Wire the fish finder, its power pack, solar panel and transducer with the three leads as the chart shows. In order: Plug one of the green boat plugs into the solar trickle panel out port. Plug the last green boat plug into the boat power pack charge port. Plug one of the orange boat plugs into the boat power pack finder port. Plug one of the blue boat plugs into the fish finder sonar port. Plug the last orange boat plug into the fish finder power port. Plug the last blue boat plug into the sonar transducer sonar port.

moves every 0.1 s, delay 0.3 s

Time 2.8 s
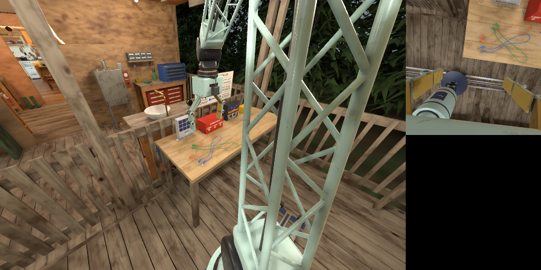C533 R506587411500600500575500566176e525446310

hold
B500499500
B500495501
B500490502
B500485503
B500480503
B499474504
B499469505
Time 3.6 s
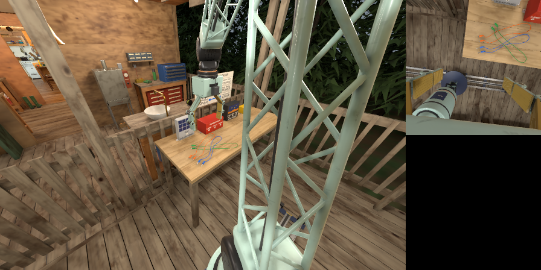C533 R506587411500600500575500566176e525446310

B500465507
B499461507
B498457508
B499453508
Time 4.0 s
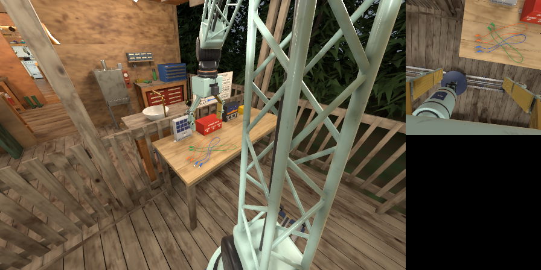C533 R506587411500600500575500566176e524446310

B499449509
B497445510
B496441510
B496438511
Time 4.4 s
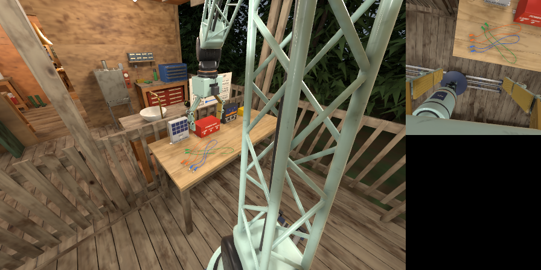C533 R506587411500600500575500566176e525446309

B496436511
B495434512
B494432512
B494430512
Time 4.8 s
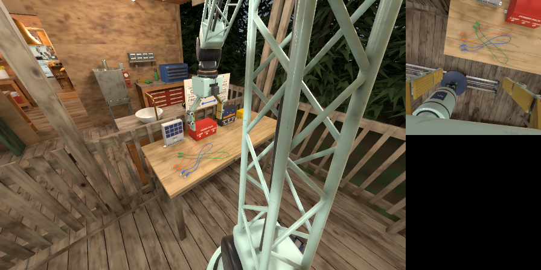C533 R506587411500600500575500566176e525446309

B493429512
B492428513
B491427513
B490427513
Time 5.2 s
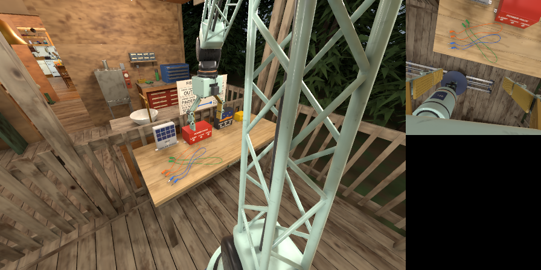C533 R506587411500600500575500566176e524446310

B490427513
B490428513
B489429513
B488430512
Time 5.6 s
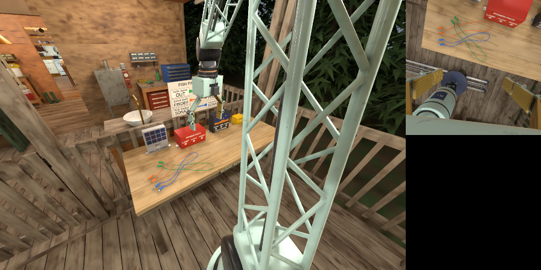C533 R506587411500600500575500566176e524446310

B487431512
B487433512
B488436512
B488439511
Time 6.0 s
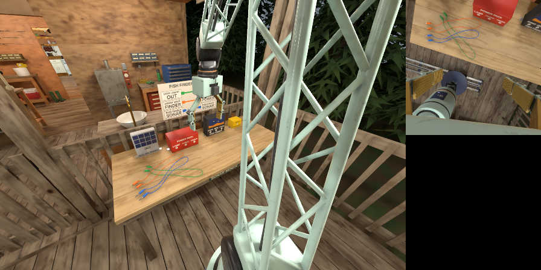C533 R506587411500600500575500566176e525446310

B487442510
B487444510
B488448510
B489452509
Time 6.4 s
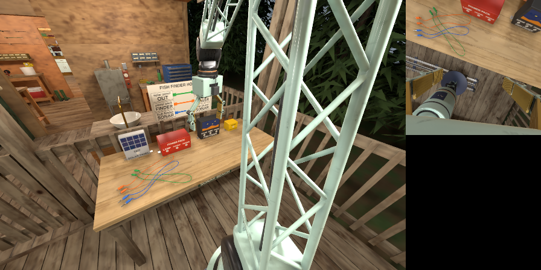C533 R506587411500600500575500566176e525446310

B489456508
B489460507
B491465506
B492469506
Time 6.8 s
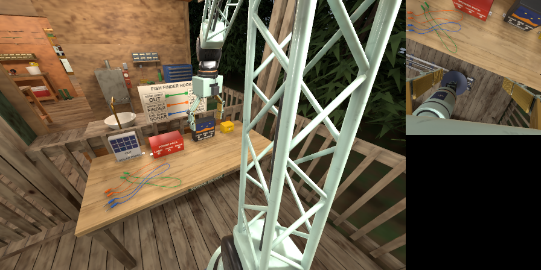C533 R506587411500600500575500566176e525446310

B493473505
B494478504
B495483503
B497488502
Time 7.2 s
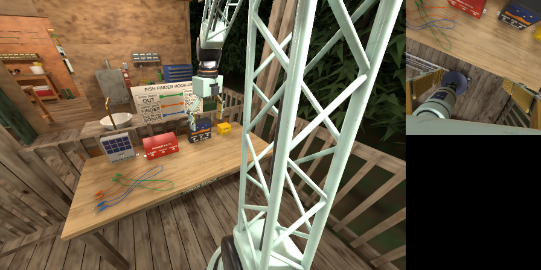C533 R506588411500600500575500566176e525446309

B498493501
hold
hold
hold
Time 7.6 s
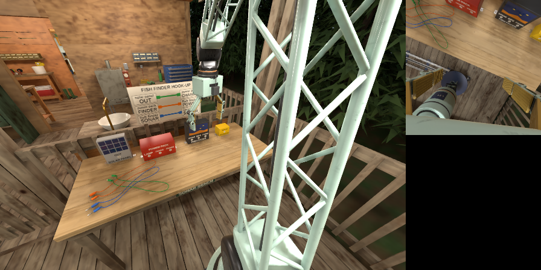C533 R506587411500600500575500566176e524446310

hold
hold
hold
R492504500500499500492
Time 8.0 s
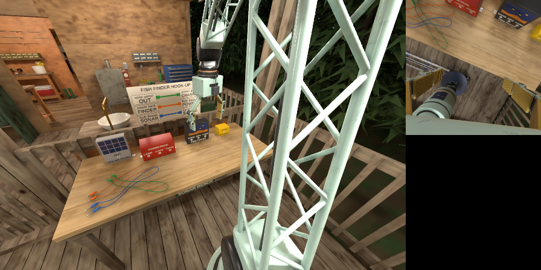C533 R506587411500600500575500566176e525446310

R482509500500498500473
R468516500500496500500
R458520499501495501462
R452523500501494501500
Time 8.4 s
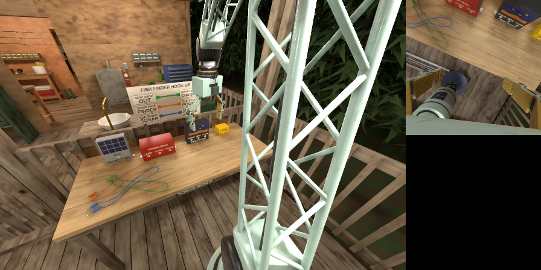C533 R504588411500600500575500566176e524446310

R451524500501493501472
R450524500500493502500
R449524499501494503473
R449524499501494503500
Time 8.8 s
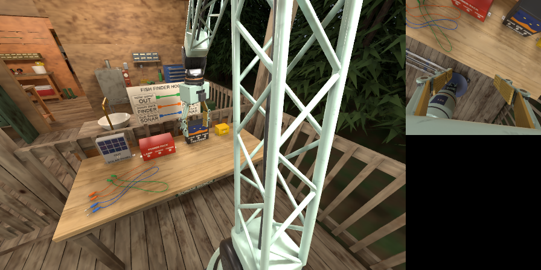C533 R488596411501600500570499571129e518448316

R449524500501493503476
R449524500500493503500
R449524500500494503479
R449524500501494503500
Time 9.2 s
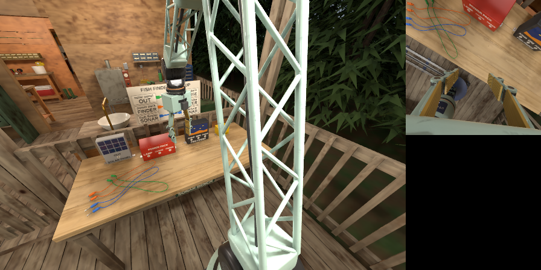C533 R467606411501600501563499577093e507452324

R449524500501493503482
R449523499501493504500
R449524500501494504485
R449524500501494503500
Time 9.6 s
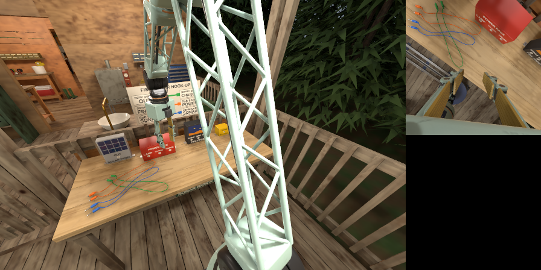C533 R446616411500600501556499583063e494457332

R449523500501494503489
R448523500500493503500
R449523500501493503494
R448523501501494503500
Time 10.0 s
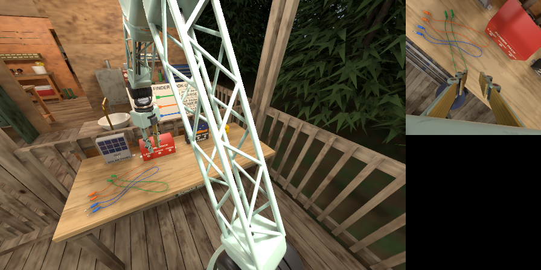C533 R424626411499600501548499588040e480464339

R448522500501494503500
R448522500501494503500
R448523500501494503500
R449523500501493504500
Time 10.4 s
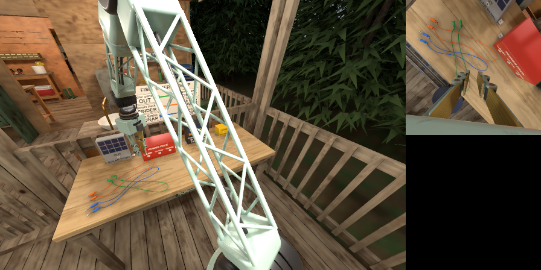C533 R403636410498600501539499592026e465474345

R448523500501493504500
R448522500501494503500
R448522500501494503500
R449524501501493503500
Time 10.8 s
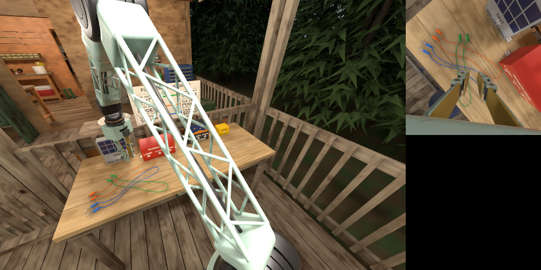C533 R381645410497600501530500595026e450485348

R451527501501494503500
R458534500501495503500
R468539500501496503500
R481536501
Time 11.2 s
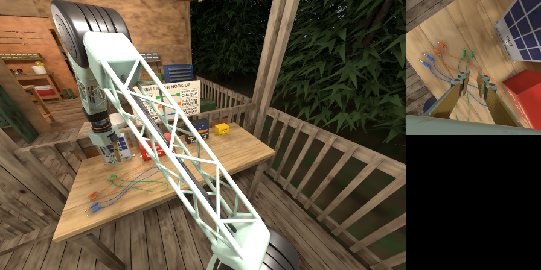C533 R360655410496600501521500598026e435498351

R491528501501499503500
R497517501
R499509501
hold
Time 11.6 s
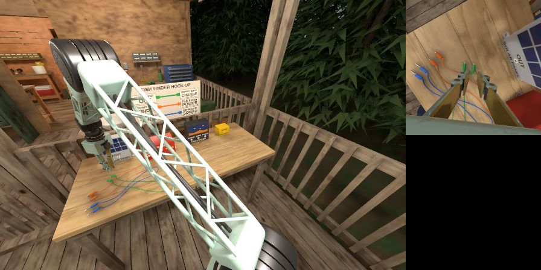C533 R346670410496600500516500599026e424512354

hold
hold
hold
hold
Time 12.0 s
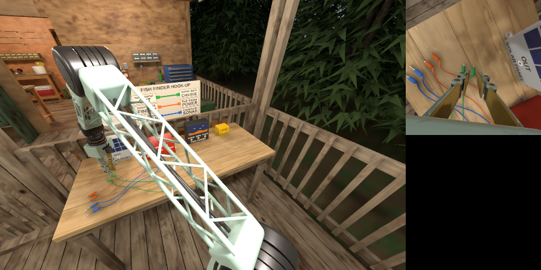C533 R345675410494600501515500599026e423514355

R500507500
R500513500
R500519500
R500519500
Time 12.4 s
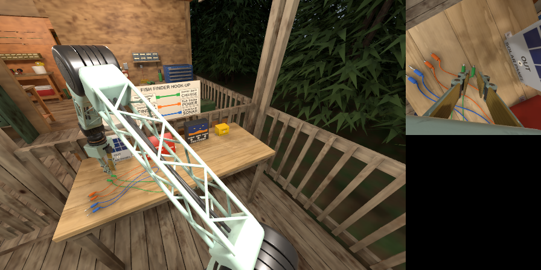C533 R345675410493600501515500599026e423514355

R500518500
R500514500
R500509500
R500506500
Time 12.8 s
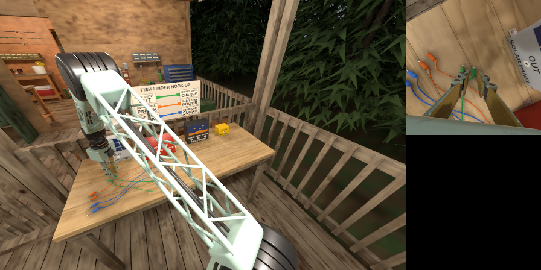C533 R345683410493600501515500599026e421518356

hold
hold
R500500500500501500474
hold
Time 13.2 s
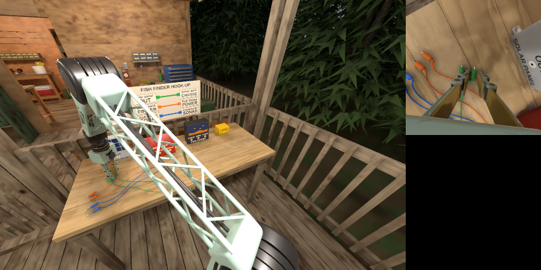C533 R345686410493600501515500599026e420521357

R500500500
hold
hold
hold
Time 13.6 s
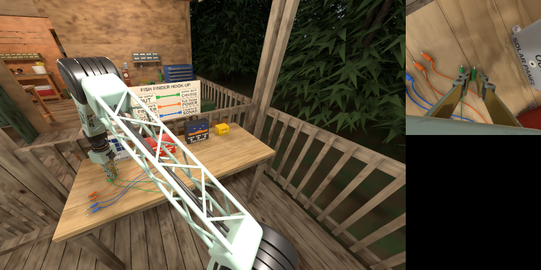C533 R345686410493600501516500599013e420521357

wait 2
R500491500
R500481500500503500500
R500472502500513500500
R499472505499523500500
R499480513499529500500
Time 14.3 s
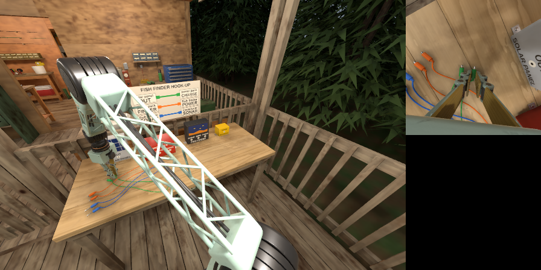C533 R345685410493600501516500599012e420520357

R498490521500530499500
R497499528500530499500
R497502532500530500500
R496505535501530501500
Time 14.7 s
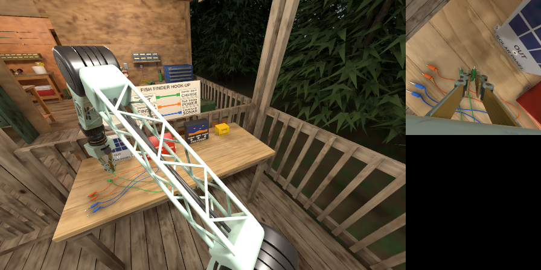C533 R345674413493600503544500590012e423515356

R494506536501528501500
R493506533502521500500
R493505528502513500500
R494503518502506501500
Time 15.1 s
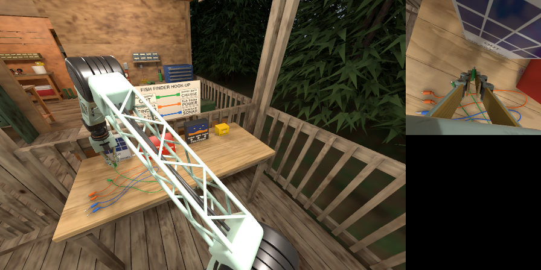C533 R344675425496600504579501562012e422522361

R496502509
R498501503
hold
hold
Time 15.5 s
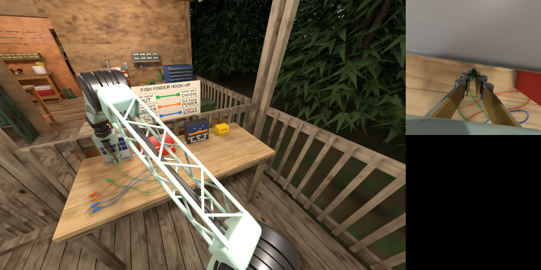C533 R341677437498600505590500543012e420531367

hold
hold
R498500504
R496500508
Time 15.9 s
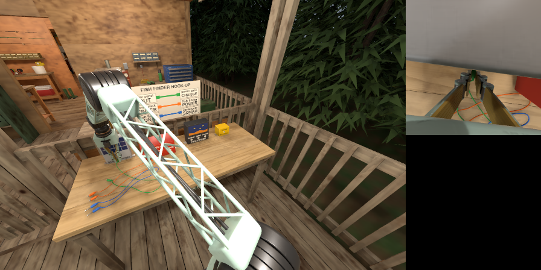C533 R341677438497600506590500543012e420531367

R495500509
R496500508
R496500508
R496501509
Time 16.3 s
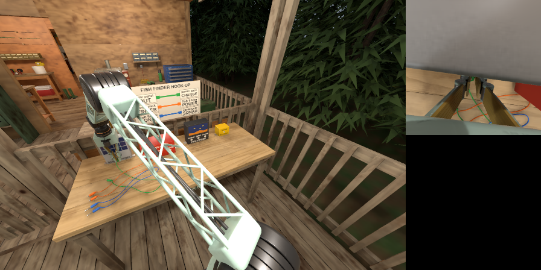C533 R340677439497600506590500543012e420533368

R496500509
R496500509
R496500507
hold
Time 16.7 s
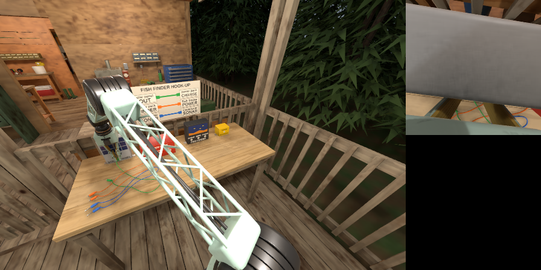C533 R338677442498600505590500543012e419536370

hold
R499500503
R499500501501500501500
R500500500
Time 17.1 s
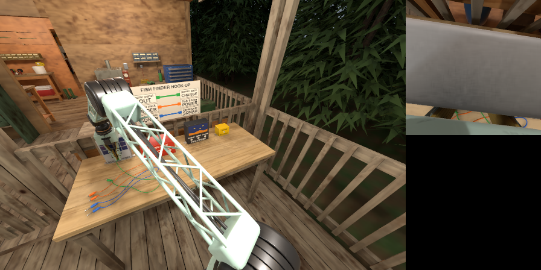C533 R338677443498600505590500543012e419538371

R501500499
hold
hold
R501500499500501500512
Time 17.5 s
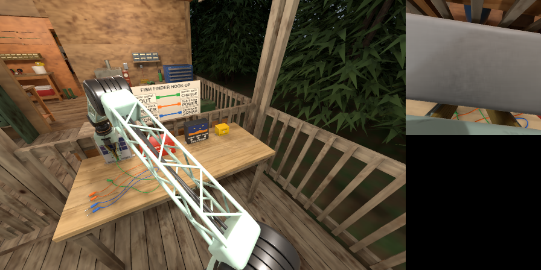C533 R338677443497600507590500543012e419536370

hold
hold
hold
hold
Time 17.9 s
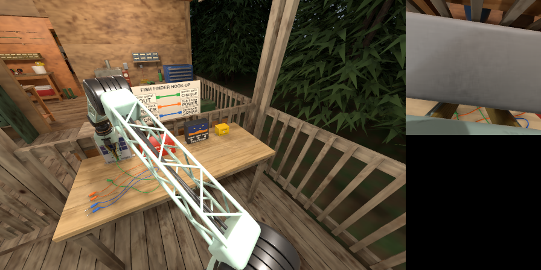C533 R338677443496600507591500542015e419536370

hold
R502492496
R504483491499499499500
R509473481499495499500
R512473473499490499500
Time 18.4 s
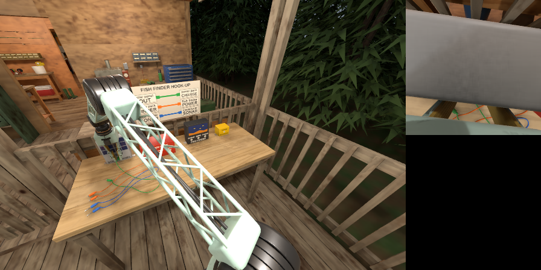C533 R338677443497600507591500542025e420535370

R513481468499482499500
R510492468498474499500
R506502467497470497500
R503500466497470497500
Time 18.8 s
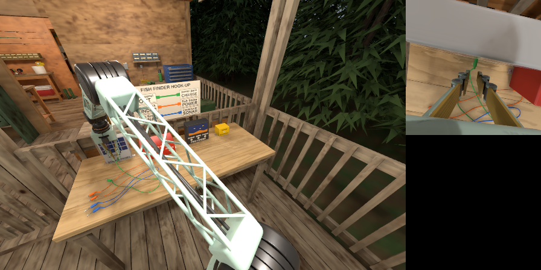C533 R342666434496600506586500551025e423524365

R499500466498471497500
R499503465498471497500
R498508463498471497500
R498514463498474497500
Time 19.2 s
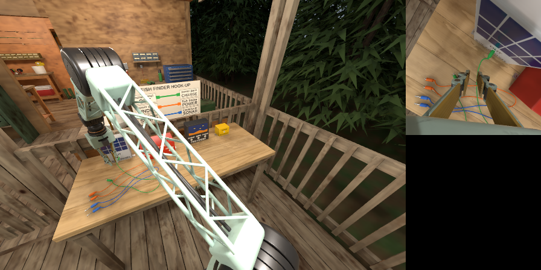C533 R345666420496600503557500582025e425515358

R498518470498483498500
R499518480499492499500
R500513490499497500500
R500508494
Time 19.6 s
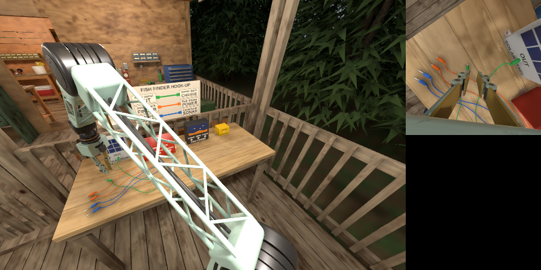C533 R344670405499600501520499598025e421513351

hold
hold
hold
hold
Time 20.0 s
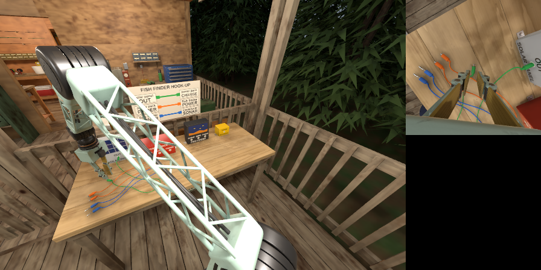C533 R344675400500600500516500599025e419514349

hold
R500506500
R500513500
R500519500
R500519500
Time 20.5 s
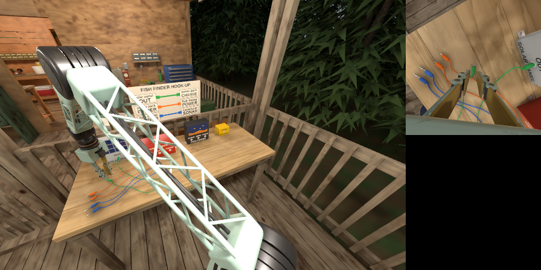C533 R344675400500600500516500599025e419515350

R500517500500500500500
R500514500
R500510500
R500506500
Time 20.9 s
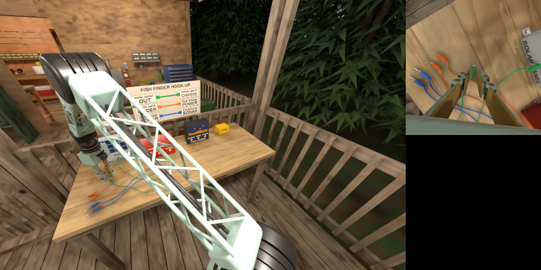C533 R344682400500600500516500599025e417519351

hold
hold
hold
R500500500500500500475
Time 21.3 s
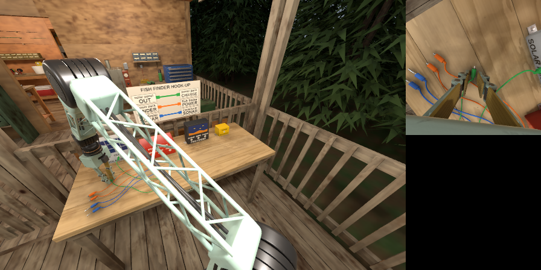C533 R344686400500600500516500599025e415521352

hold
hold
hold
hold
hold
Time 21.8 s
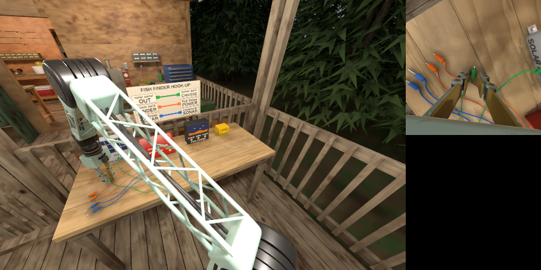C533 R344686400500600500516500599023e415521352

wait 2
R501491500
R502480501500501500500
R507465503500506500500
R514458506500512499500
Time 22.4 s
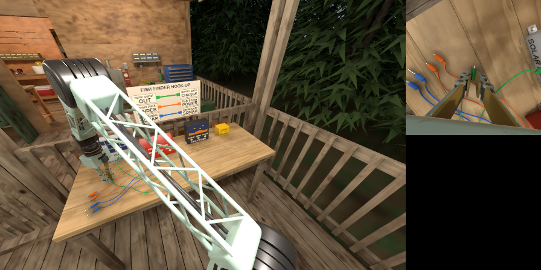C533 R344686400500600500516500599012e415521352

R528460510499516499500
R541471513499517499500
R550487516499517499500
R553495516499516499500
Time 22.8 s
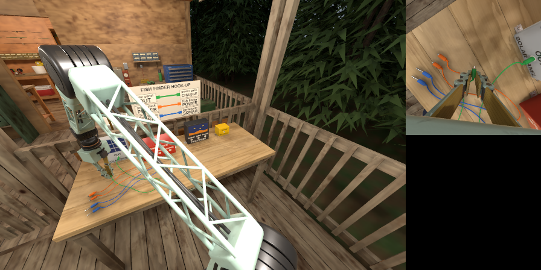C533 R347674402499600501525499597014e421512350

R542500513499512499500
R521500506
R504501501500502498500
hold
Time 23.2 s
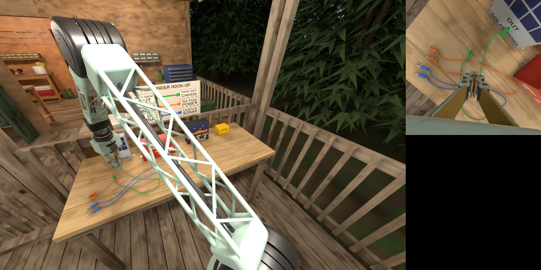C533 R366666408499600500547500588000e434501353

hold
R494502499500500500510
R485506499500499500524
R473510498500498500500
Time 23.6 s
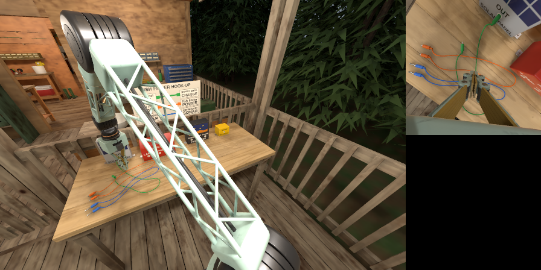C533 R371666409499600500553500585000e437499354

R464513497500497500500
R462514497500497500500
R463514497501497500500
R470512497
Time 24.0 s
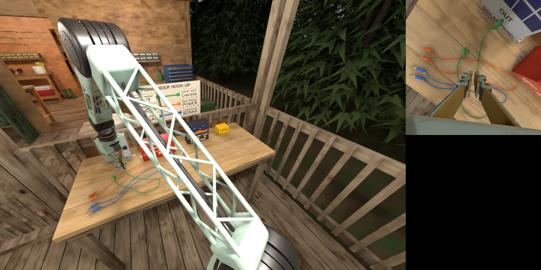C533 R365668409499600500551501586014e433503354

R479508498501499501500
R488504500
R494502500
R498501500
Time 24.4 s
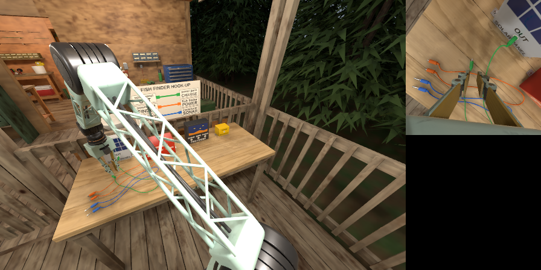C533 R350674407501600500548500588024e423514354

hold
R500500500
hold
hold
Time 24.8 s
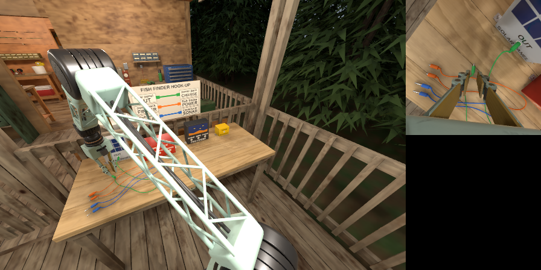C533 R347675407501600500548499588024e420516353

R500506500
R500513500
R500519500
R500519500
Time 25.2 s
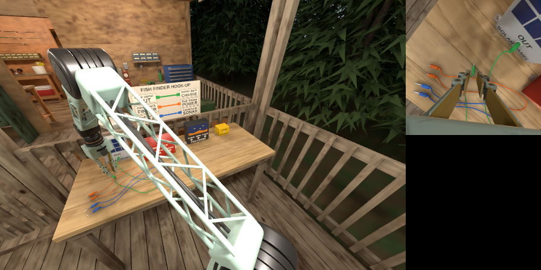C533 R347675407500600500548500588024e421516353

R499516500
R499514500
R500510499
R500506500
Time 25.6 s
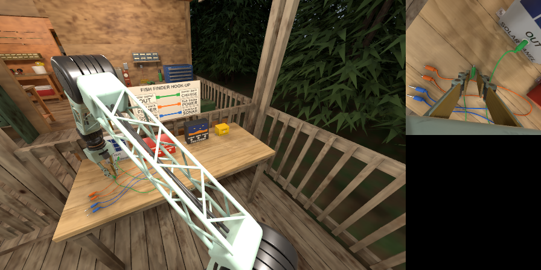C533 R347683407500600500548500588024e419520355

R500502500
hold
R500500500500499500476
hold
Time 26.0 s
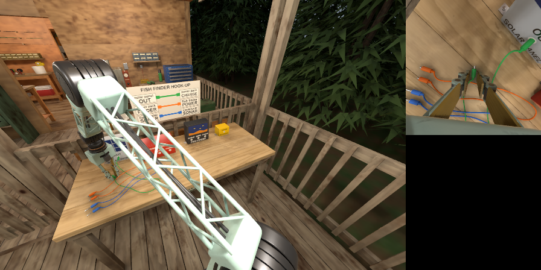C533 R347686407500600500548500588024e417522356

R500500500
hold
hold
hold
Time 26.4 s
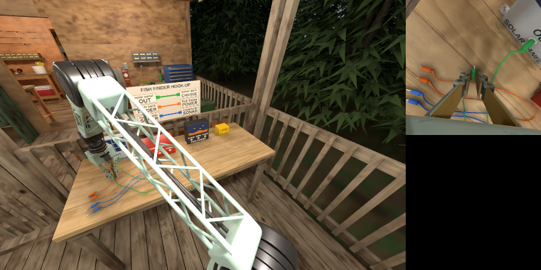C533 R347687407500600500547500588013e417522356

R500491500
R501480501500501500500
R507466502500504500500
R514460505499508500500
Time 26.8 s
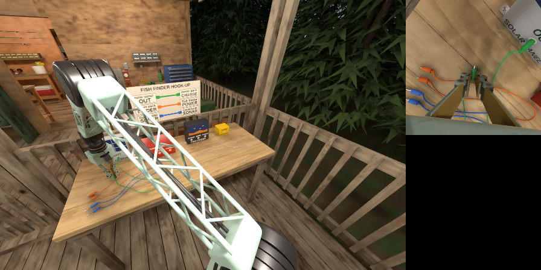C533 R347686407500600500547500588012e417522356

R527461507499510500500
R539471508499511499500
R548485508499511499500
R552494509499511498500
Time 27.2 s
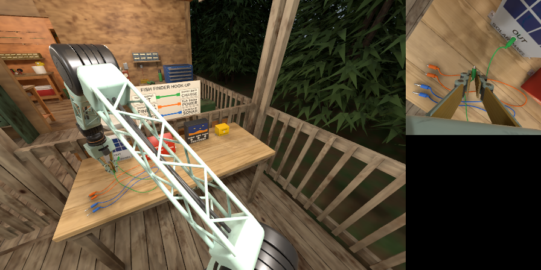C533 R351672409499600501554500584012e423514354

R554500510499511498500
R553501511499511498500
R553502514499510498500
R552503518499510498500
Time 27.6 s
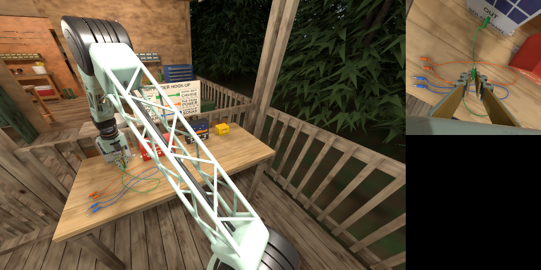C533 R371666412498600501567501574012e435501355

R550505521500510498500
R548506524500511499500
R546507527500511498500
R545507530500510498500
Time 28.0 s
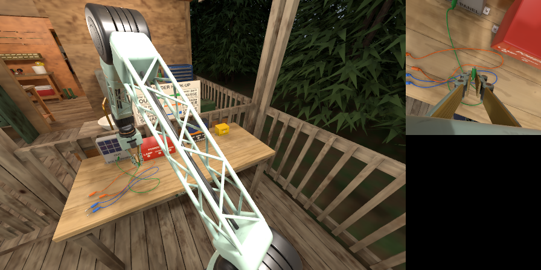C533 R393667419499600500577501563012e447495360

R541509532500509498500
R535510533501509499500
R522512533501507499500
R508512532501504499500
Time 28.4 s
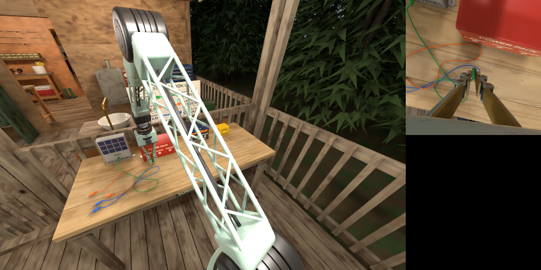C533 R413670430499600499586501551012e458495369

R497511527
R494510521
R494506513
R496503508
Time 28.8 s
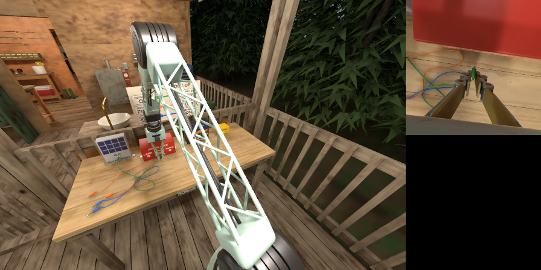C533 R420675444500600498590501543012e463500379

hold
R499500501
R500500500501500500500
R500500500
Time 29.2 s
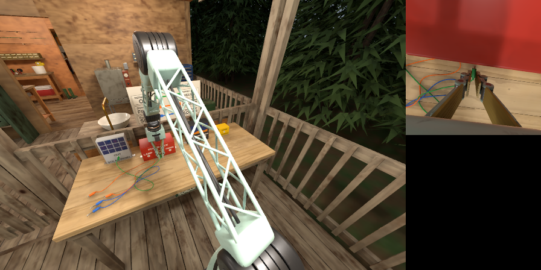C533 R418677449500600499590500543012e461506382

hold
hold
R498500504
R496499508
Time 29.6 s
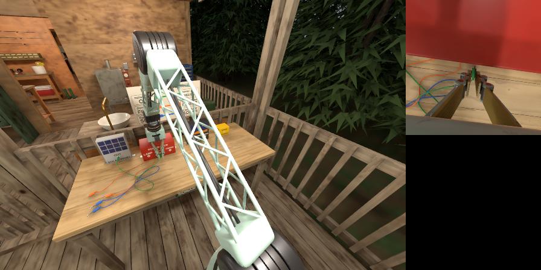C533 R418677449500600500590500543012e461505382

R495500509
R496500508
R496501508
R496501509501500501500
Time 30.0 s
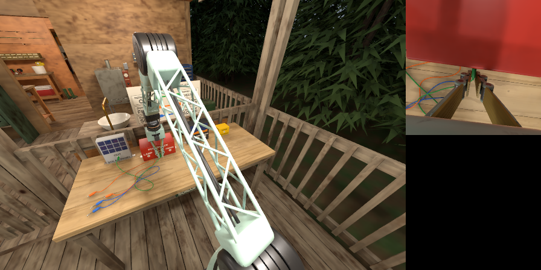C533 R417677451500600500590500543012e461506383

R496500509502500502500
R496500509
R496500508
hold
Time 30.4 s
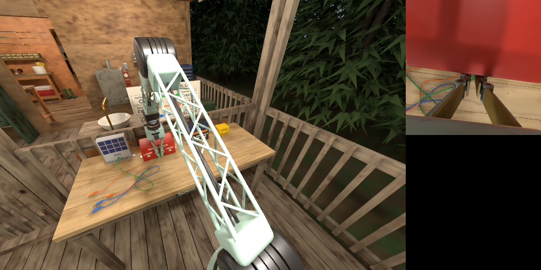C533 R416677454501600499590500543012e460509385

hold
R498500503
R499500501
R500500500
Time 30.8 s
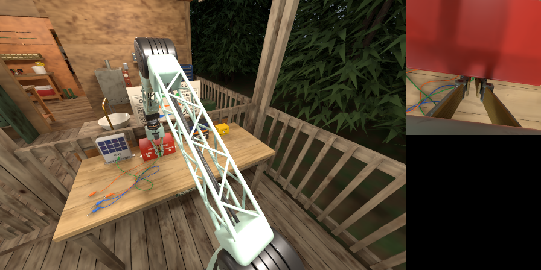C533 R415677455500600499590500543012e460509385

R500499499
hold
hold
R501499499499500499512
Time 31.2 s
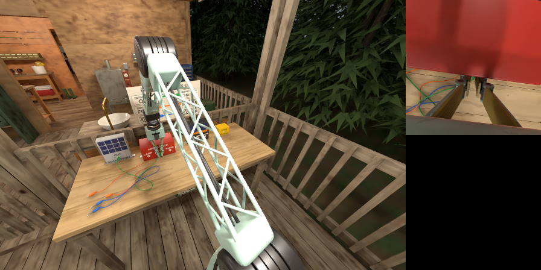C533 R415677454499600501590500543012e461508384

hold
hold
R500500499
hold
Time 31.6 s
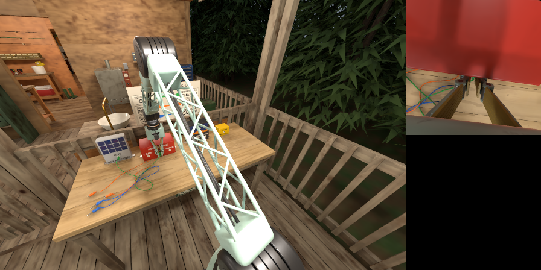C533 R416677454500600500590500543017e460509384

hold
hold
R502492497
R504483492
R509474482500498500500
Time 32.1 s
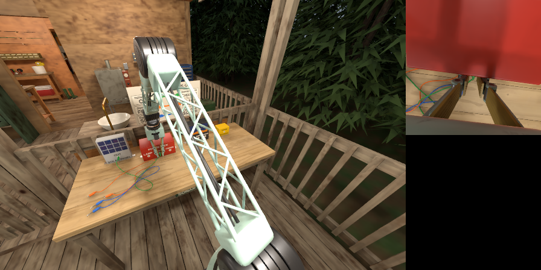C533 R416677454500600500590500543024e460509384

R511473472500494500500
R504481463500485500500
R492492460500477500500
R475501462499473499500
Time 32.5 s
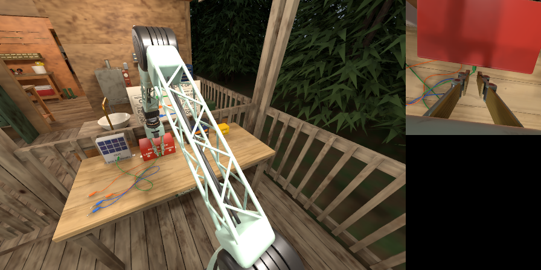C533 R418670449500600500589500545024e463503380

R463500466498472498500
R455500469498472499500
R454501469499473499500
R455500469499473500500
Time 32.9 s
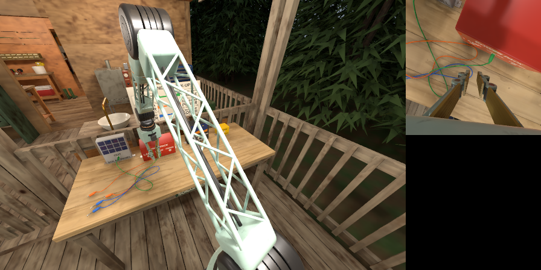C533 R412666433499600501570500572024e461493370

R455500469499473501500
R456501469499474501500
R455500469499474501500
R455501469499473501500
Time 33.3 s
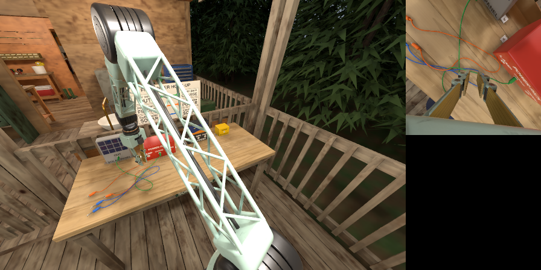C533 R394666420501600501536499593024e450495362

R456500470499473501500
R455500470499474501500
R455500470499474502500
R455501469499473502500
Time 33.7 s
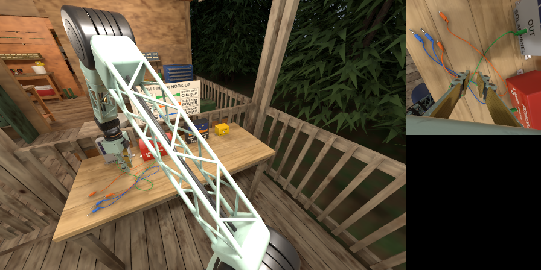C533 R374666407501600501497500600024e439497354

R456500469499473501500
R456500469500474501500
R457502470500475501500
R458508471499477502500
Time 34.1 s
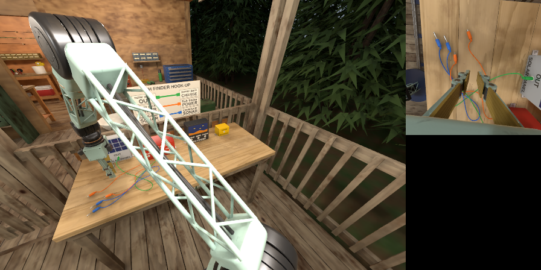C533 R356666394501600500459500591024e428501346

R462516474499482502500
R473519482499489502500
R484518489500495502500
R492513496
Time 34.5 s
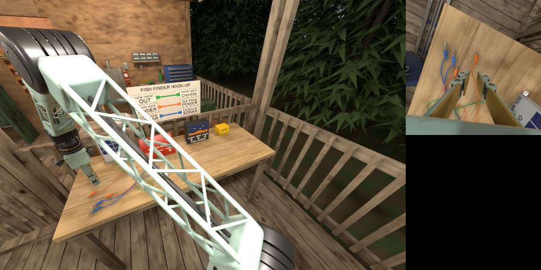C533 R338668381501600500429501571024e418507338

R496508497
R499503499
hold
hold
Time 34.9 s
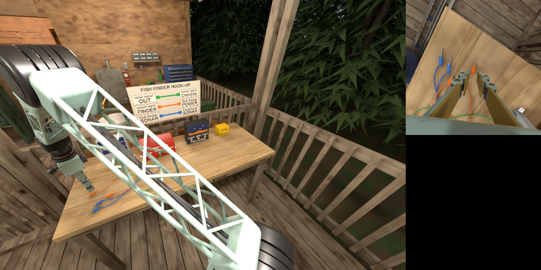C533 R331674377501600500424500565024e411514335

hold
hold
R500506500
R500513500
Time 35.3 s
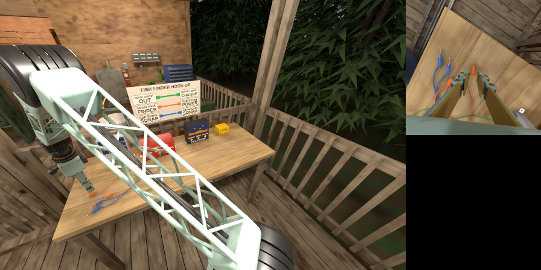C533 R331675377500600500424500565024e411514335

R500519500
R500519500
R500517500500499500500
R500514500
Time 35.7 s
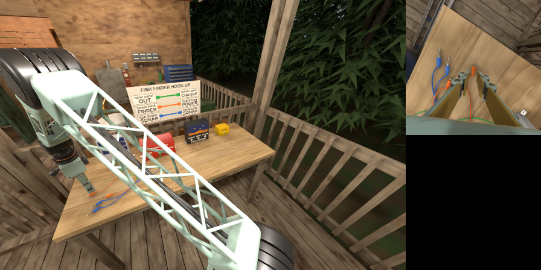C533 R331678377500600500424500566024e410515336

R500509500
R500506500
hold
hold
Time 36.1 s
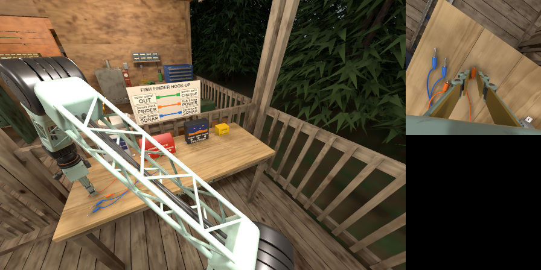C533 R331685377500600500424500565024e408520337

R500500500500500500475
hold
hold
hold
hold
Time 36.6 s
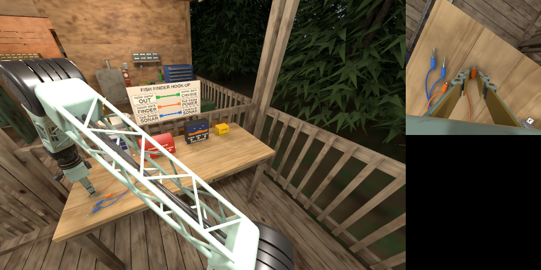C533 R331686377500600500424500565024e407521338

hold
hold
hold
R501491500
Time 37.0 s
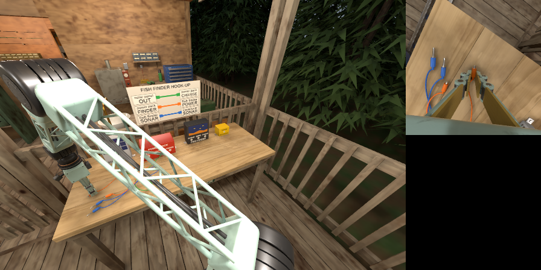C533 R331686377500600500424500565012e407521338

R502480501500502500500
R506465504500509500500
R512458508499516500500
R525461514499521499500
R536472521499524499500
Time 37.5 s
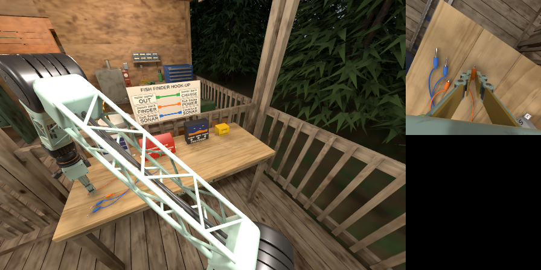C533 R331681377500600500426499567012e409518337

R544486526499524499500
R548495528499523499500
R548499528499522498500
R548500528500522498500
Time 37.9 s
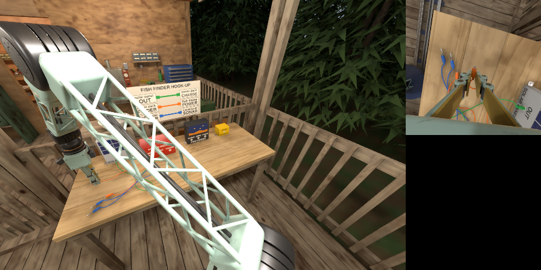C533 R343667384499600500450499587012e419505338

R548500528500522498500
R548501528500522498500
R547500528500522498500
R547499527501522498500
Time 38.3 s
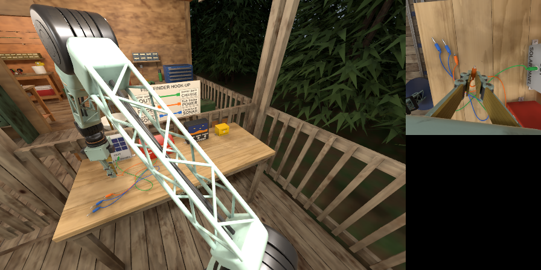C533 R363666396498600499481500598012e431499346

R548500527501521498500
R548500528500521499500
R548500528500522499500
R548500528500522498500
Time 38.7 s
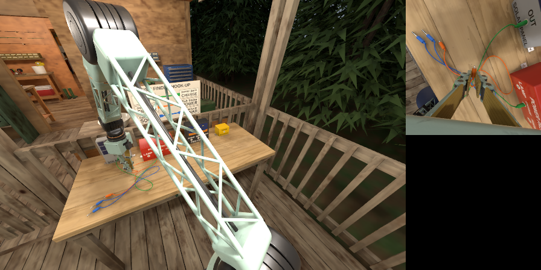C533 R383666407499600499514501599012e442494353

R548501528501522498500
R548502528500521498500
R547502529500521499500
R545503530501522498500
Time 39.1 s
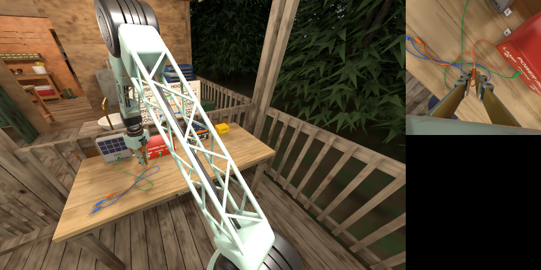C533 R404666419499600499545501589012e453491361

R545506531501522498500
R543509532501522498500
R539511535501521499500
R532512536501518499500
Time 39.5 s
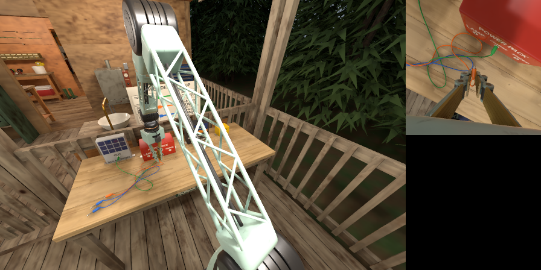C533 R423667431499600499571501571012e465491369

R519513535501513499500
R506514533501508499500
R497513528502504499500
R493510521
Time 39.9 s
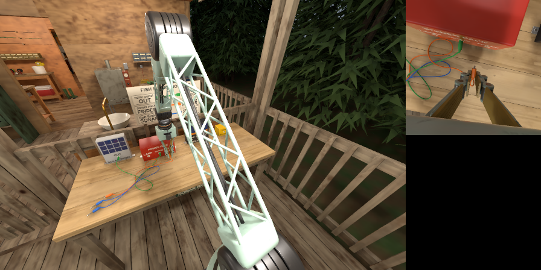C533 R439672446499600499588502548012e474495379

R493506514
R494503508
R497502503
hold
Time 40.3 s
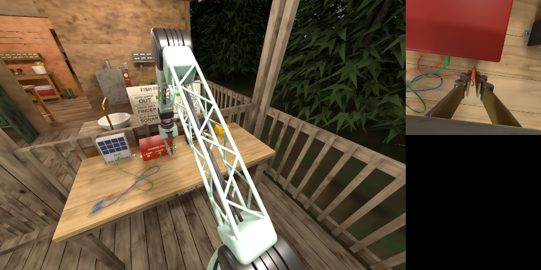C533 R438676457500600499591501542012e474503387

hold
hold
hold
R498499504
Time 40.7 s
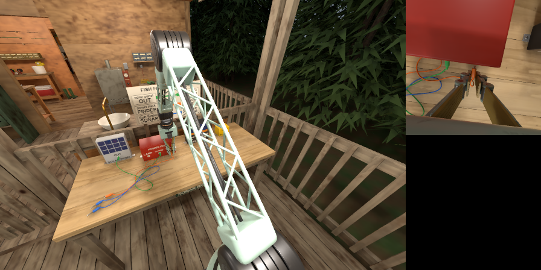C533 R437677458500600500590500543012e473504388

R496499508
R496500509
R496500509
R496500508
R496500508
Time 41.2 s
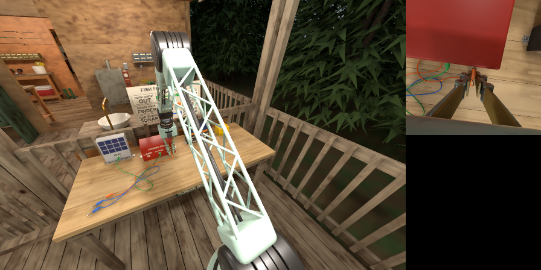C533 R436677460500600500590500543012e473505389

R496500508
R495500509
hold
hold
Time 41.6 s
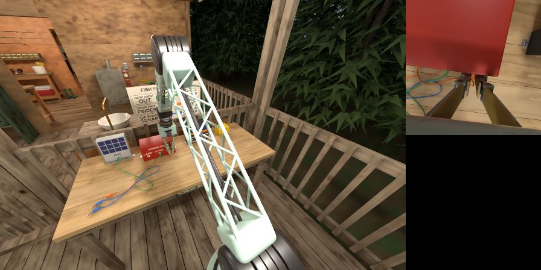C533 R435677462500600499590500543012e472507390

R499500502
R500500501
R500500499
R500500498
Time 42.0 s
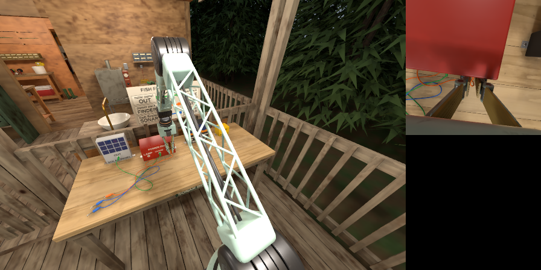C533 R435677464500600499590500543012e472508391

hold
hold
R501499498499500500511
hold
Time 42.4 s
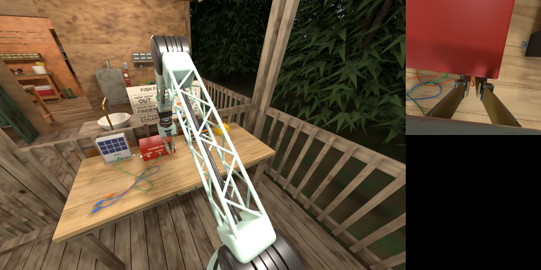C533 R435677463500600500590500543012e472507390

hold
hold
R500501500
hold
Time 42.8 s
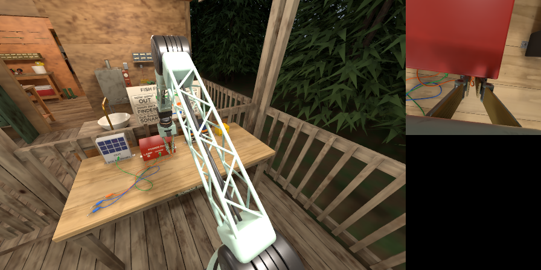C533 R435677463500600500591500542014e472507390

hold
hold
R501492497
R504483492
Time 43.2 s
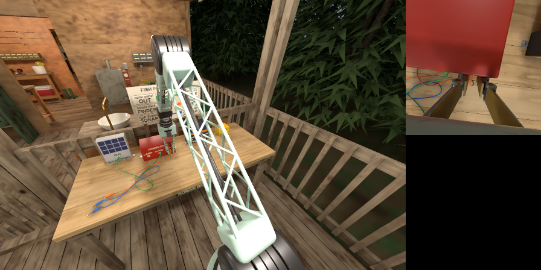C533 R435677463500600500591500543024e472507390

R509474481500498500500
R511472471500494500500
R504481461500485499500
R492492455499478499500
R477501456498475499500
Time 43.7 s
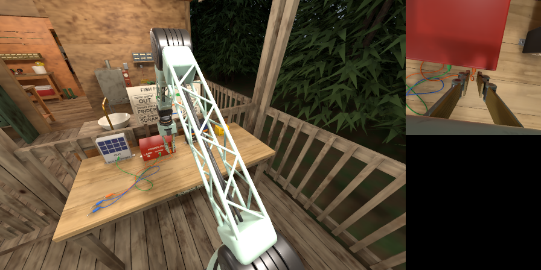C533 R437671459500600500590500543024e474501386

R466500459498475499500
R460500461498475499500
R459500462499476499500
R460500463499476500500
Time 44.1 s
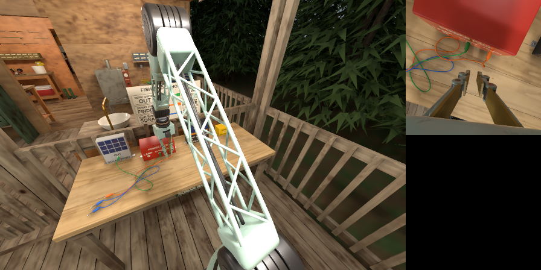C533 R434666442499600501575500566024e473491375

R460500462498476501500
R460500463498476501500
R460500463499477501500
R460500463499477501500
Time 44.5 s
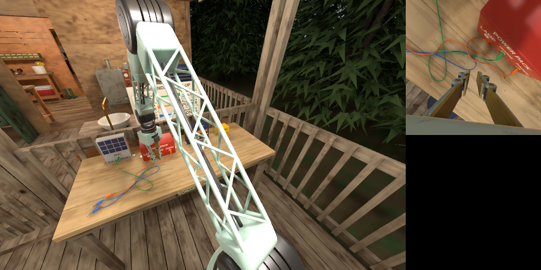C533 R417666426501600501546499589024e462490366

R461500463499476501500
R460500463498476501500
R460500463498477501500
R460500463499477501500
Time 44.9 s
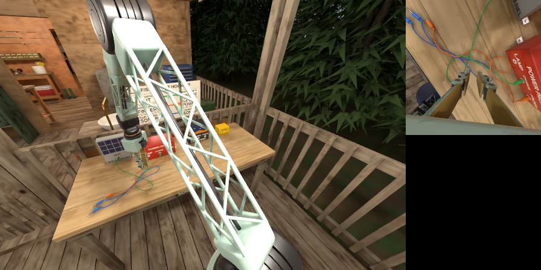C533 R400666410501600501513499599024e451489356

R461500462499476501500
R460500462499476501500
R460500463499477501500
R460500463499477501500
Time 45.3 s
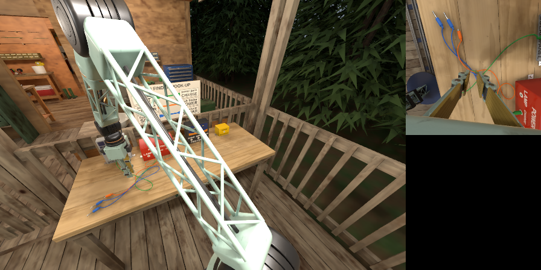C533 R383666394501600501478500598024e441490346

R461502463498477501500
R463509465498479502500
R466515468499483502500
R475518477499490502500
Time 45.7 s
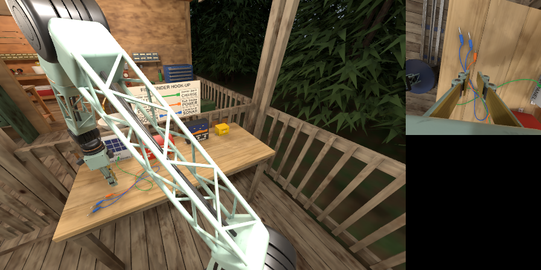C533 R367666378501600501446500584024e431492336

R485518486499496501500
R493513494
R497508497
R499504499
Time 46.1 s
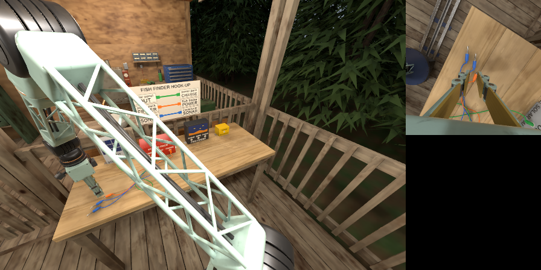C533 R353671365501600500427501568024e422498330

hold
R500500501500500501500
hold
hold
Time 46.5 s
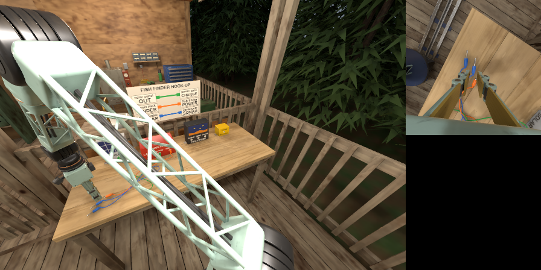C533 R351675363501600500426501567024e419501329

hold
R500506500
R500512500
R500518500
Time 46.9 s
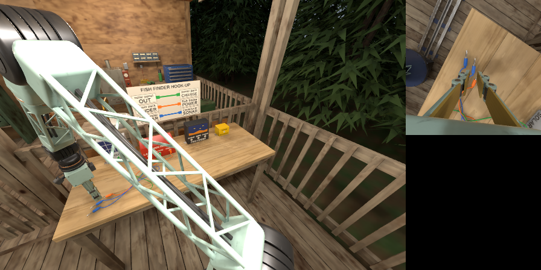C533 R351675363500600500426500567024e419500329

R500519500
R500517500
R500514500
R500508500
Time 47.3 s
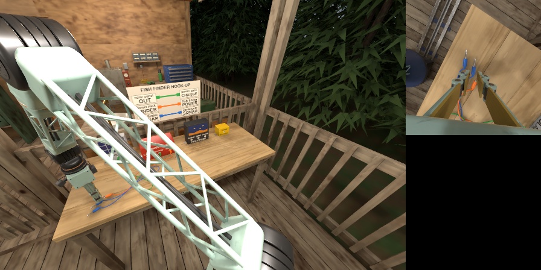C533 R350680363500600500426500567024e417503330

R500506500
hold
hold
R501500500500500500476
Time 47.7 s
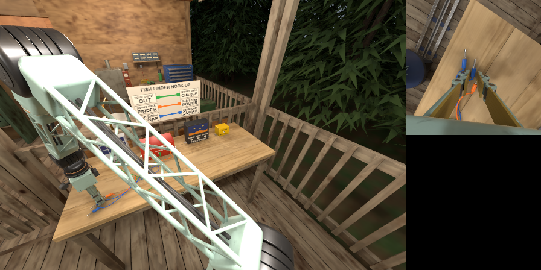C533 R350685363500600500426500567024e415507332

hold
R500500500
hold
hold
hold
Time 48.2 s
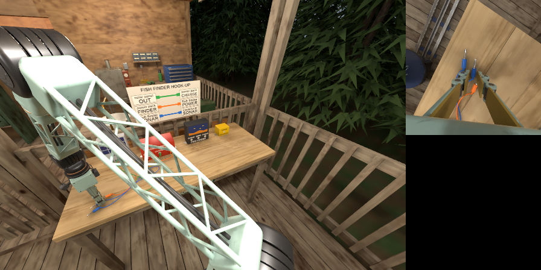C533 R351686363500600500426500567023e414507332

hold
hold
R500491500
R501480501500501500500
R506465504500506500500
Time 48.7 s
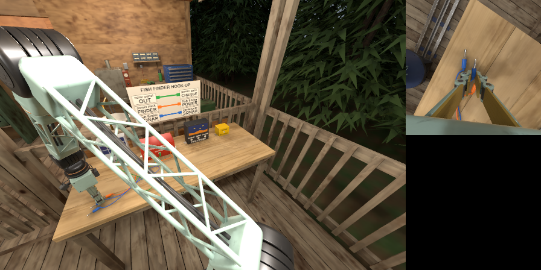C533 R351686363500600500426500567013e414507332

R512459510500512500500
R523463518499516499500
R532473526499517499500
R539487531499517499500
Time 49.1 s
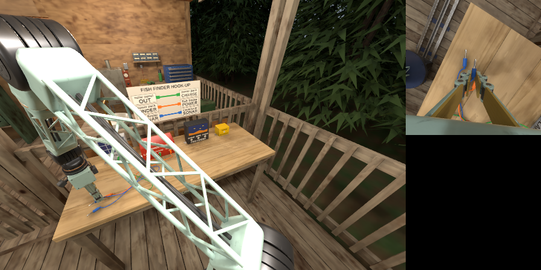C533 R352678364499600500429499570013e419502330

R543495533499517499500
R544500534500517498500
R544500534500516498500
R544499533501516498500
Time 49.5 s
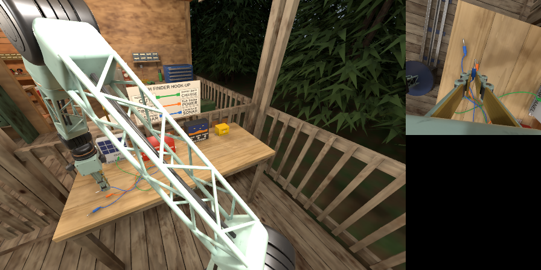C533 R364666374499600500448500585013e431492334

R544500534501516498500
R544501533501516498500
R544501534501516499500
R544500533501516499500
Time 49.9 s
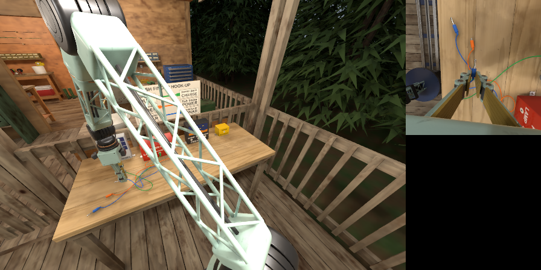C533 R383666388499600499470501595013e441489344

R544500534501517498500
R544500534501517498500
R544500534500516498500
R544499533501516499500
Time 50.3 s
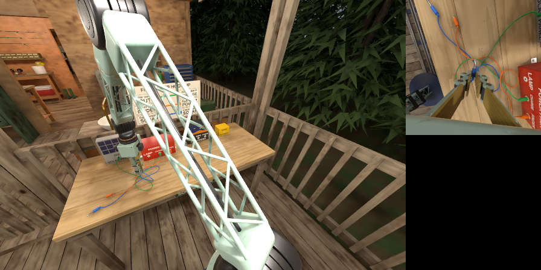C533 R401666402498600499493501600013e452487353

R544500534501516498500
R544500534501516498500
R544501534501516498500
R544500533501516499500
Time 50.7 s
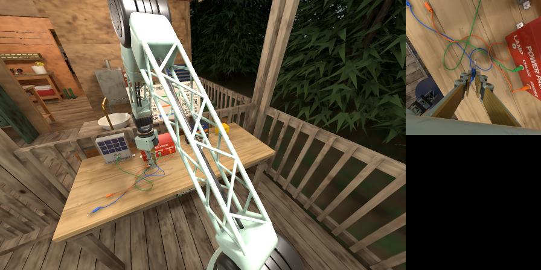C533 R420666416499600499518502598013e463486362

R544500534501516499500
R543500535501516498500
R542502535501516498500
R542503535501517498500
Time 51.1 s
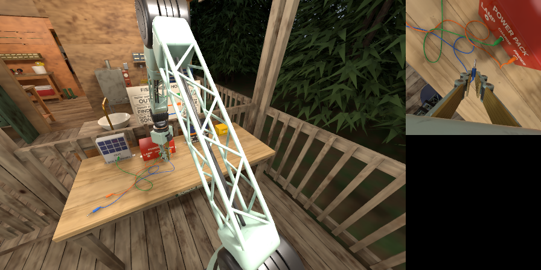C533 R439666430499600499541502591013e475487371

R541504537501517499500
R539505539501516499500
R538505540501516499500
R537507541502516498500
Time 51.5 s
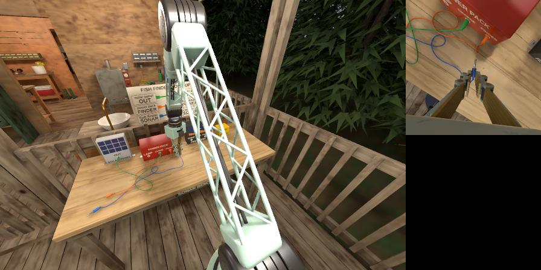C533 R457666445499600499562502579013e486489379

R535508542502516498500
R531509543502515499500
R526510542502514499500
R515511539502510499500
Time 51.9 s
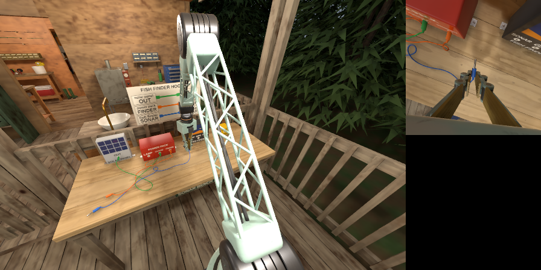C533 R473669462499600498579502562013e496495389

R504512535502506499500
R496511528
R492510522
R492506514
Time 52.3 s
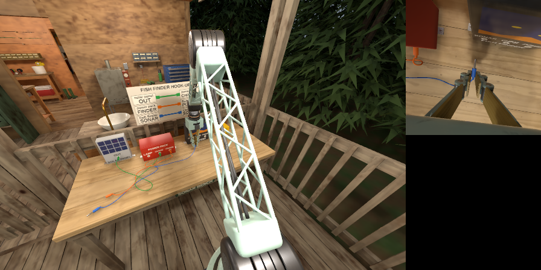C533 R484672479499600498589502545013e503505399

R494504508
hold
hold
hold
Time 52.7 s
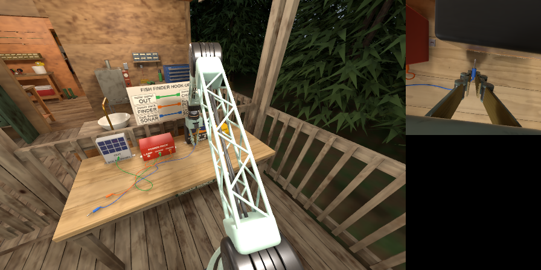C533 R483676489500600498590501543013e502513404

hold
hold
R498500504
R496500508
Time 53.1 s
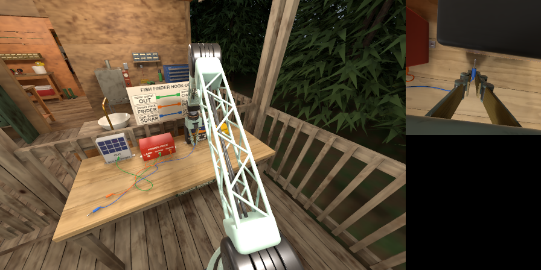C533 R482677490500600500590500543013e501513405

R495500510
R496500510
R496500510
R495501510
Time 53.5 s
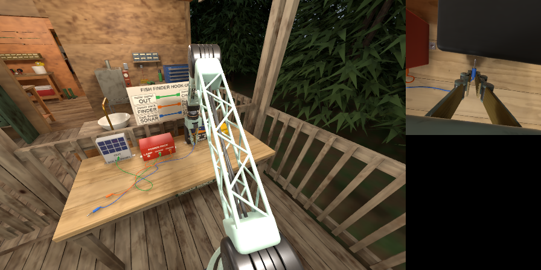C533 R481676491500600500590500543013e501514405

R495501510
R495501510
R494501511
R494501511
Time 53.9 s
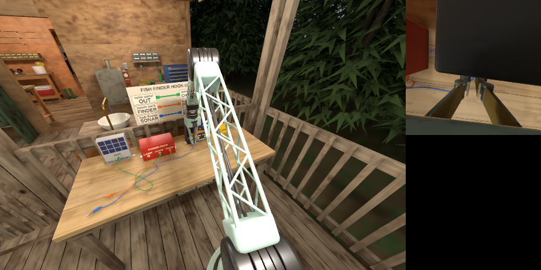C533 R479676495500600499590500543013e500517407

R494501512
R495501510
R497501506
hold
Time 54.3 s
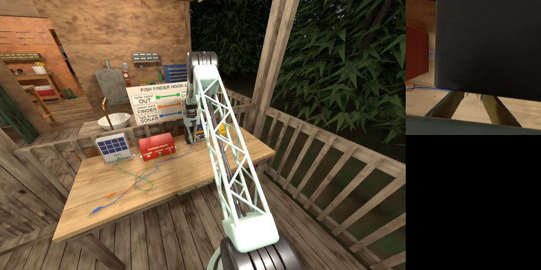C533 R477676499500600499590500543013e499520409

hold
R499501502
R500501501
R500501499
R500501498
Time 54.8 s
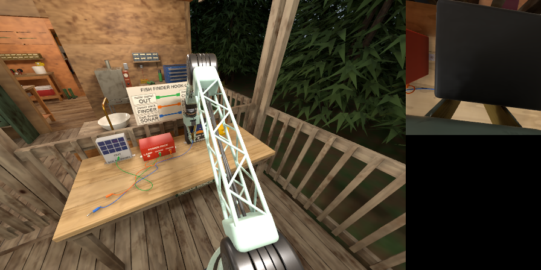C533 R477676500500600499590500543013e499521410

hold
R500500498500500500500
hold
hold
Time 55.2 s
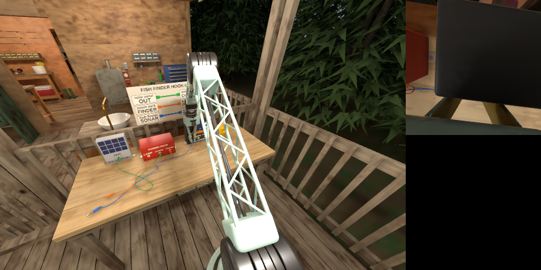C533 R477677500500600500590500543013e499520409

R501500498499500500511
hold
hold
hold
hold
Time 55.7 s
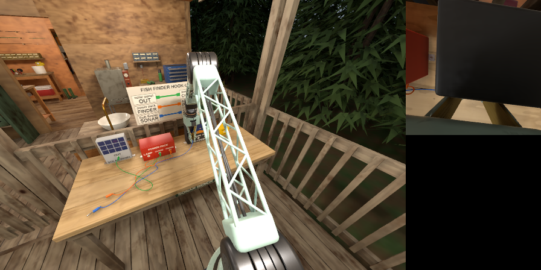C533 R477677500500600500590500543013e499520409

hold
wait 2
R501492497
R504483491
R510474479500498500500
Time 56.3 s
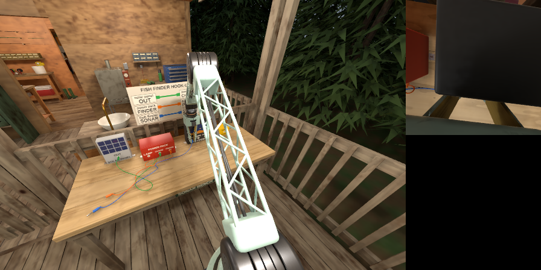C533 R477677499500600500590500543024e499520409

R513474468500495500500
R503482458500489500500
R488493453499484500500
R473500453498483499500
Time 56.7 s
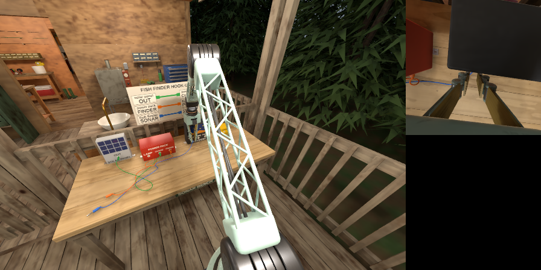C533 R480669493500600500590500545024e500513405

R465500456498483499500
R460500459498483499500
R459501459498483500500
R458500460498483500500
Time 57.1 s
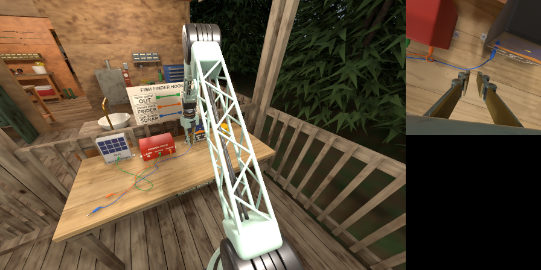C533 R474666475500600502578499563024e498500394

R459499460498483500500
R457500461498483500500
R457500462498483501500
R456500463498483501500
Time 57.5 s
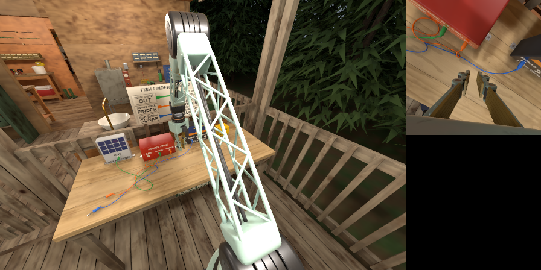C533 R457666458500600501560499580024e487494385

R456501463498483501500
R456500464499484501500
R457500463499484501500
R457500463499483501500
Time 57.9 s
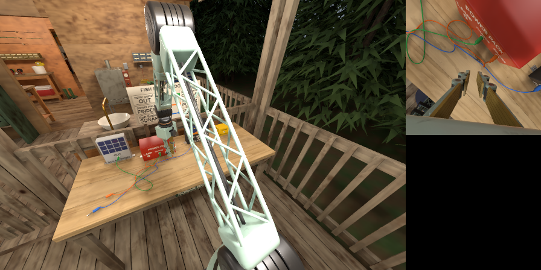C533 R438666442501600501538499592024e476491376

R456500464499483501500
R456500464498484501500
R456500463498484501500
R456501464499483501500
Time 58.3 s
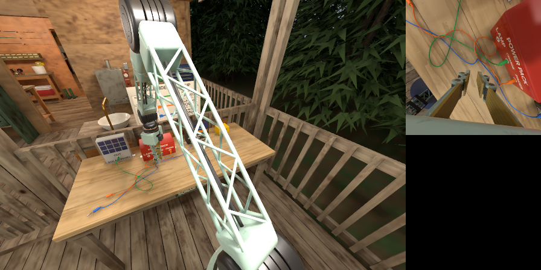C533 R420666426501600501515499599024e465489367

R456500464499483501500
R456500464499484501500
R456500463499484501500
R456500463499483501500
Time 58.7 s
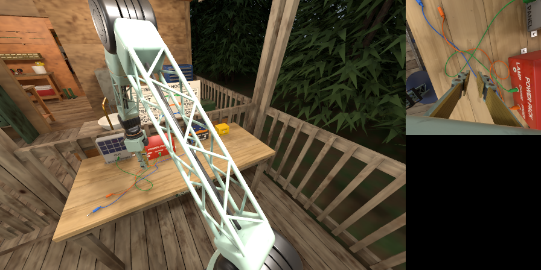C533 R402666411501600501490499600024e453489358

R456500463498483502500
R457500464498484502500
R457501464499484501500
R458507465499485501500
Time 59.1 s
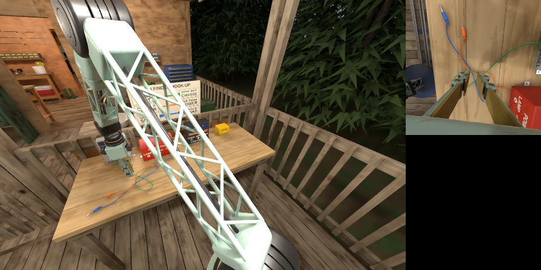C533 R383666395502600501466499594024e442490348

R461514468499488501500
R472519477499492502500
R482519485
R491515493499499502500
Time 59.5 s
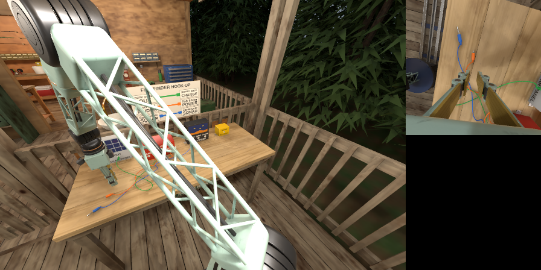C533 R365668380502600501446500584024e431494339

R496508497
hold
R501501500
hold
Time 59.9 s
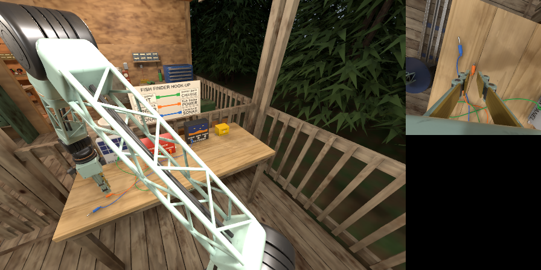C533 R358674374501600500441500581024e424500336

hold
hold
R500506500
R500513500
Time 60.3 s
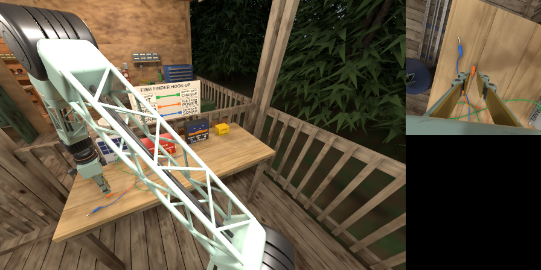C533 R358675374500600500441500581024e423500336

R500518500
R501518500500499500500
R501516500
R500514500
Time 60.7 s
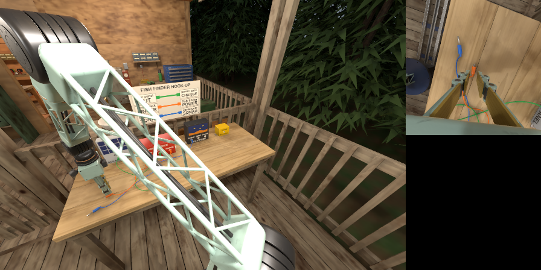C533 R358679374500600500441500581024e422501337

R500509500
R500505500
hold
hold
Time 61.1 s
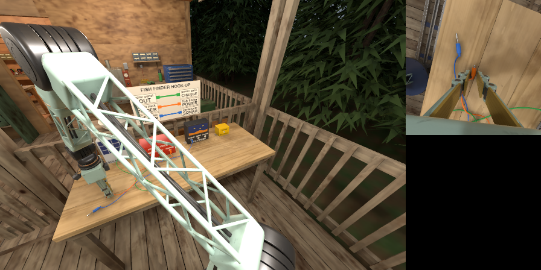C533 R358685374500600500441501580024e419506339

R500500500500500500476
hold
hold
hold
hold
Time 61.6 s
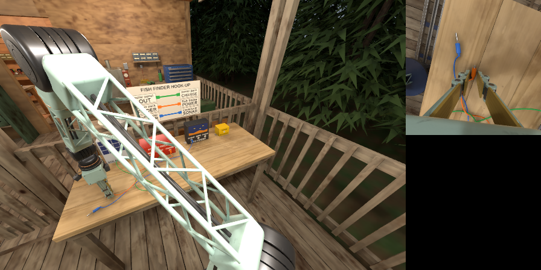C533 R358686374500600500441500580024e419506339

hold
hold
hold
R500491500
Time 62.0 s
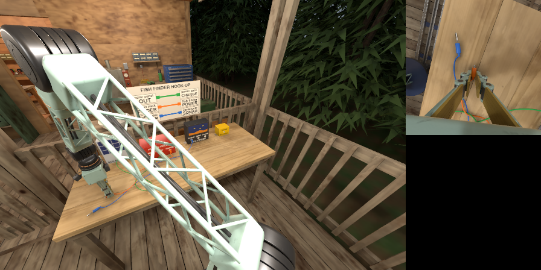C533 R358686374500600500441500580013e419507339

R501479501500502500500
R507464505500506500500
R514457511500510500500
R526462519499513500500
R537475526499515499500
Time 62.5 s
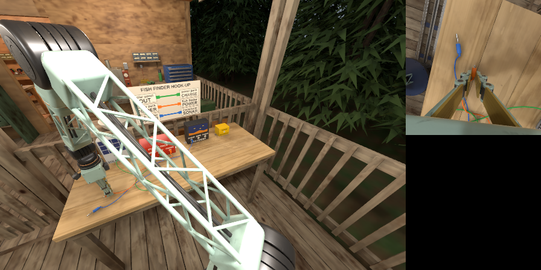C533 R358682374500600500442500581013e421504338

R544489532499515499500
R546496533499514499500
R547501534500514498500
R547501534501514498500
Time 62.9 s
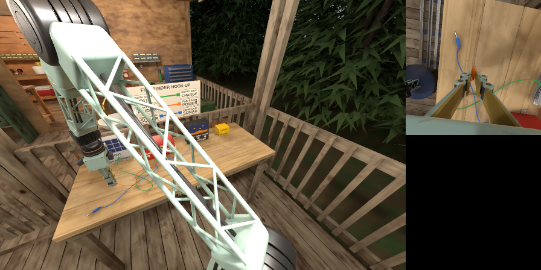C533 R369667382499600500457499590013e433492339

R547500534501514498500
R547500533501514498500
R547501533500514498500
R547501533500513498500
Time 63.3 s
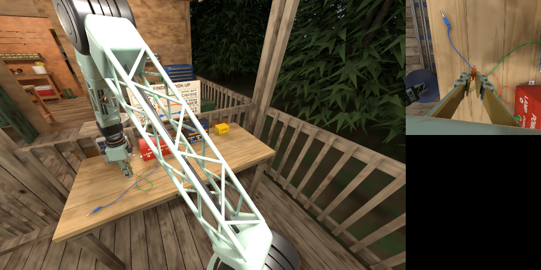C533 R388666396498600499477500597013e445489349

R547501534501513499500
R547500534501513499500
R547500534501514498500
R546500534501514498500
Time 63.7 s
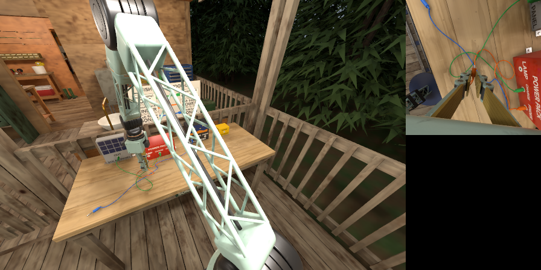C533 R408666410499600499497501600013e456487358

R546500534501514498500
R547500534501513498500
R547501534501513499500
R547501534501514499500
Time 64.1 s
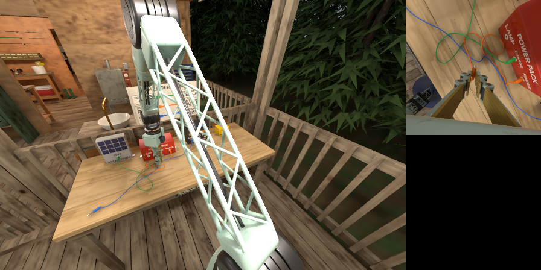C533 R428666424499600499517502599013e468487367

R546501534501514498500
R545502535501513498500
R545502536501513498500
R545503536501514499500
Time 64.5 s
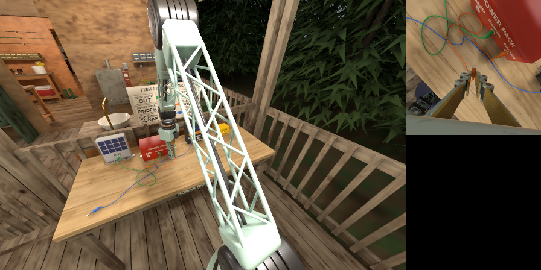C533 R448666438498600499537502593013e481488375

R543503537501514499500
R543504538502514498500
R543504538502513498500
R542505539502513499500
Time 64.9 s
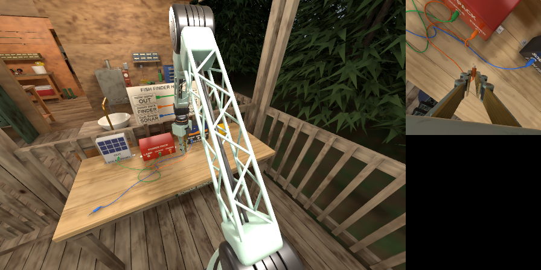C533 R467667453499600498554502584013e493491384

R542505539501514499500
R542506539501514499500
R543504539502513499500
R542505539502513499500
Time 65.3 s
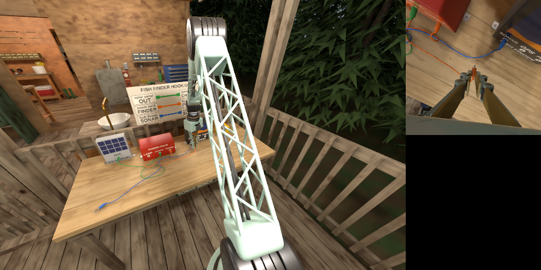C533 R485668469499600499570502571013e504497393

R540505539502513499500
R536507539502512498500
R523508538502509498500
R510511537502506499500
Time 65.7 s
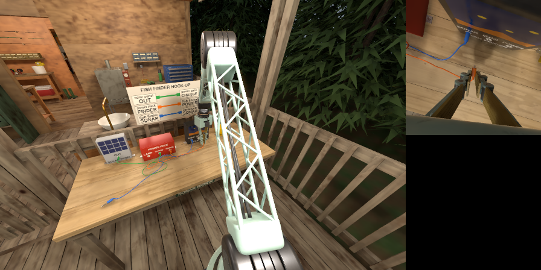C533 R503670486499600498583502556013e515505402

R499512531502503499500
R493510524
R492507515
R495504509
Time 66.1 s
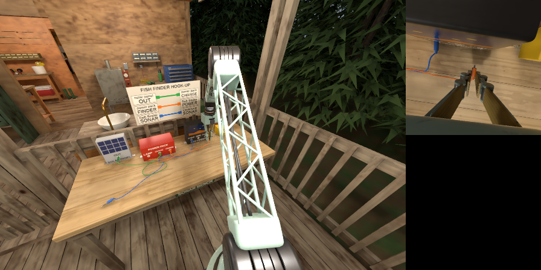C533 R514674501499600498590502543013e521517410

R497501504
hold
hold
hold
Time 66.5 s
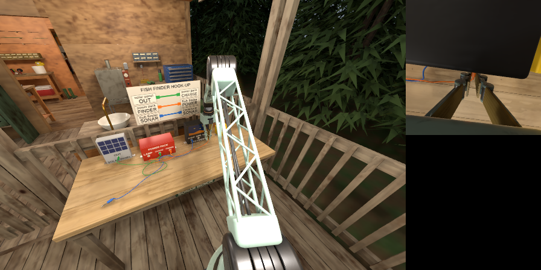C533 R512677509500600499590500543013e520523414

hold
hold
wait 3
R499500504
R497500507
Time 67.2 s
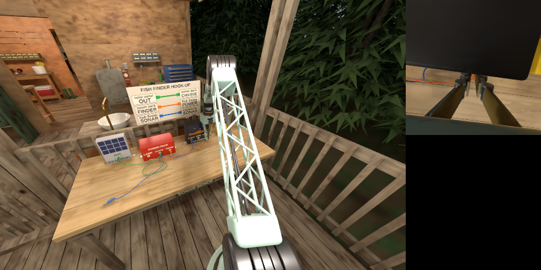C533 R511677509500600500590500543013e520523414

R496500509
R496500509
R496500508
R496500508
R496501508
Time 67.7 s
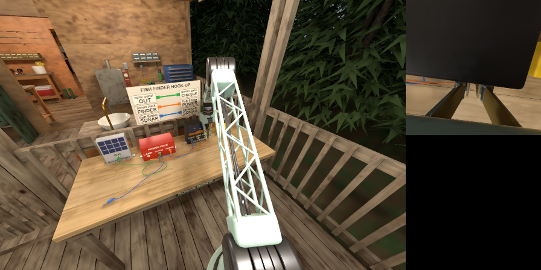C533 R510677512500600500590501543013e519525415

R496501508501500500500
R497501507
R498501505
hold
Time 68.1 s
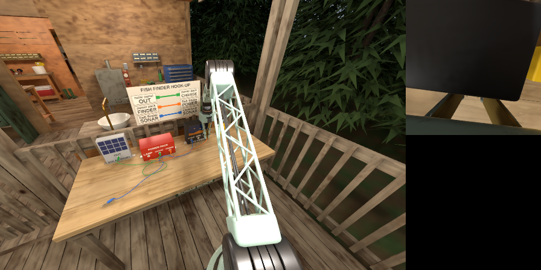C533 R509676514500600499590501543013e518528417

hold
R499501502
R500501500
R501501499
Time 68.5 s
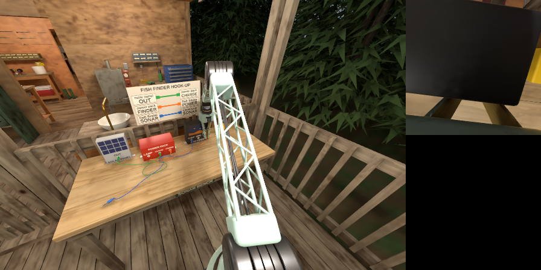C533 R509677515500600499590500543012e518528417

R501500498
hold
hold
R501500498499500500511
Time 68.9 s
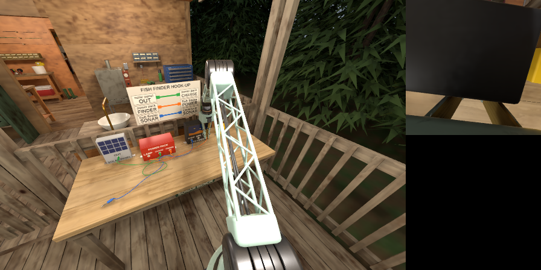C533 R509677515500600501590500543012e518527416

hold
hold
hold
hold
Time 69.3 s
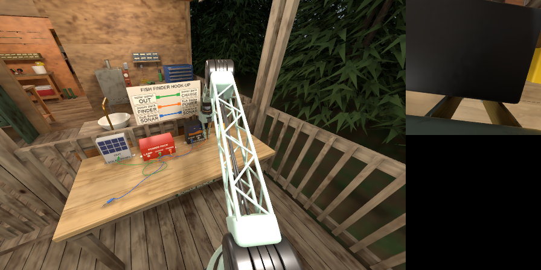C533 R509677514500600500591500543014e518527416

hold
R501492496
R504483491
R510474480500498500500
R512474468500495500500
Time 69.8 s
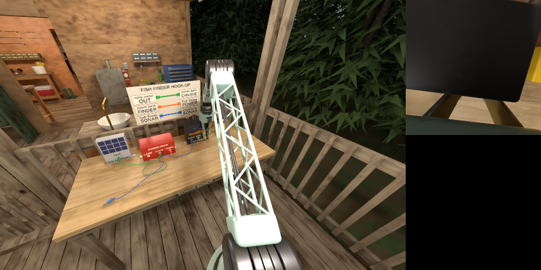C533 R509677514500600500590500543024e518527416

R502482458500490500500
R487492454499486500500
R471501457498483499500
R462501460498483499500
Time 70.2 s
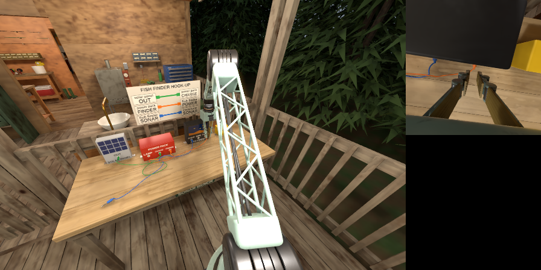C533 R512668506500600501589500546024e520515409

R458500462498484499500
R457500462498484500500
R457500463498484500500
R457500462498485500500
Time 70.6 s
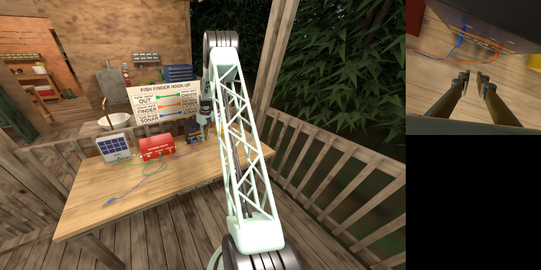C533 R503666488500600502577499564024e515503400

R457500463498485500500
R458499462498484501500
R458501463498484501500
R457501463498484501500
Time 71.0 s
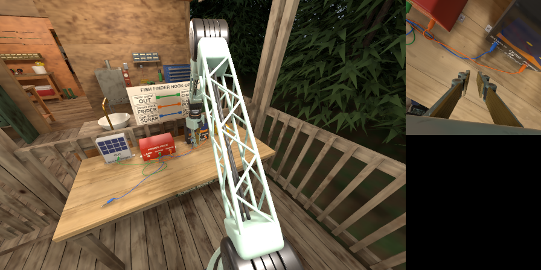C533 R485666472501600502560498580024e503496392

R457500463498484501500
R458500462498484501500
R458500462498484501500
R457500463499485501500
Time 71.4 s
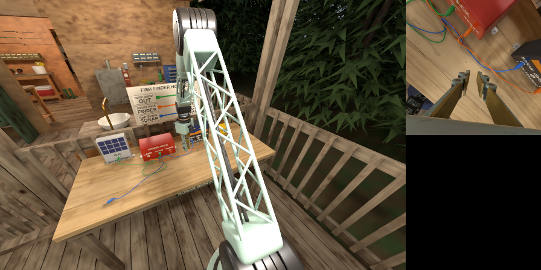C533 R467666457501600501540498592024e492491384

R458500463498485501500
R458500463498484501500
R458500463498484501500
R457500462499484501500
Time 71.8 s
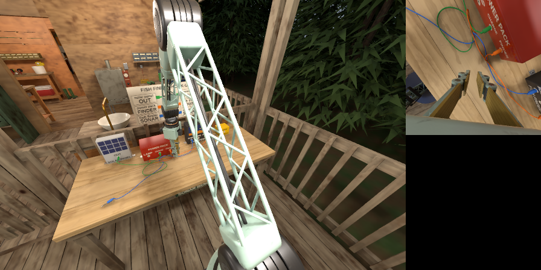C533 R449666441501600501518499598024e480488375

R457500463499485501500
R458500463499485501500
R458500463498484501500
R458500462498484501500
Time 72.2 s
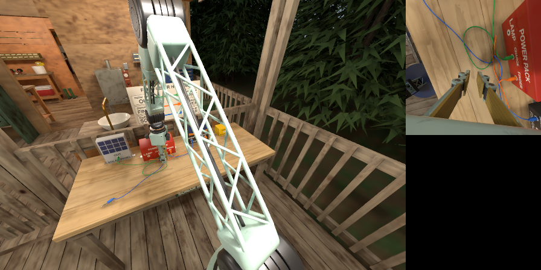C533 R431666425501600501494499600024e469486366

R457501463498485501500
R457500463499485501500
R458500463499484501500
R458500463499484502500
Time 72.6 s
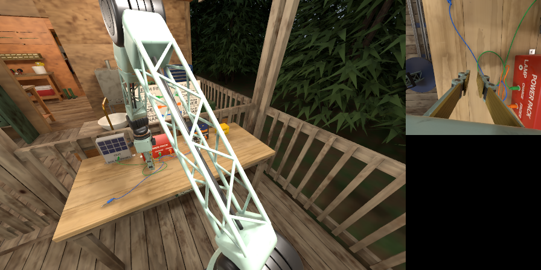C533 R413666409501600501471499596024e458485357

R458500463498485502500
R458500462498485501500
R457500463499484501500
R457501463499484501500
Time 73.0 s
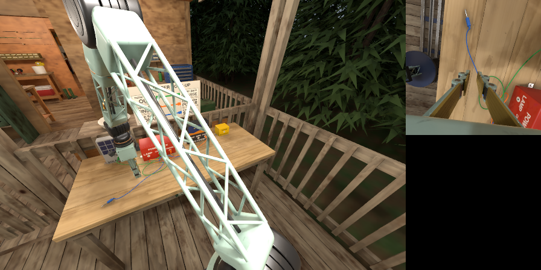C533 R395666393501600501450500587024e447486347

R460507464499486501500
R463515468499489502500
R472519476498493502500
R483518485
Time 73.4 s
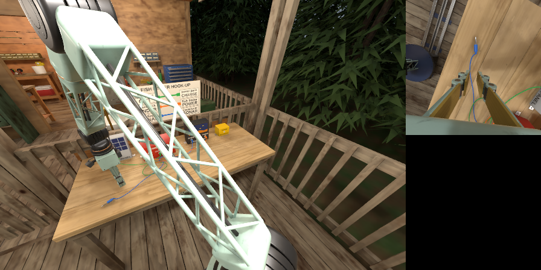C533 R377666378502600501431500573024e436488337

R491515493499499502500
R496509497
R499503499
hold
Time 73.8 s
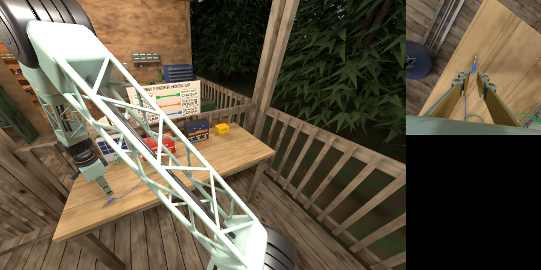C533 R365673367502600500423501564024e427494332

hold
hold
hold
R500506500
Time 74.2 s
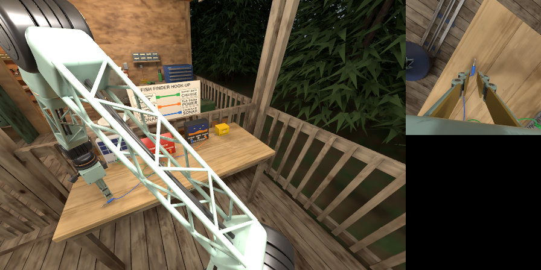C533 R364675366500600500423500564024e425495332

R500513500
R500519500
R501519500500499500500
R500517500
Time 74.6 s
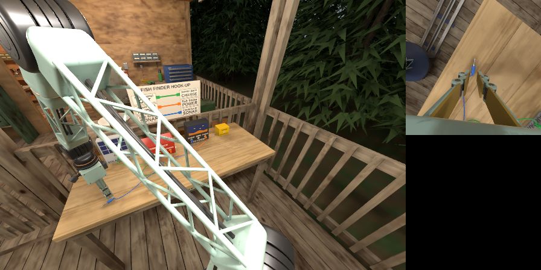C533 R364676366500600500423500564024e425496332

R500514500
R500509500
R500505500
hold
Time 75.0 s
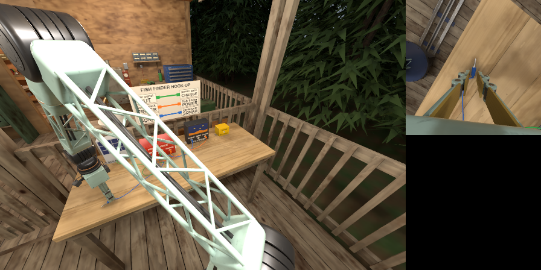C533 R364683366500600500423500563024e422501335

hold
R500500500500500500476
hold
hold
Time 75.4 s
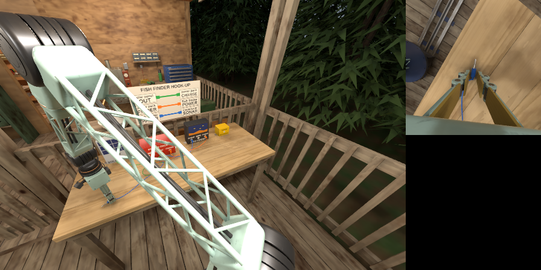C533 R364686366500600500423500563024e420503335

hold
hold
hold
R500490500
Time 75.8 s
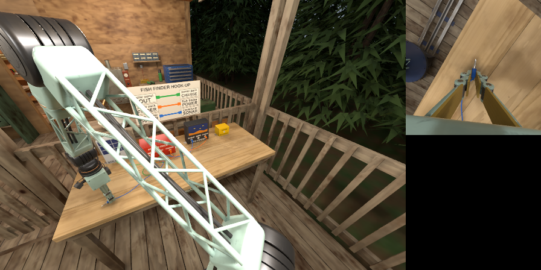C533 R364686366500600500423500563013e420503335

R502479501500502500500
R508463505500506500500
R516455511500510500500
R531460522499514499500
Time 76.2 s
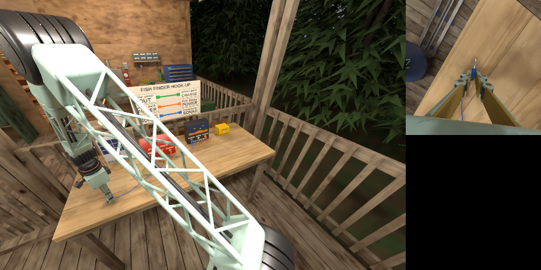C533 R365684366500600500423500564012e421502335

R545474532499516499500
R553491538499516499500
R556497538499515498500
R556500540500515498500
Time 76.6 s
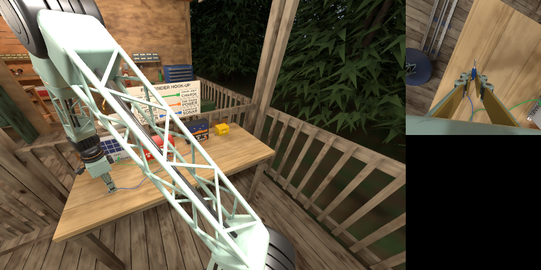C533 R374667373499600501434499575012e433490334

R556501540501515498500
R556501539501515498500
R556501539501515498500
R556500539501515498500
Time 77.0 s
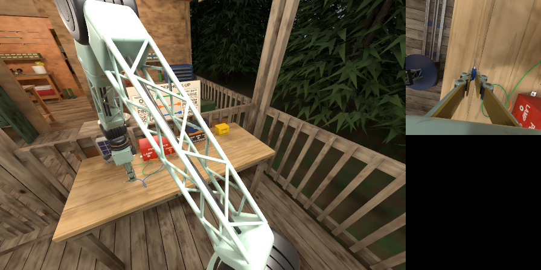C533 R397666389498600499453500588012e447484344

R556500539501515498500
R555500539501514497500
R556501540501514497500
R556501540501515498500
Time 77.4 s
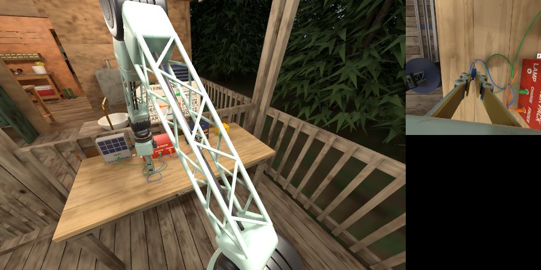C533 R420666405498600499473501596012e461482355

R557501540501515498500
R556501539501515498500
R556501539501515498500
R556501539502515498500
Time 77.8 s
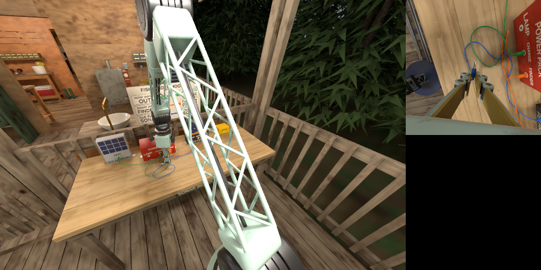C533 R444666422498600498495502600012e476482366

R556501540502515498500
R556501540501515497500
R557501540501515497500
R556501540501515498500
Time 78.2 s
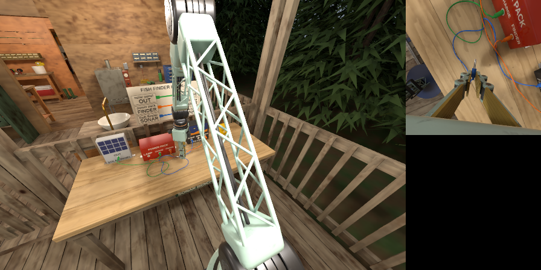C533 R467666438498600499517502599012e491484375

R556500539502514498500
R556501539501514498500
R556502539501515498500
R556501540502515498500
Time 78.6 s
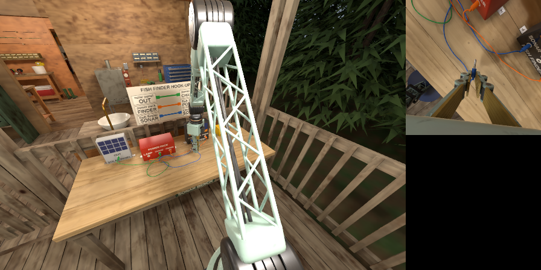C533 R491666454498600498538502592012e505488384

R556501540502515498500
R556501540502515498500
R556502540501515498500
R556503540501515498500
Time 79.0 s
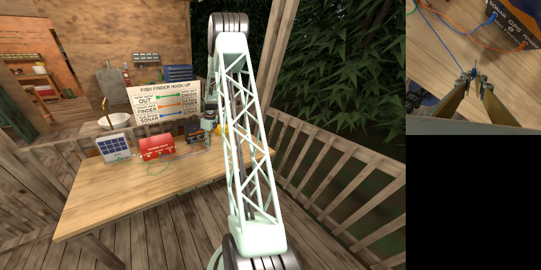C533 R514666471498600498557502582012e520493392

R555504542502515498500
R554507543502515498500
R552509543502514498500
R549512545502514498500
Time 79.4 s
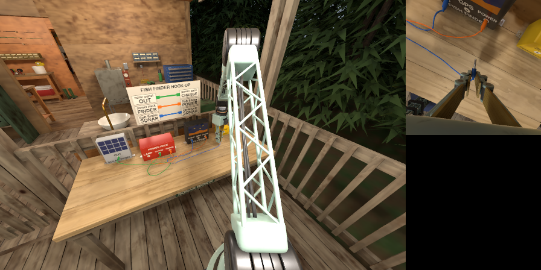C533 R537666487499600498574503567012e534502400

R544514546502514498500
R529516545502510498500
R513517541503506498500
R500514533503503498500
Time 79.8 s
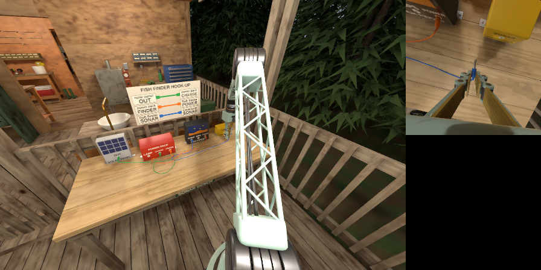C533 R559670506499600497586502550012e547516410

R494512525
R493508516
R494505510
R497501504502500500500
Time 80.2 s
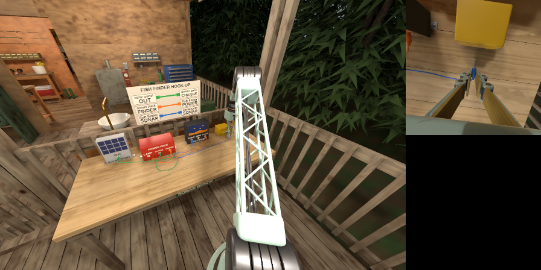C533 R564676521499600498590502543012e551534419

hold
hold
hold
hold
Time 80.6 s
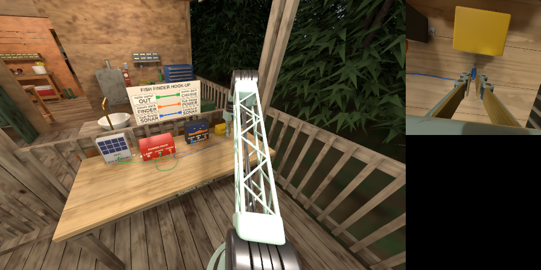C533 R562677524500600500591500542012e549538421

R500500501
R498500504
R497500507
R496500510
R495500510
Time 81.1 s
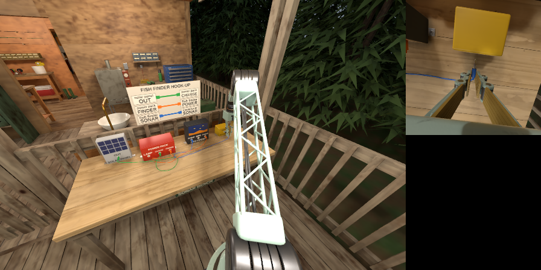C533 R562677525500600500591500543012e549538421

R495500510
R495500510
R495500512
R495501510
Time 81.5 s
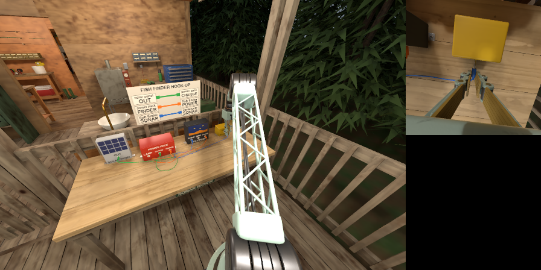C533 R560677528500600499590500543012e548542423

R495501511
R495501511
R495501511
R495501511
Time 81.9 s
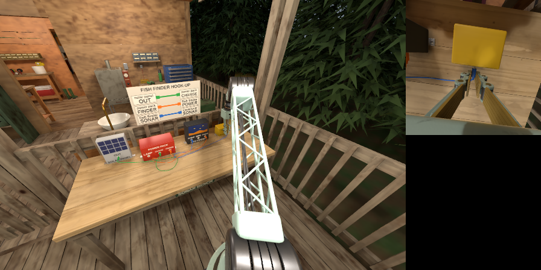C533 R558677532500600499590500543012e547546425

hold
hold
hold
R499500502
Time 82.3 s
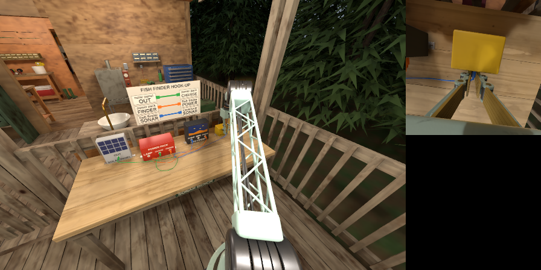C533 R557677535500600498590501543012e546551427

R500500500
R501500498
R501500498
hold
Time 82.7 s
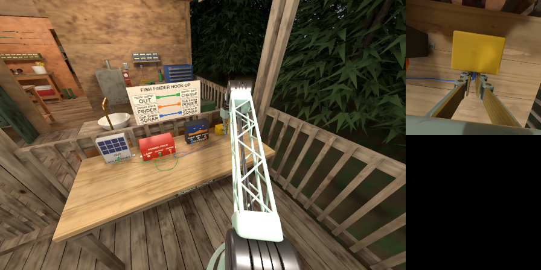C533 R557677535500600499591500543012e546551426

hold
R501500498500500500512
hold
hold
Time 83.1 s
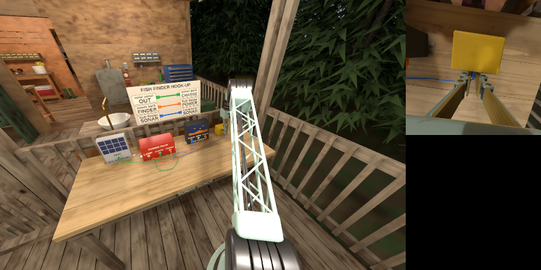C533 R557677535500600500591500542012e546549426

hold
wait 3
R501491496
R504481491500500500509
R509468482
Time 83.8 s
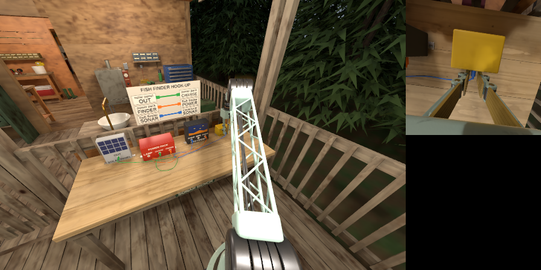C533 R558677534500600500591500542025e547548426

R513462474500500500523
R516459466
R517458463499500500521
R518461462
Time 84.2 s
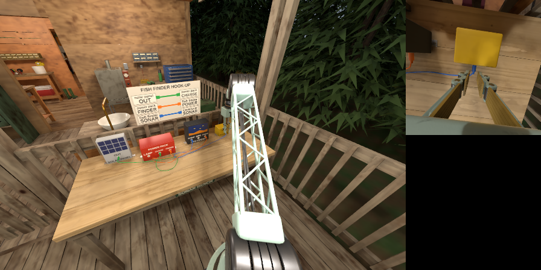C533 R559670531500600501591500543028e547540422

R517462463497500500512
R515469470
R511477479
R507487487
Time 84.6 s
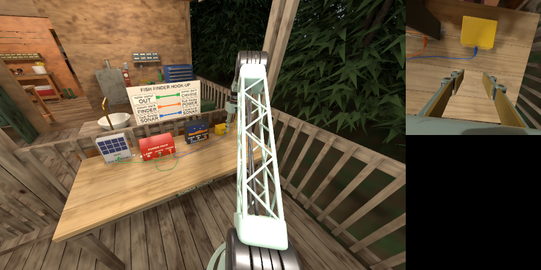C533 R566653516500600502590499543061e551516409

R503493493
R501497497498500500500
R500499499499500500503
hold
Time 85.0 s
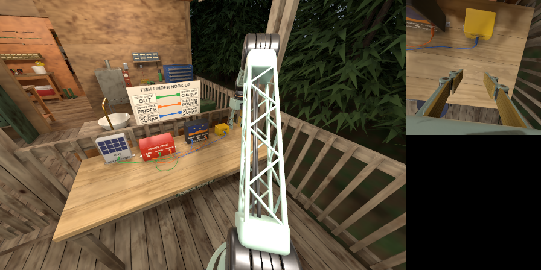C533 R571643506500600501590499543068e553505401

hold
hold
hold
hold
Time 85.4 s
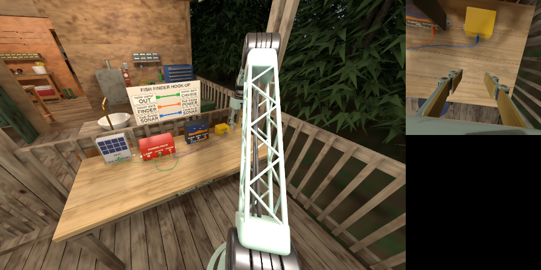C533 R571642505500600500590500543071e553505401

hold
hold
hold
hold
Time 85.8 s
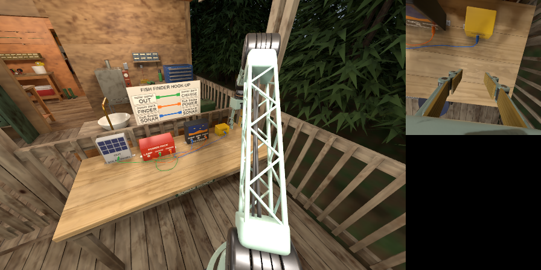C533 R571642505500600500590500543071e553505401

hold
hold
hold
hold
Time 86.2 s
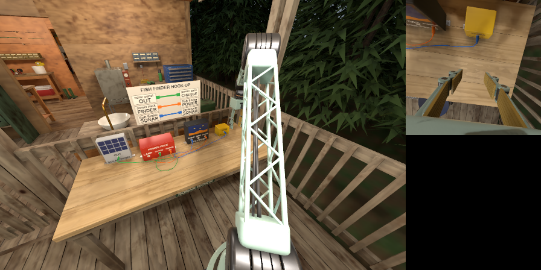C533 R571642505500600500590500543071e553505401

done
